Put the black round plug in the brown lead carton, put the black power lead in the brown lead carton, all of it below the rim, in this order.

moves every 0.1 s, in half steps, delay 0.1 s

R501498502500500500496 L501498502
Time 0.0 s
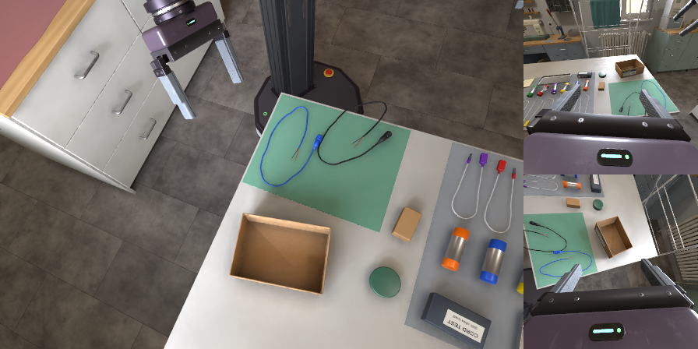C569 R463611324527579445448464423110e396549419 L577618371456531415414513549110e611621500

R515508506502496499500
R535522510503490497488
R557538513507484496500
R575548515508478493492
R583556517508476493500 L499500503
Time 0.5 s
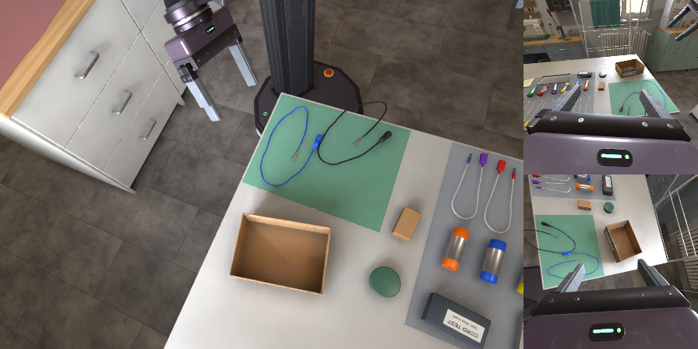C569 R475619327536580452456469416090e396550410 L578618371456531416414513549110e611621500

R587556520510476492493
R587556522510474492500
R587556522510474492492
R587556520510476492500 L501498504
R588556519510474492492
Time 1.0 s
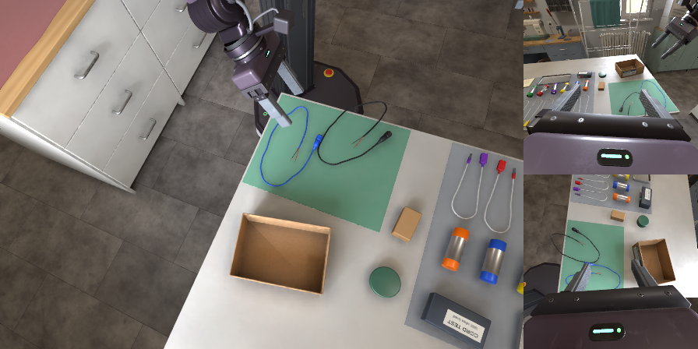C569 R499636332551581471476481405075e400559386 L577618371456531416414513549110e611621500

R587558522510474492500
R585556523508476493493
R585554521508476493500
R585554521510474492492
R585556521510474492500
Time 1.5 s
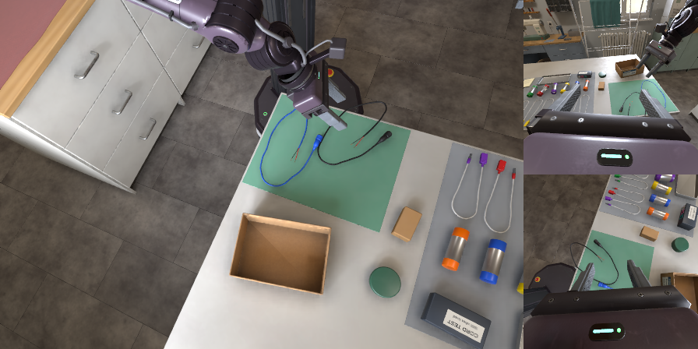C569 R523652337561579493500491400052e413575365 L577618371456531416414513549110e611621500

R585556521510476491492e568556444
R583556521510476492500
R580558520508476493500
R564568517506482494500
R544578511503492497500
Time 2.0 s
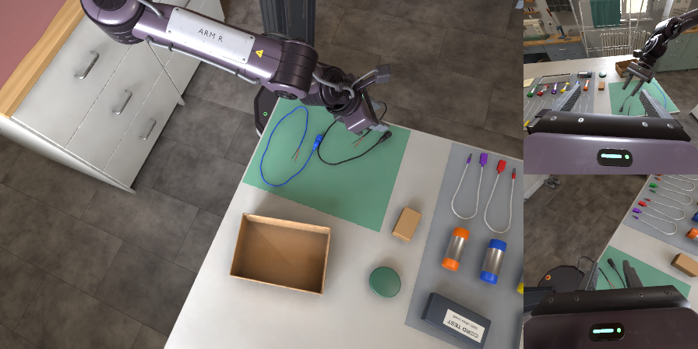C569 R545670342565575514521500402044e433591353 L578618371456531416414513549110e611621501

R524572509
R513554506499500498497
R505532503
R501512502498500501500
R498500501
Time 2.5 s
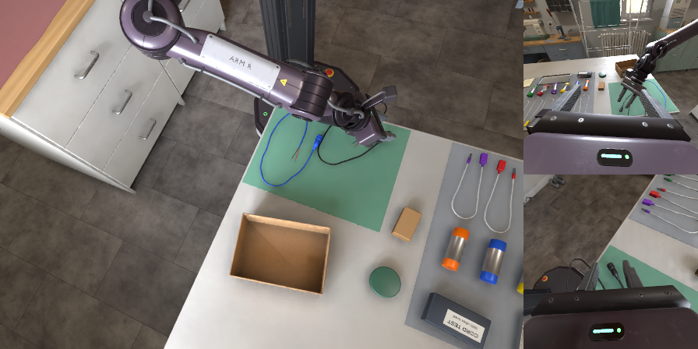C569 R549683343565574515523500403044e439597353 L578618371456531416414513549110e611621501

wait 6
R499498503
hold
R499498503
hold
hold
R501506502
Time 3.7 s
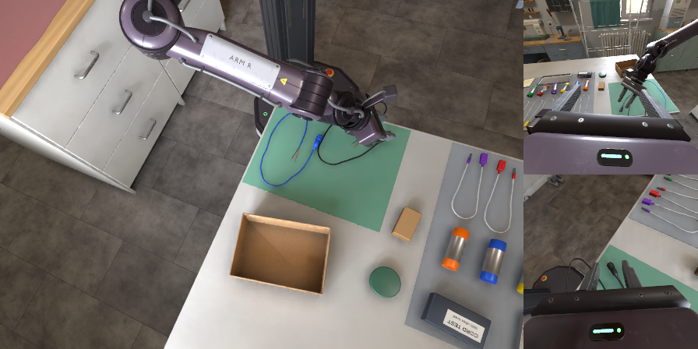C569 R549682343565574515522500403041e439597353 L578618371456531416414513549110e611621501

R505520503
R508530506
R510534505
R508532504
R503526503
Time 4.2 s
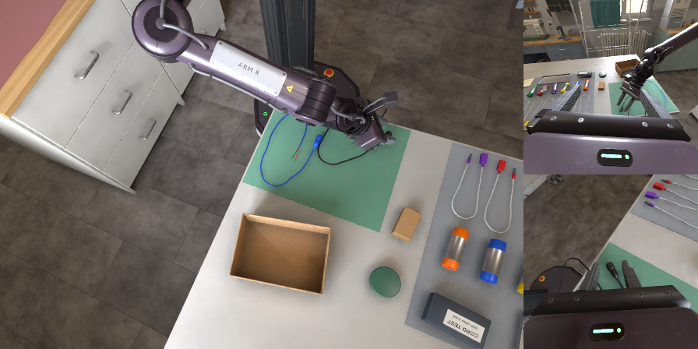C569 R552690344565574515523500403041e443601353 L578618371456531416414513549110e611621501

R501516502
hold
hold
R498498501500500500460
hold
hold
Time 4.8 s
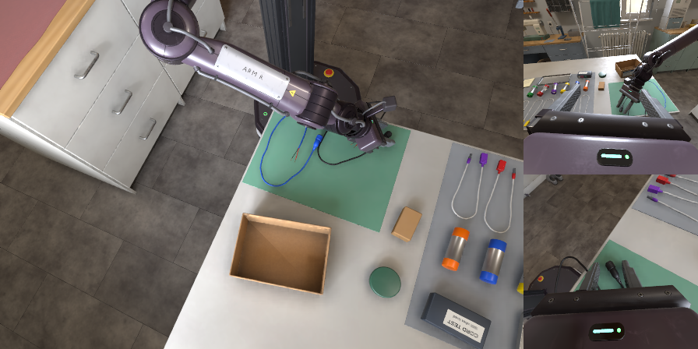C569 R552692344565574515523500403034e444602353 L578618371456531416414513549110e611621501

hold
hold
R501500502
hold
hold
R501476502500504500500
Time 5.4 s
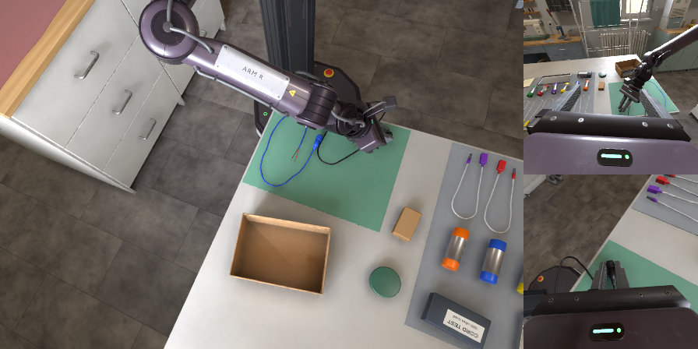C569 R552692344565574515523500403014e444602353 L578618371456531416414513549110e611621501

R499448498500506500500
R494426489499510498500
R489416478499516498500
R480416458501524497500
R472424440501530497500
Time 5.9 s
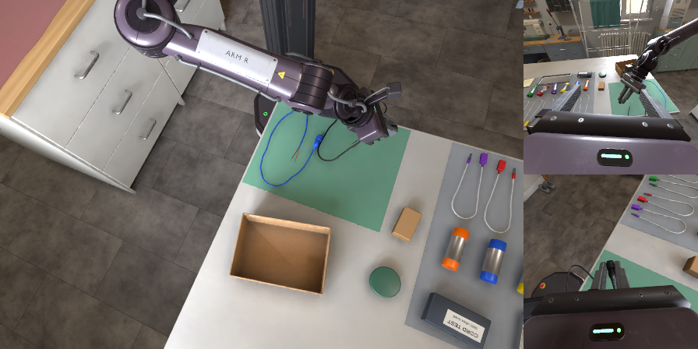C569 R549673338567574506509500400014e435594353 L578618371456531416414513549110e611621501

R471430430499534496500
R470434428499534496500
R468436428499534496500
R466440429499534496500
R464452436499534496500
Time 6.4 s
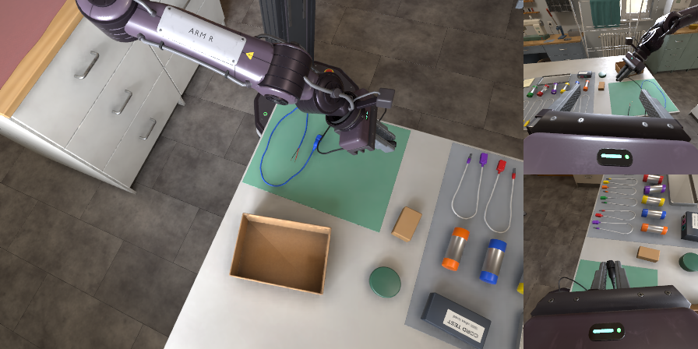C569 R541655318568571483476500403014e426586356 L578618371456531416414513549110e611621501

R462464441499536498500
R461474445499536498500
R461480452499534498500
R460484454497534499500
R458488457497536499500
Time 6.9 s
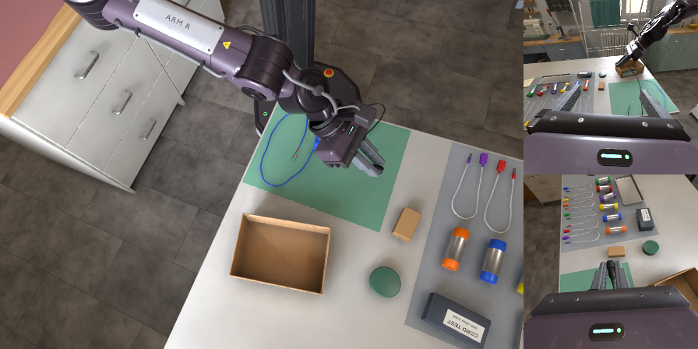C569 R530649302560570461445500416014e421582359 L578618371456531416414513549110e611621501

R458488457497536499500
R458486455498534501500
R458488457500534500500
R458488457499534498500
R460488461497534499500
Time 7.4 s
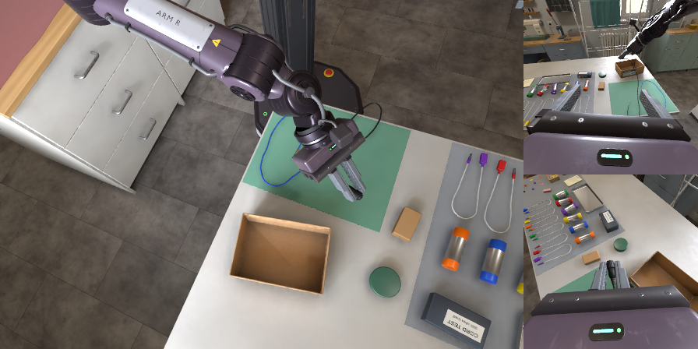C569 R519646289544569443421500439014e420581360 L578618371456531416414513549110e611621501

R463488464498530501500
R472490471498524501500
R480492483500516500500
R489494493500508500500
hold
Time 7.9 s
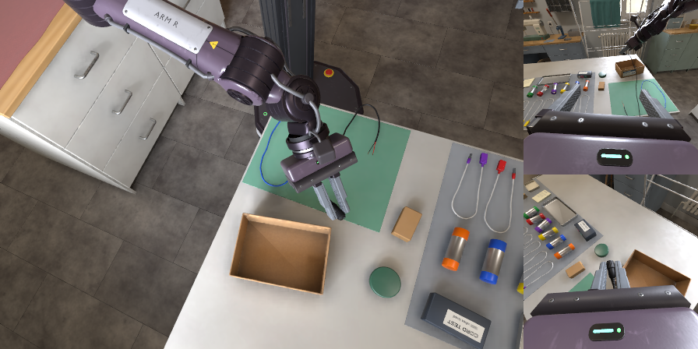C569 R512644282533568435411500455014e420581359 L578618371456531416414513549110e611621501

hold
hold
hold
hold
R501500504
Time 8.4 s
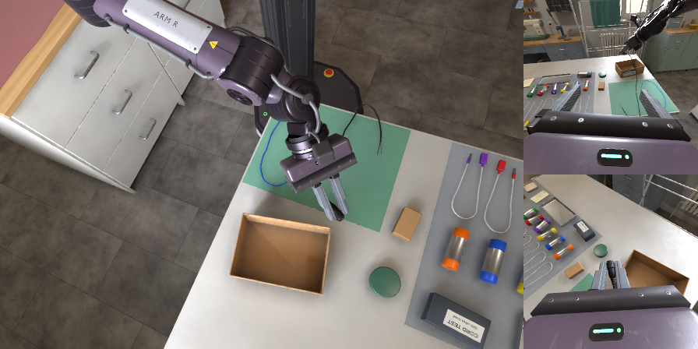C569 R512644282532568435411500455014e420581359 L577618371456531416414513549110e611621501

hold
hold
hold
R490514489502504499500
R480534471504508501500e515508489
R473552456505510503500
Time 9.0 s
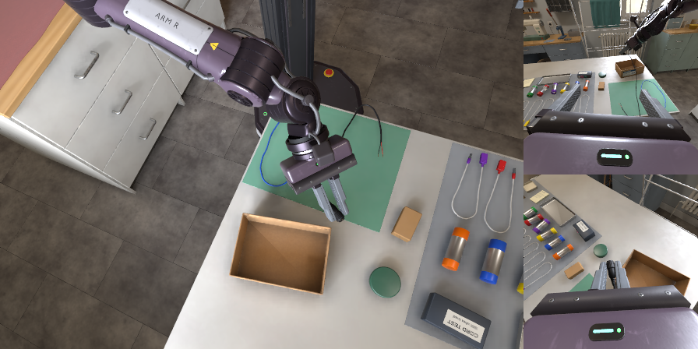C569 R511647280531569435410500457014e422582358 L578618371456531416414513549110e611621501

R467560445507512502500
R460568444508514504500
R460566442508514504500
R464566447509514503500
R471568457512512504500
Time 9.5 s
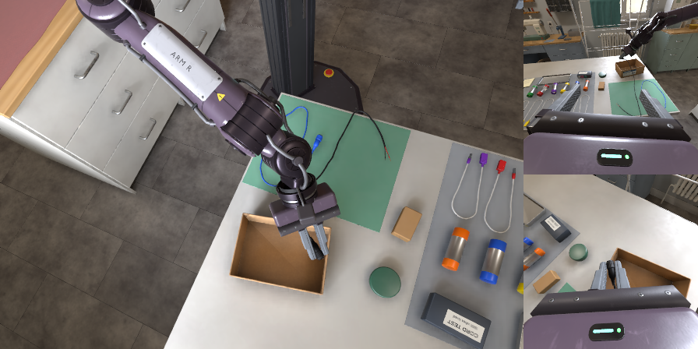C569 R501665264521575437405500469014e431590354 L577618371456531416414513549110e611621501

R483568480516508505500
R494568502521504508500
R502568512525502506500
R503564516525500506500
R503552516521500506500
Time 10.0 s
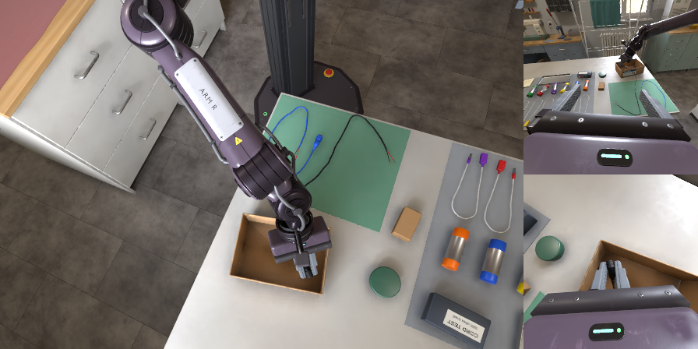C569 R499685260514587452404501474014e447597349 L577618371456531416414513549110e611621501

R502536514515500506511
R501516510508500504500
hold
hold
hold
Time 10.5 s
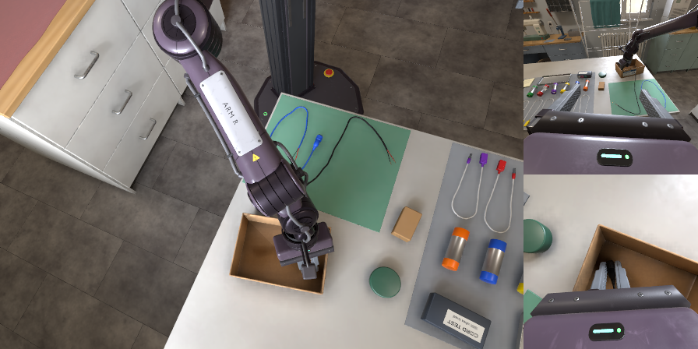C569 R499692262511591461404500473020e453599348 L578618371456531416414513549110e611621501

hold
hold
hold
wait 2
R498496501
hold
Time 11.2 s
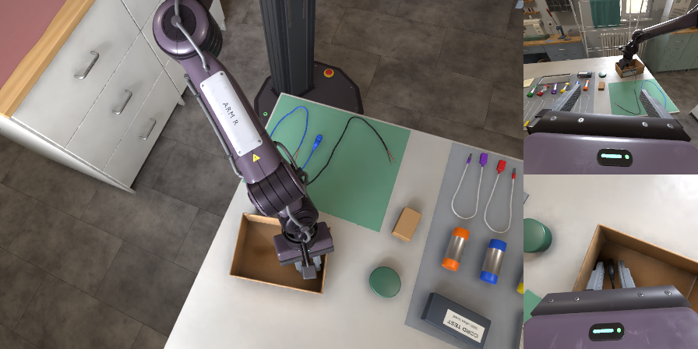C569 R499692262510591461404500473025e454598348 L578618371456531416414513549110e611621501

hold
hold
R499478504497492499500
R500456506492484496500
R498436507490478495500
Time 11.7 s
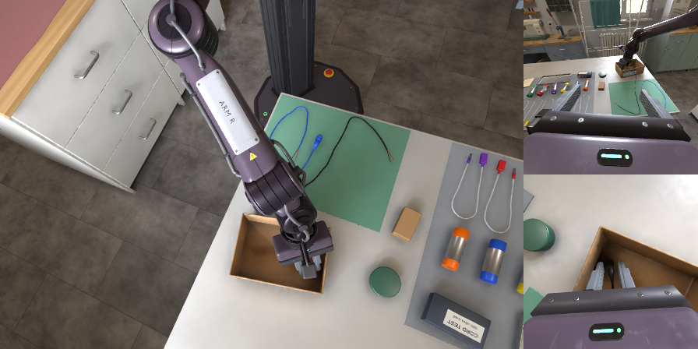C569 R499687262514590459405500468025e448596349 L578618371456531416414513549110e611621501

R499424511488472496500
R503422516487468494500
R508432525489466493500
R519454538492466494500
R528476552496466493500
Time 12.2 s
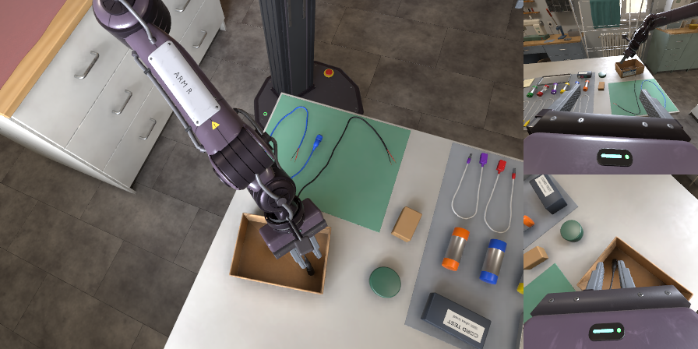C569 R501669268532584457419500441025e432588353 L577618371456531416414513549110e611621501

R533488563498466494500
R535492567498466494500
R536494570498464494500
R535494568498464494500
R535494568498464492500
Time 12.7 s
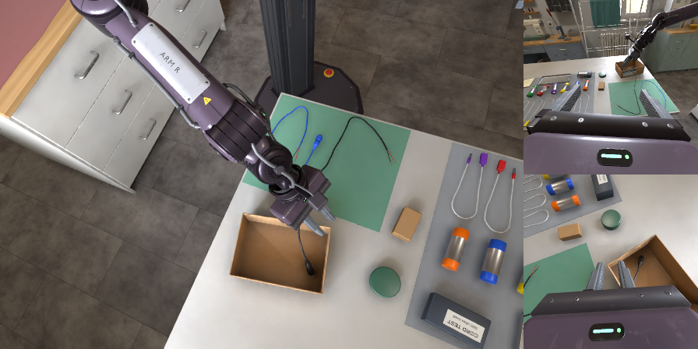C569 R510667286549582469443502418025e425585357 L577618371456531416414513549110e611621501

R534494571498466492500
R531494570498466494500
R533494569498464494500
R533494569498464494500
R534494571498466494500
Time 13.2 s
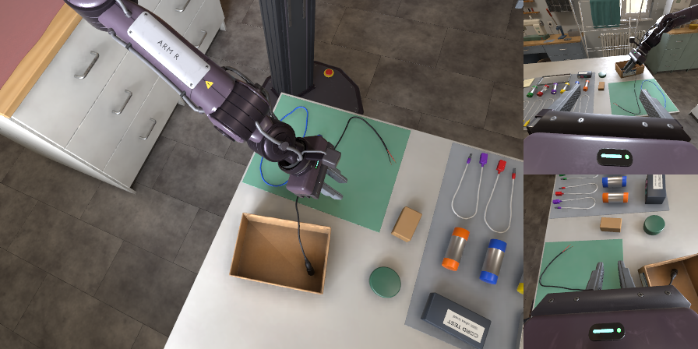C569 R519666305561578486474503404025e422584359 L577618371456531416414513549110e611621501

R534494571498466494500
R532494572496464495500
R531494570496464495500
R531496568498464494500
R531502563499464496500e520506485
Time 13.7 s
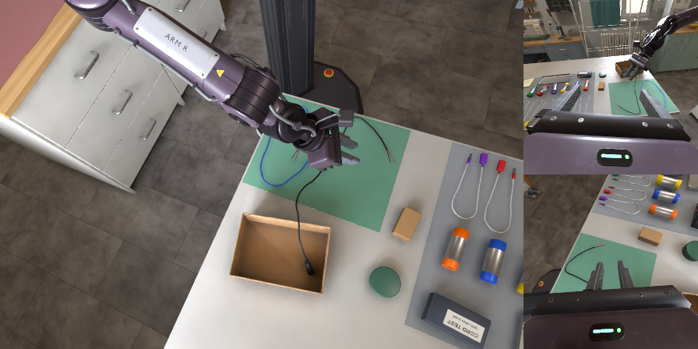C569 R527665324567574506508501400025e422585359 L577618371456531416414513549110e611621501

R529508558499464496500
R528514548499466498500
R524520541500466500500
R523526537501464502500
R524528534499464503500
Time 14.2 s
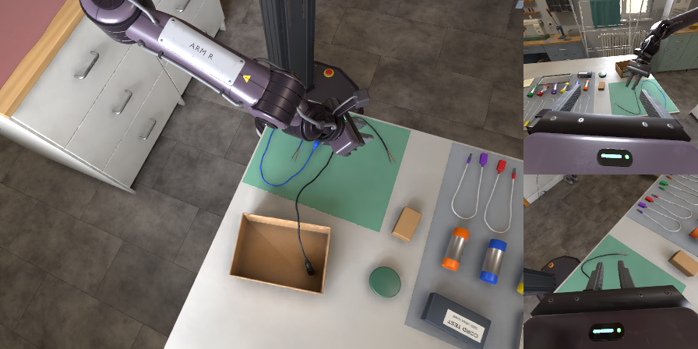C569 R535670336562574527541500409025e432589353 L578618371456531416414513549110e611621500

R523526532498466501500
R520522529500470500500
R514518525501476502500
R512512517500484500500
R505506509498492501500
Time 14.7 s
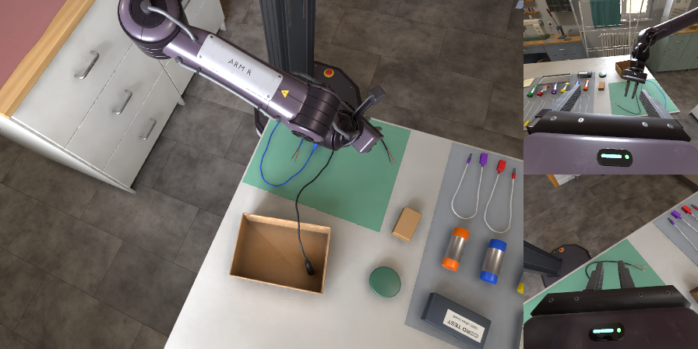C569 R540676343553574542562500422025e444592349 L578618371456531416414513549110e611621501

hold
hold
hold
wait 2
R501500502
R501502502
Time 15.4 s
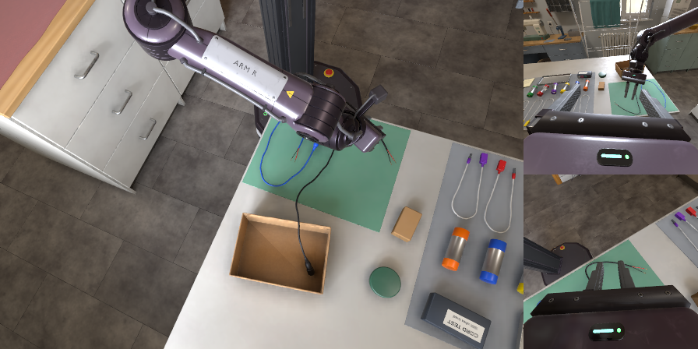C569 R540677343552575542563500423025e444592348 L578618371456531416414513549110e611621501

hold
hold
hold
R502502506500492500500
R503508510500482500500
R508514512500474500500
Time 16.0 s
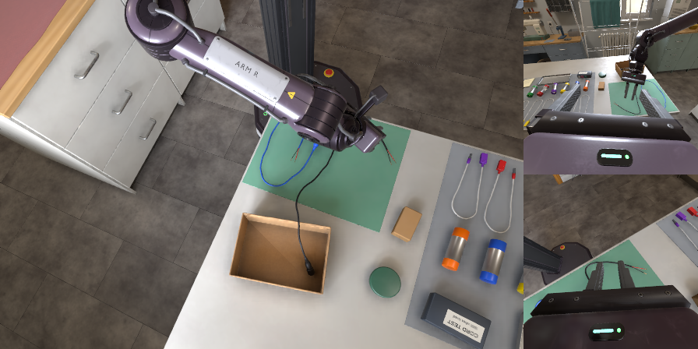C569 R540678344550574544567500425025e448593347 L577618371456531416414513549110e611621501

R511518513500468500500
R511518515500466500500e578490481
R512518517500466500500e585472478
R510518518500466500500e592458478
R509518514500464500500e597456489
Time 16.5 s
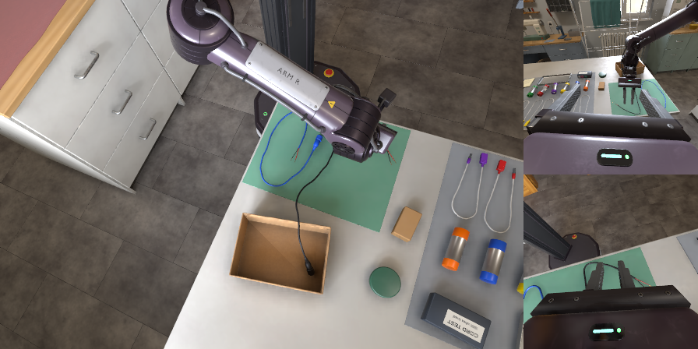C569 R543683347534574558586500449025e468587343 L578618371456531416414513549110e611621501

R506516511498466501500e595466494
R505518509498470501500e582480507
R502526508498480501500e564500508
R500532506500488500500e546516512
R497530505e529520512
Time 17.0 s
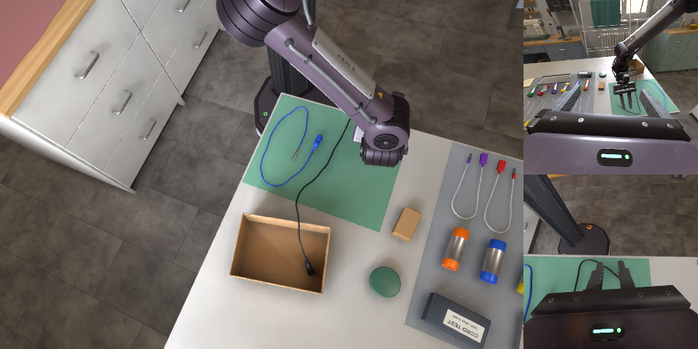C569 R545689350518574564596500474025e487584344 L578618371456531416414513549110e611621501

R499520503
R499510503
hold
hold
R497502503498500501493
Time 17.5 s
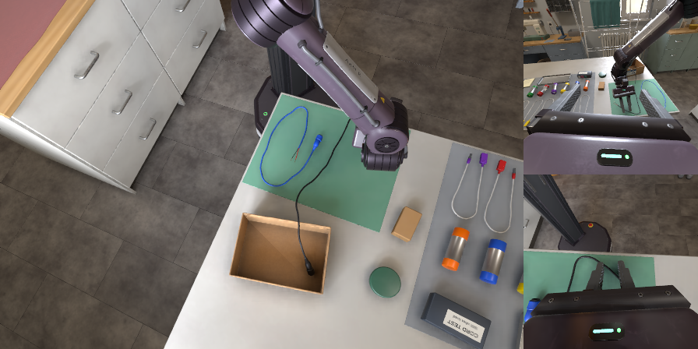C569 R545693350517574565597500475025e488585345 L578618371456531416414513549110e611621501

hold
hold
hold
R497502503500500500493
hold
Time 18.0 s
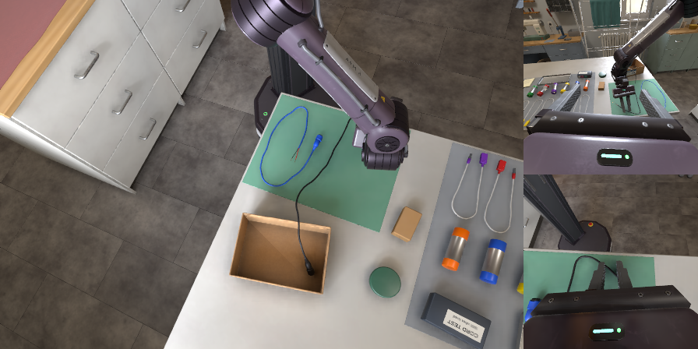C569 R545693350517575564597500475015e488585345 L578618371456531416414513549110e611621501

R499502503500500500495
hold
R499502503500502500497
hold
R497502503500500500497
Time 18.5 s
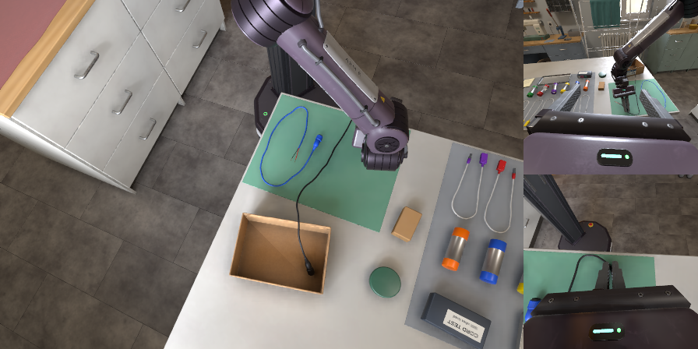C569 R545693350517574565597500475003e488585345 L578618371456531416414513549110e611621501

hold
hold
hold
hold
R499502504500500500504
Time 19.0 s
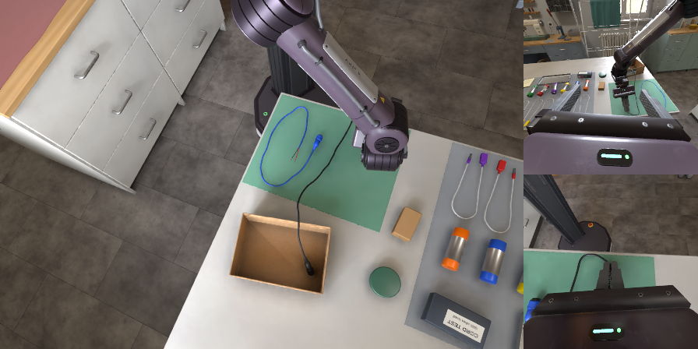C569 R545693350517574565597500475002e488585345 L578618371456531415414513549110e611621501

hold
hold
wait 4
R497476503
R497450503500502500500
R495422497500508500500
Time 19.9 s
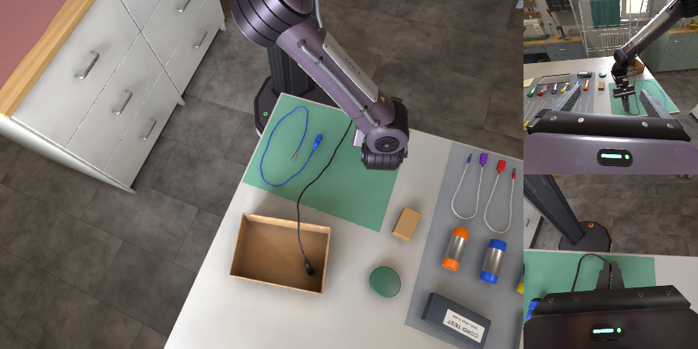C569 R545690350517574565597500475002e485581343 L578618371456531416414513549110e611621501

R489408493500514500500
R485408486502524499500
R482414483504532499500
R479420482503534497500
R479424482501536497500
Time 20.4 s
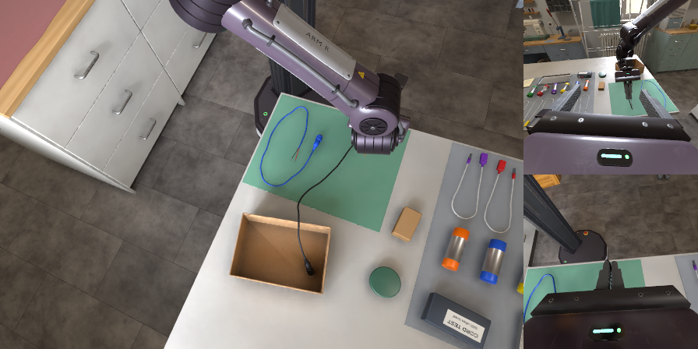C569 R542666346531574560589500455002e462569341 L578618371456531416414513549110e611621501

R479426482502536499500
R480424479504534499500
R480424479503534497500
R480426479501534497500
R480428479502536499500
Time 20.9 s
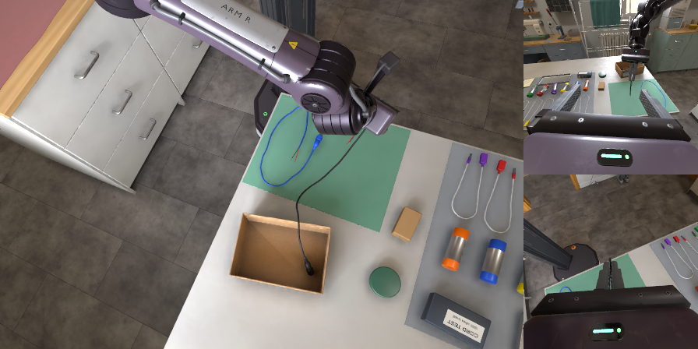C569 R537646340551572547569499427002e438565347 L578618371456531416414513549110e611621501

R478428478502536499500
R474434471501534497500
R469440464501534497500
R461454452502534499500
R453466442500536500500
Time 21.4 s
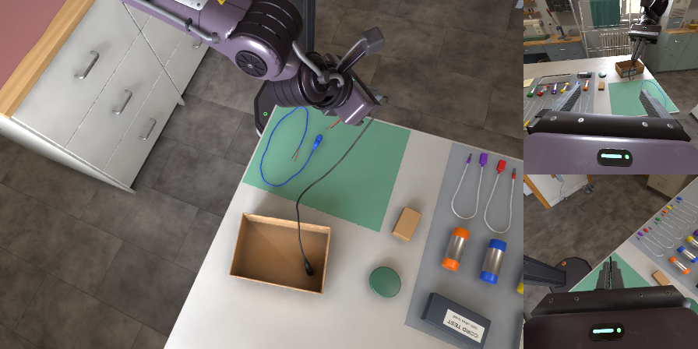C569 R529628331565571528540500408002e422565357 L577618371456531416414513549110e611621501

R447474433500536500500
R443476430500534500500
R443478428500534500500
R443478430500536500500
R443478430500536500500
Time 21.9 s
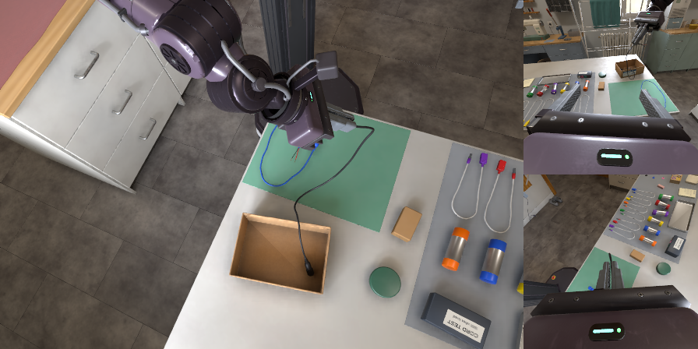C569 R515621311571570505507500400002e413567365 L577618371456531416414513549110e611621501

R443478428498536501500
R441478429498536501500
R441478431500536500500
R441478429500536500500
R441478429499536503500
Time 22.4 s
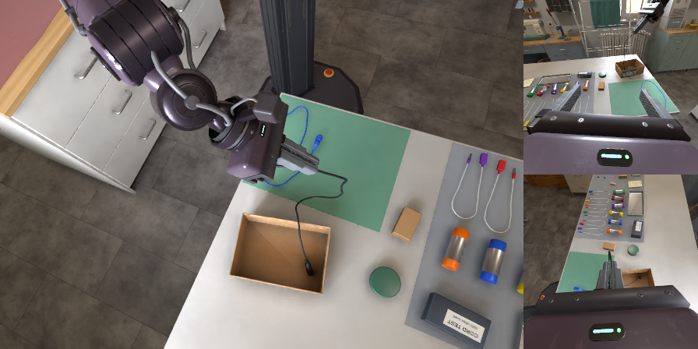C569 R498615290569570481473501404002e410568368 L577618371456531416414513549110e611621501

R441478431499536503500
R441478431500536500500
R440476431500536500500
R440476431498534501500
R443478435498534501500
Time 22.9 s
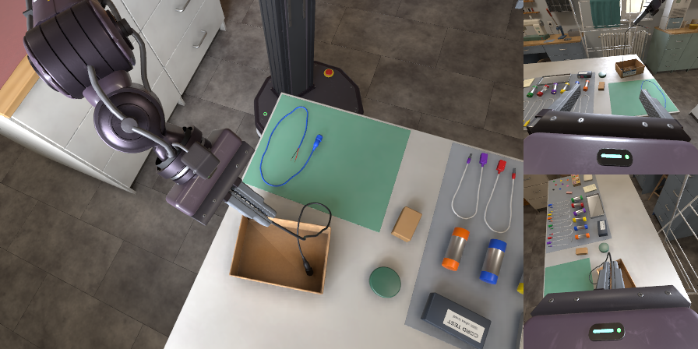C569 R482610269558571460442501418002e412567366 L577618371456531416414513549110e611621501

R447480442500532500500e514486485
R458482455498524501500
R471486470498516501500
R485494486500510500500
hold
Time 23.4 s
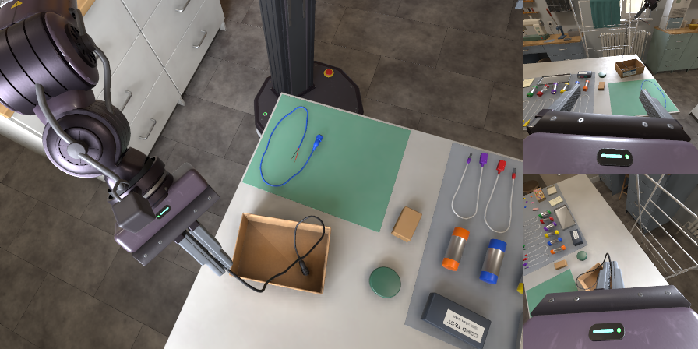C569 R470606256547571447425500433002e414565363 L577618371456531416414513549110e611620501

R501496504498500501500
hold
hold
R511518503500502500500
R525542500500504500500
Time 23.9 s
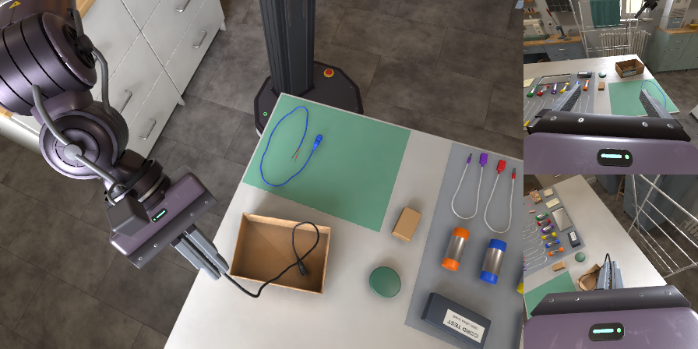C569 R470606255547570446425500434002e414565364 L577618371456531416414513549110e611620501

R537564496500506500500
R543576496500508500500
R547582497500510500500
R547582495498510501500
R547584495498508501500
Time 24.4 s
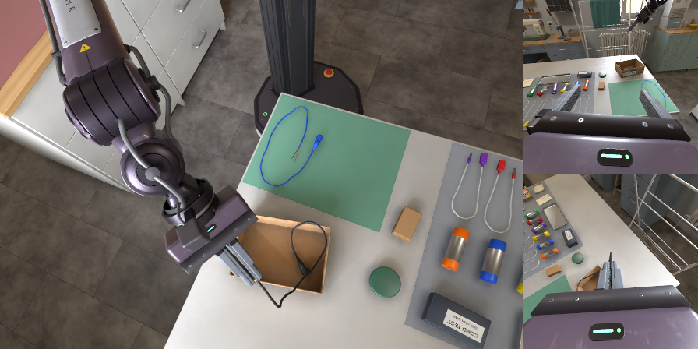C569 R481626254543571444420500440002e419568359 L577618371456531416414513549110e611620501

R547584495500508500500
R547584497500510500500
R547586497498510501500
R544586498498508501500e552524466
R532584502501508502500
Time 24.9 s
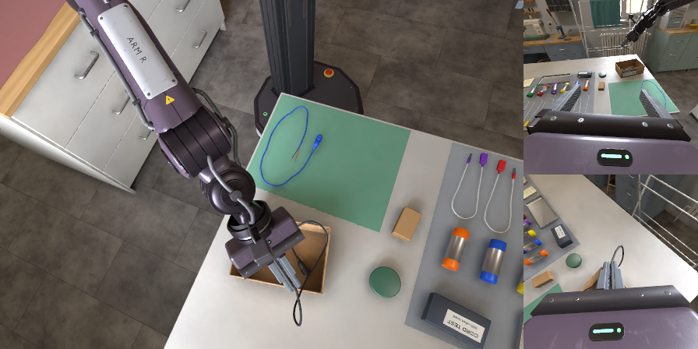C569 R494651252538571440415500447002e430574351 L577618371456531416414513549110e611621501

R495574518506504504500
R457570542513500508500
R435562551516500510500
R437560550518498509500
R462562538518494509500
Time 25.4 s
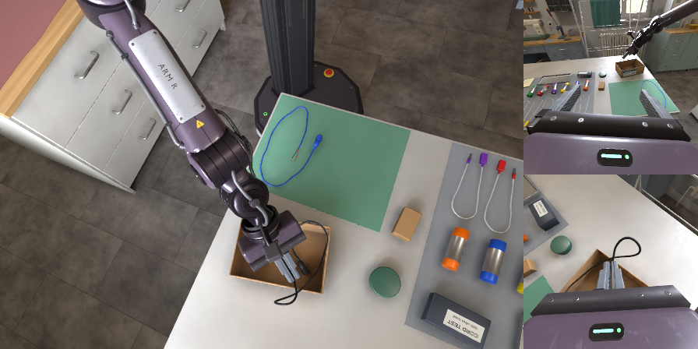C569 R487671260531579447414500449002e430577352 L577618371456531416414513549110e611621501

R492562526516490511500
R516560518517486513500
R527554512516484511500
R525544511513488508500
R518530509509492508500
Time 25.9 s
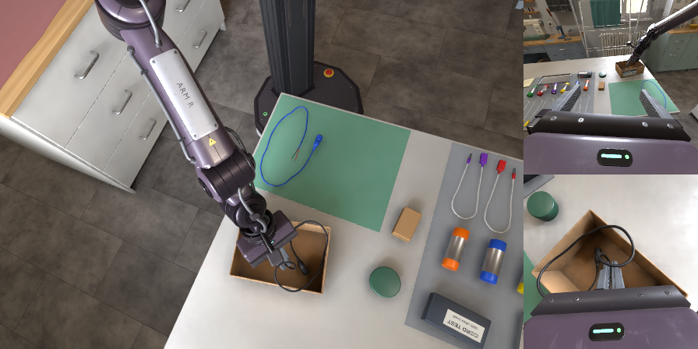C569 R488688265528589464421500439002e442583347 L578618371456531416414513549110e611621501

R508514506
R501502504501498502500
R501498504
hold
hold
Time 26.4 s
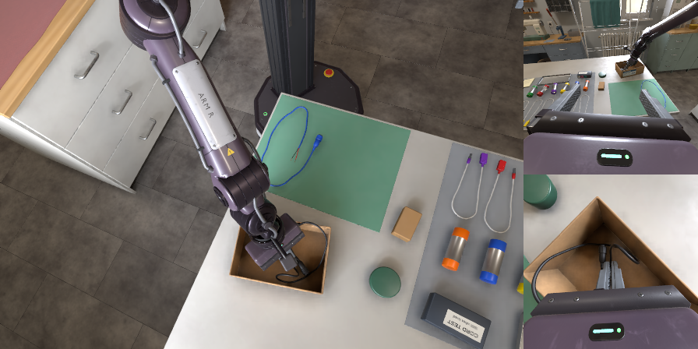C569 R489692266527591467423500437002e446585346 L577618371456531416414513549110e611621501

hold
hold
hold
hold
hold
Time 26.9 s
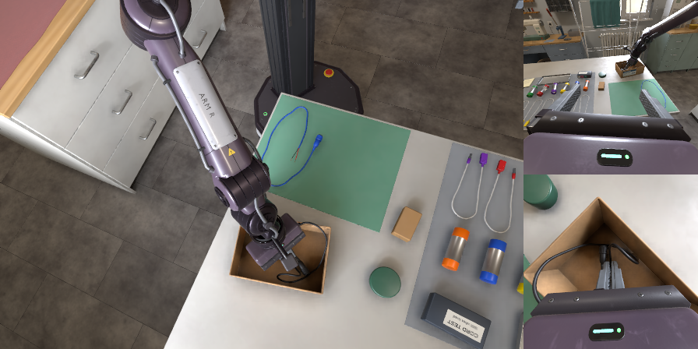C569 R489692266526591467423500437002e446585346 L577618371456531416414513549110e611621501

hold
hold
hold
hold
hold
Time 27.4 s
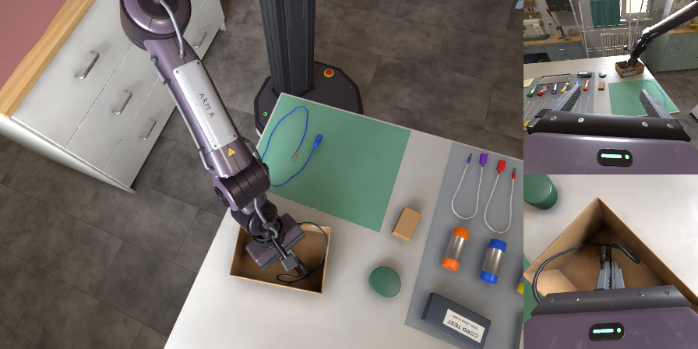C569 R489692266526591467423500437002e446585346 L577618371456531416414513549110e611621501

hold
hold
R484478497497506499500
R466458492497510497500
R452442488494514496500
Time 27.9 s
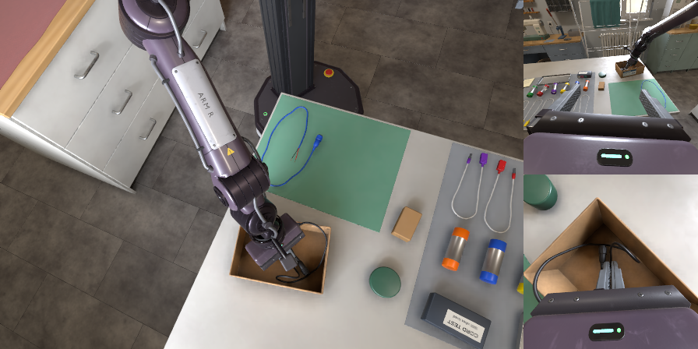C569 R487689265526590465421499439002e441582347 L578618371456531416414513549110e611621501

R446434484494518496500
R442432483494518496500
R447432486494520496500
R469438502496526499500
R492448520498532501500e472476518
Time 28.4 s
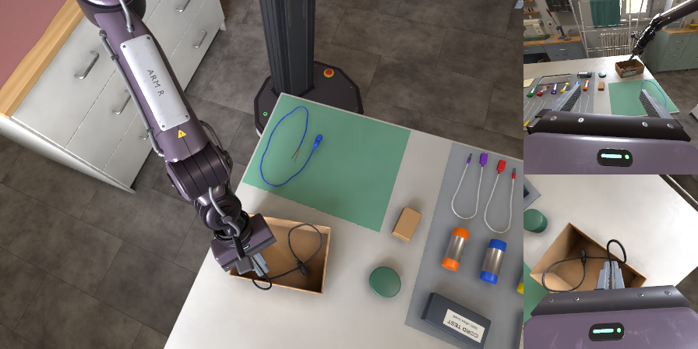C569 R473671260523587456411500454002e428575353 L577618371456531416414513549110e611621501

R507456534500534500500e479480513
R516462541502534499500e486486509
R518464542503534501500
R518464541503536501500
R520466542503536501500
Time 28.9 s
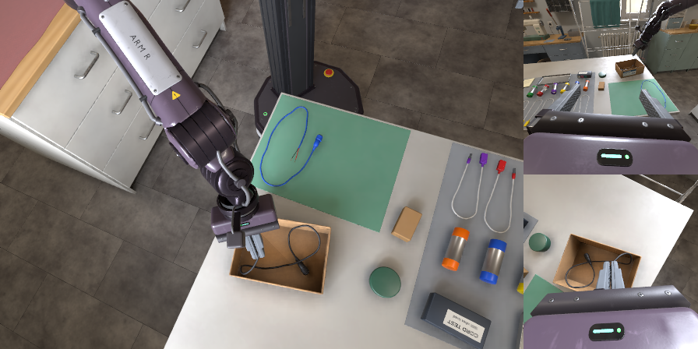C569 R475660269507587452401500485002e424571355 L577618371456531416414513549110e611621501

R518470541503536501500
R511490528504534501500
R506514511504532499500
R496540495504528499500
R490558482506524498500
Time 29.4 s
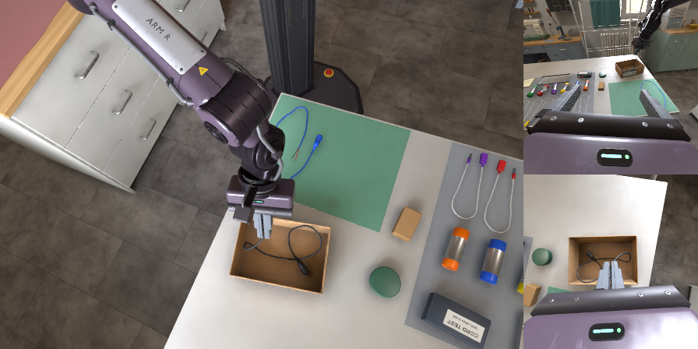C569 R478659276492589455402500518002e430572351 L578618371456531416414513549110e611621501

R489564478506522498500
R489562478504522499500
R489562478504522499500
R489562478504522499500
R489562480503520497500
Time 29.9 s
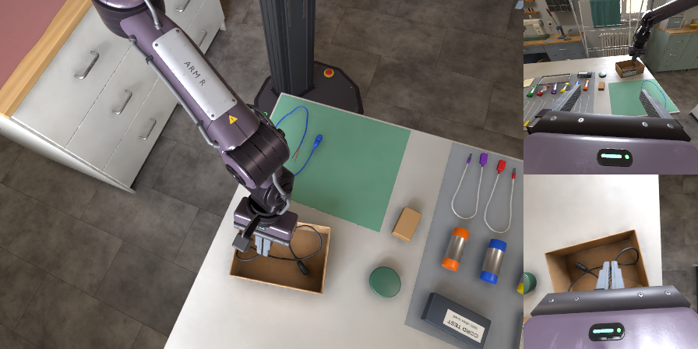C569 R475677269484591462408500539002e444580346 L577618371456531416414513549110e611620501

R489558480503520497500
R490550482504518499500
R494538487502514499500
R496520495500508500500
hold
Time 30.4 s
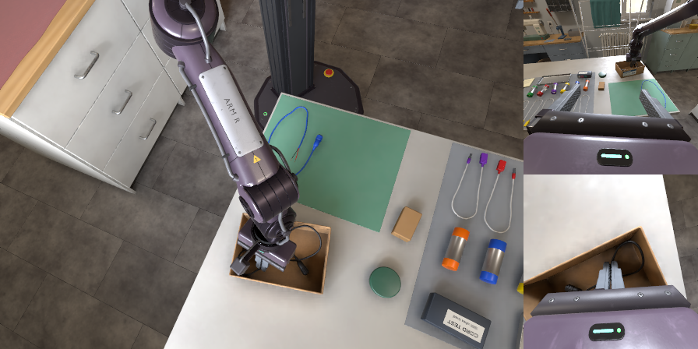C569 R472692264480593468415500553002e458589344 L578618371456531416414513549110e611620501

hold
R499496504500500500500
hold
hold
hold
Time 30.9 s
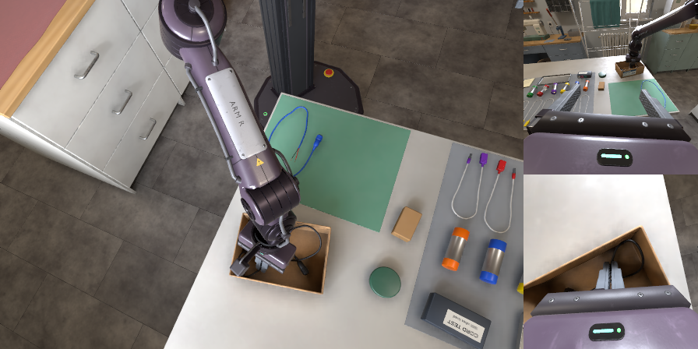C569 R472692263480593468416500554002e458589344 L577618371456531416414513549110e611620501

hold
hold
hold
R501496502500500500515
hold
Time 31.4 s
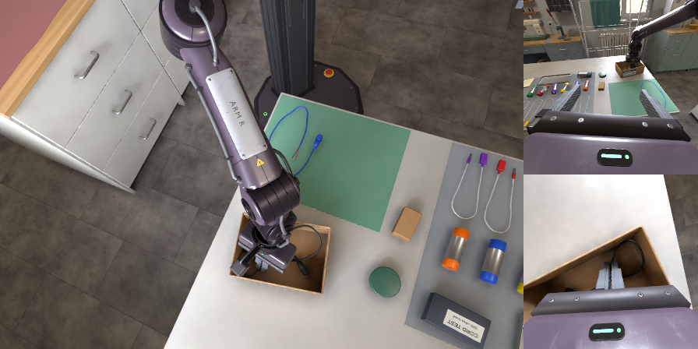C569 R472692263480593468416500554002e459589344 L577618371456531416414513549110e611620501

hold
hold
hold
hold
R499492504498500501500
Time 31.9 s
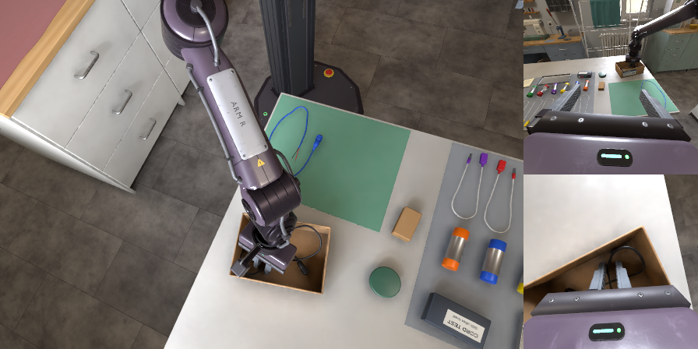C569 R472692263480593469416500554017e459589344 L577618371456531416414513549110e611620501

R499472509495500504500e484478497
R499448511489500506500
R499424515486500509500
R501410521483498512507
R506408532480492511500
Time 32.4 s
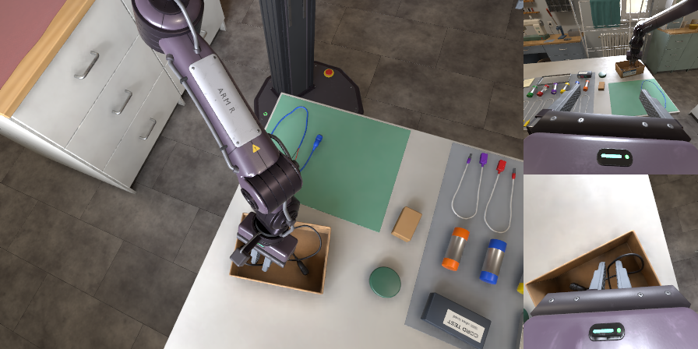C569 R472679266475588460416500554017e446579345 L577618371456531416414513549110e611620501

R512412542482486510518
R517418551482480510500
R521426558482476510528
R521432558484476508500
R520438554485478507507
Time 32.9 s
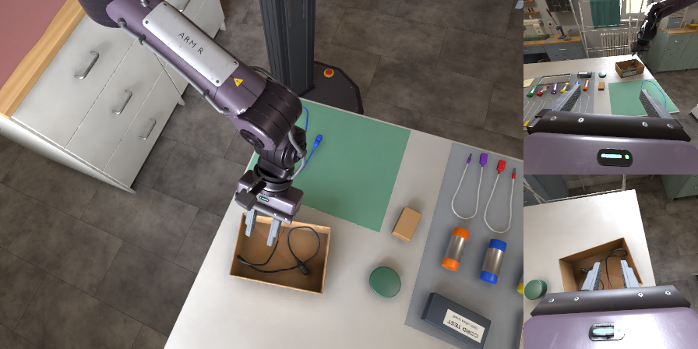C569 R476657278476577441408501538045e429572352 L577618371456531416414513549110e611620501

R516452543489482506500
R511466528493486504500
R505484515
hold
hold
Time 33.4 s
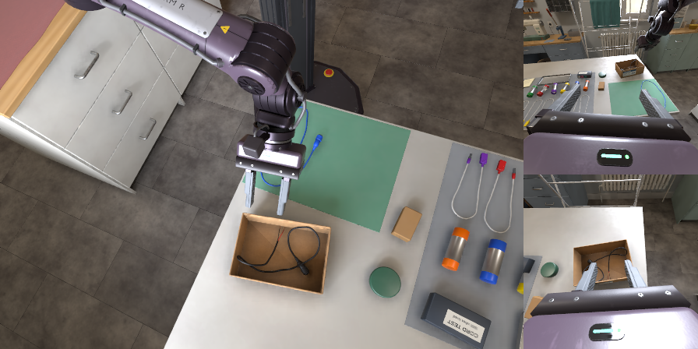C569 R479647287482572433404500526050e424570355 L577618371456531416414513549110e611620501

hold
R497504497500492500493
R494510489500482500500
R491516484500474500500
R489518480502468499500
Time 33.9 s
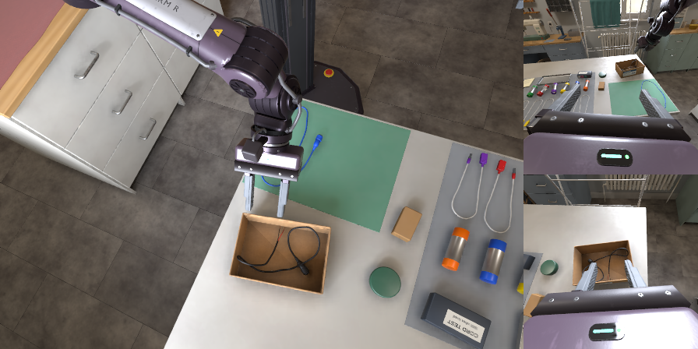C569 R479649284488572432402500518049e419570359 L578618371456531416414513549110e611620501

R486520477502464499493
R487520475500464500500
R488520477500464500493
R489520478500462500500
R489520478499462498493
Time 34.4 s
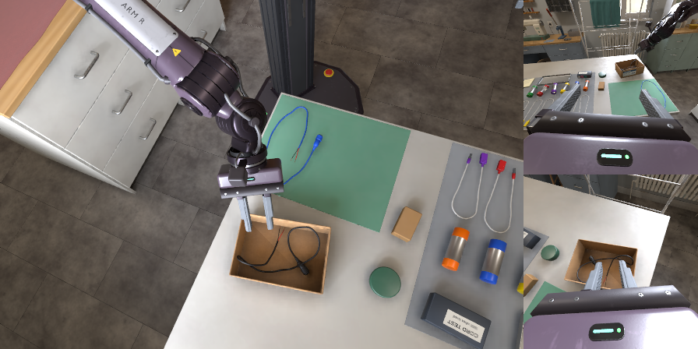C569 R475655277510573433401499485029e412571366 L577618371456531416414513549110e611620501

R487520479500464500500
R487520479500464500495
R487520479500462500500
R487522481500464500500
R487520481502464499500
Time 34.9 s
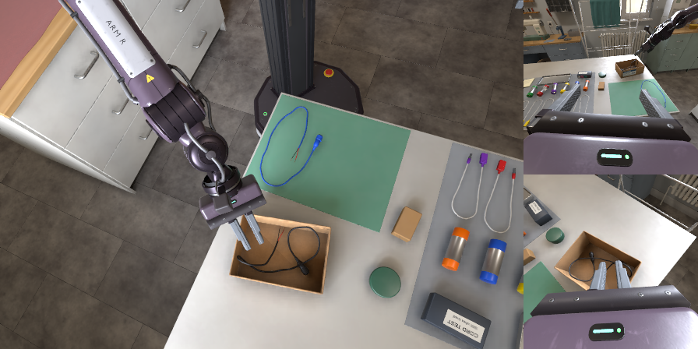C569 R472662271532574441413499451017e413572366 L577618371456531416414513549110e611620501

R486520482502464499500
R487520481500464500500e529506472
R489520485500468500500e532506470
R491518484500472500500
R495530491500480500500
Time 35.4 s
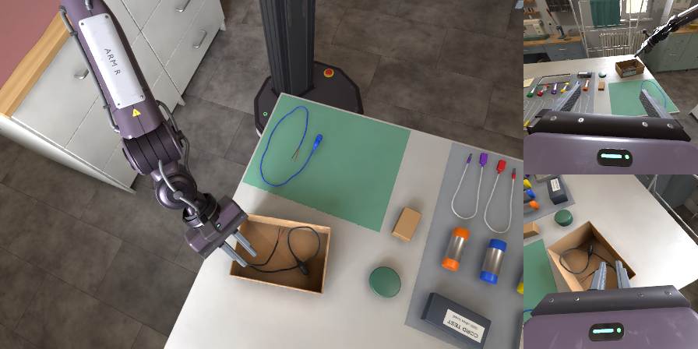C569 R468668265550574455433500426017e420574359 L577618371456531416414513549110e611620501

R501540496500490500500
R502542499500496500500
R504534499
R503518501
R501504502
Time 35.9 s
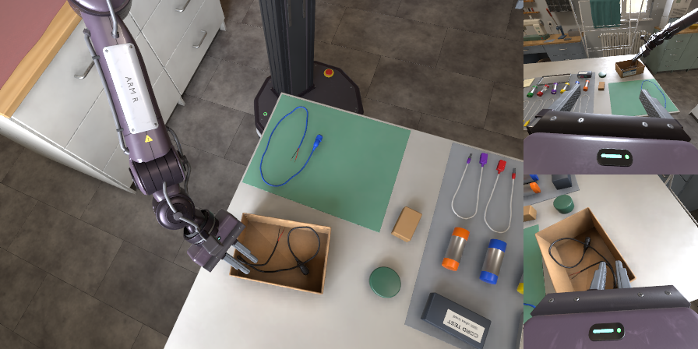C569 R468679263553574460439500421017e426580354 L577618371456531416414513549110e611620501

hold
R501498504500500500493
hold
hold
hold
hold
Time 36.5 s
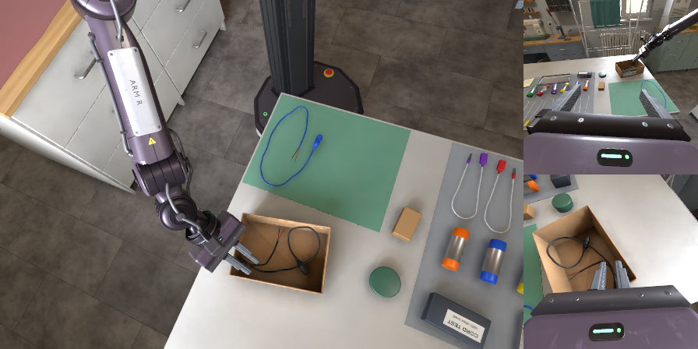C569 R469679263553574459439500421010e427580354 L577618371456531416414513549110e611620501

R499496503500500500497
hold
R501496502498500501497
hold
hold
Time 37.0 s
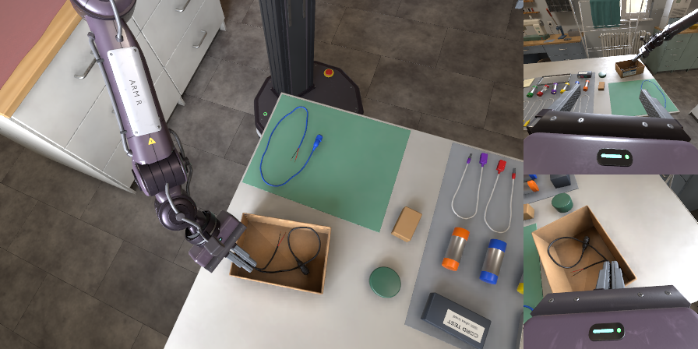C569 R468679263553574459439500421003e426580354 L577618371456531416414513549110e611620501

hold
hold
R502498508503508503504
R503496510506516504500
R506496513506524506500
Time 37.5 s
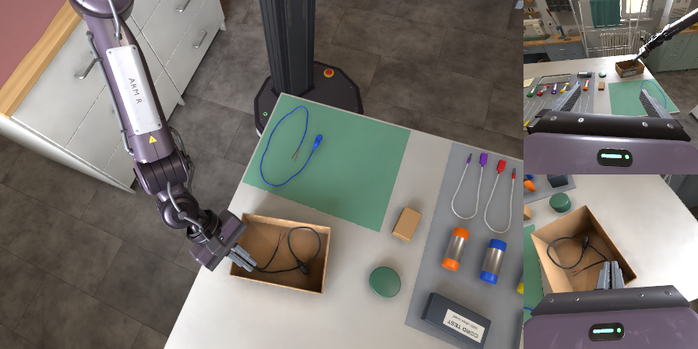C569 R469679264549576458434500424003e425578355 L577618371456531416414513549110e611620501

R507496515509530508500
R508496516509532508500
R506500519509532510500
R507510523514530510500
R511520526518526511500
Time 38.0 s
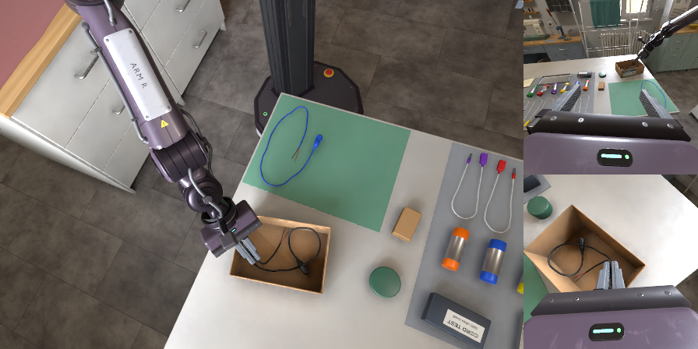C569 R470680268530583454415501447003e424576356 L577618371456531416414513549110e611620501

R509530529523524511500
R510536530525522511500
R510536530525520511500
R507534529522518510500
R506526523518514509500e545510477
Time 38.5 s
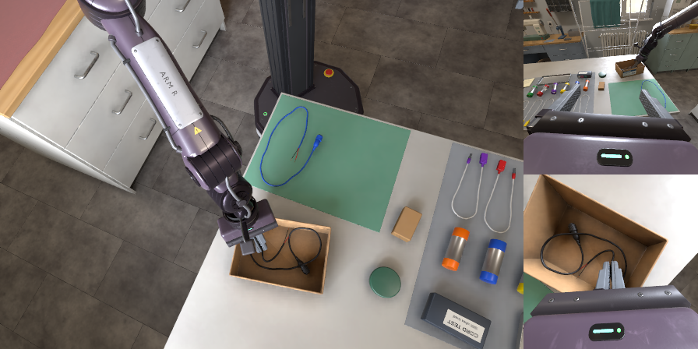C569 R473690275512594469406501465003e434579350 L577618371456531416414513549110e611620501

R506516517513510506500e535506484
R503506510505506503500e518506492
Re508502498
hold
hold
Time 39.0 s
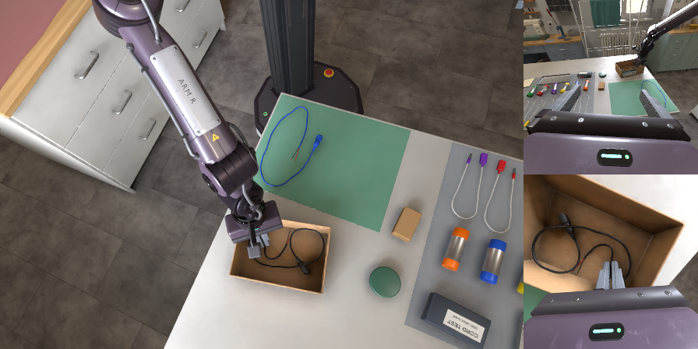C569 R473692277508596473404500470003e437579348 L577618371456531416414513549110e611620501

hold
R503498503500500500515
hold
R501496502
hold
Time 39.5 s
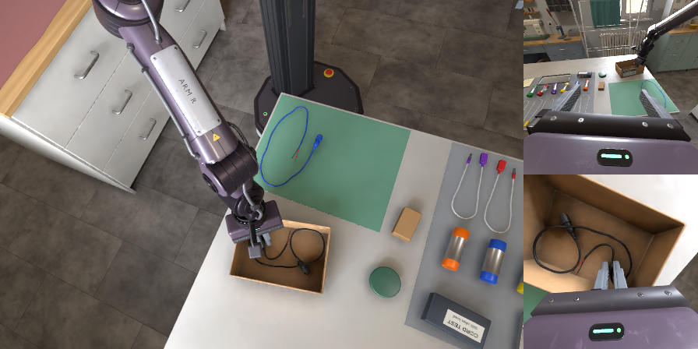C569 R474692277508596474405500470018e438580348 L577618371456531416414513549110e611620501

hold
hold
R499490504497500499500
R500472506491500497500
R499448509482500495500
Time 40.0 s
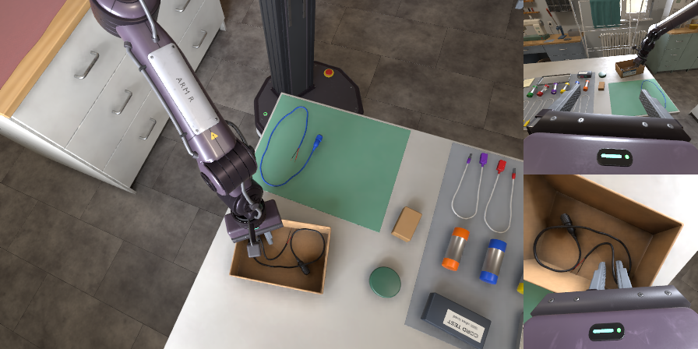C569 R473690278509595471405500470018e434578349 L578618371456531416414513549110e611620501

R500428513475500494500
R502416518472500492503
R505410522472502492500
R510410524472506492515
R518414530475510494500
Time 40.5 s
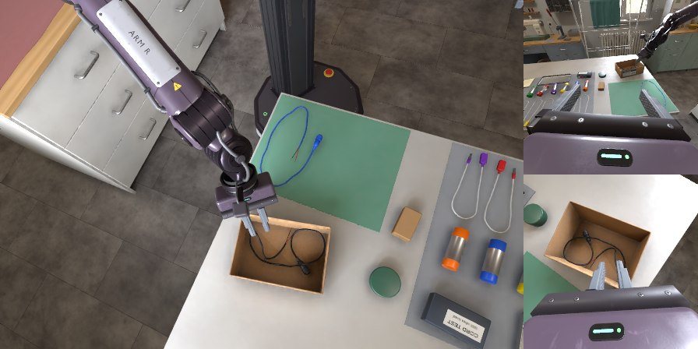C569 R474668282515584448404500472033e415571363 L577618371456531416414513549110e611620501

R524418534477512495512
R523424537480512496500
R519434532484510497505
R514452523489508497500
R509470516493506498500
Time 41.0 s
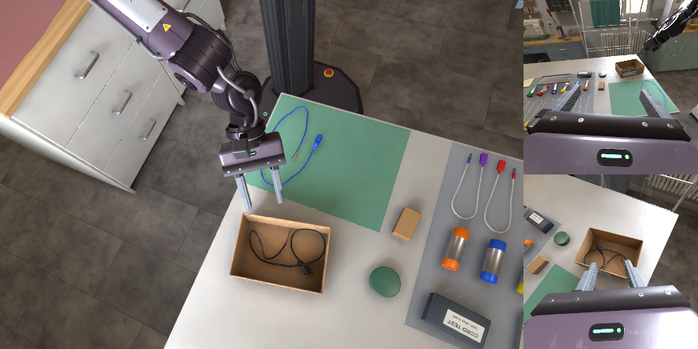C569 R479649291512573433402500482050e407569372 L577618371456531416414513549110e611620501

R504486507
hold
hold
hold
hold
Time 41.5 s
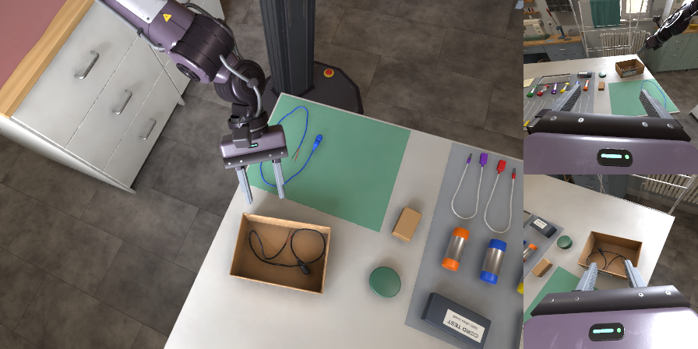C569 R480647291511572432401500484050e407569372 L577618371456531416414513549110e611620501

hold
hold
hold
hold
hold
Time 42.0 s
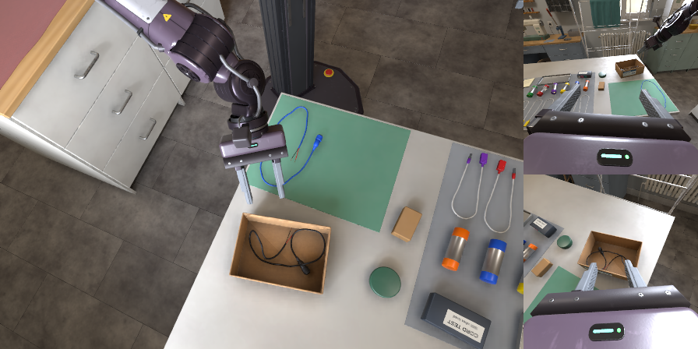C569 R480647291511572432401500484050e407569372 L577618371456531416414513549110e611620501

done
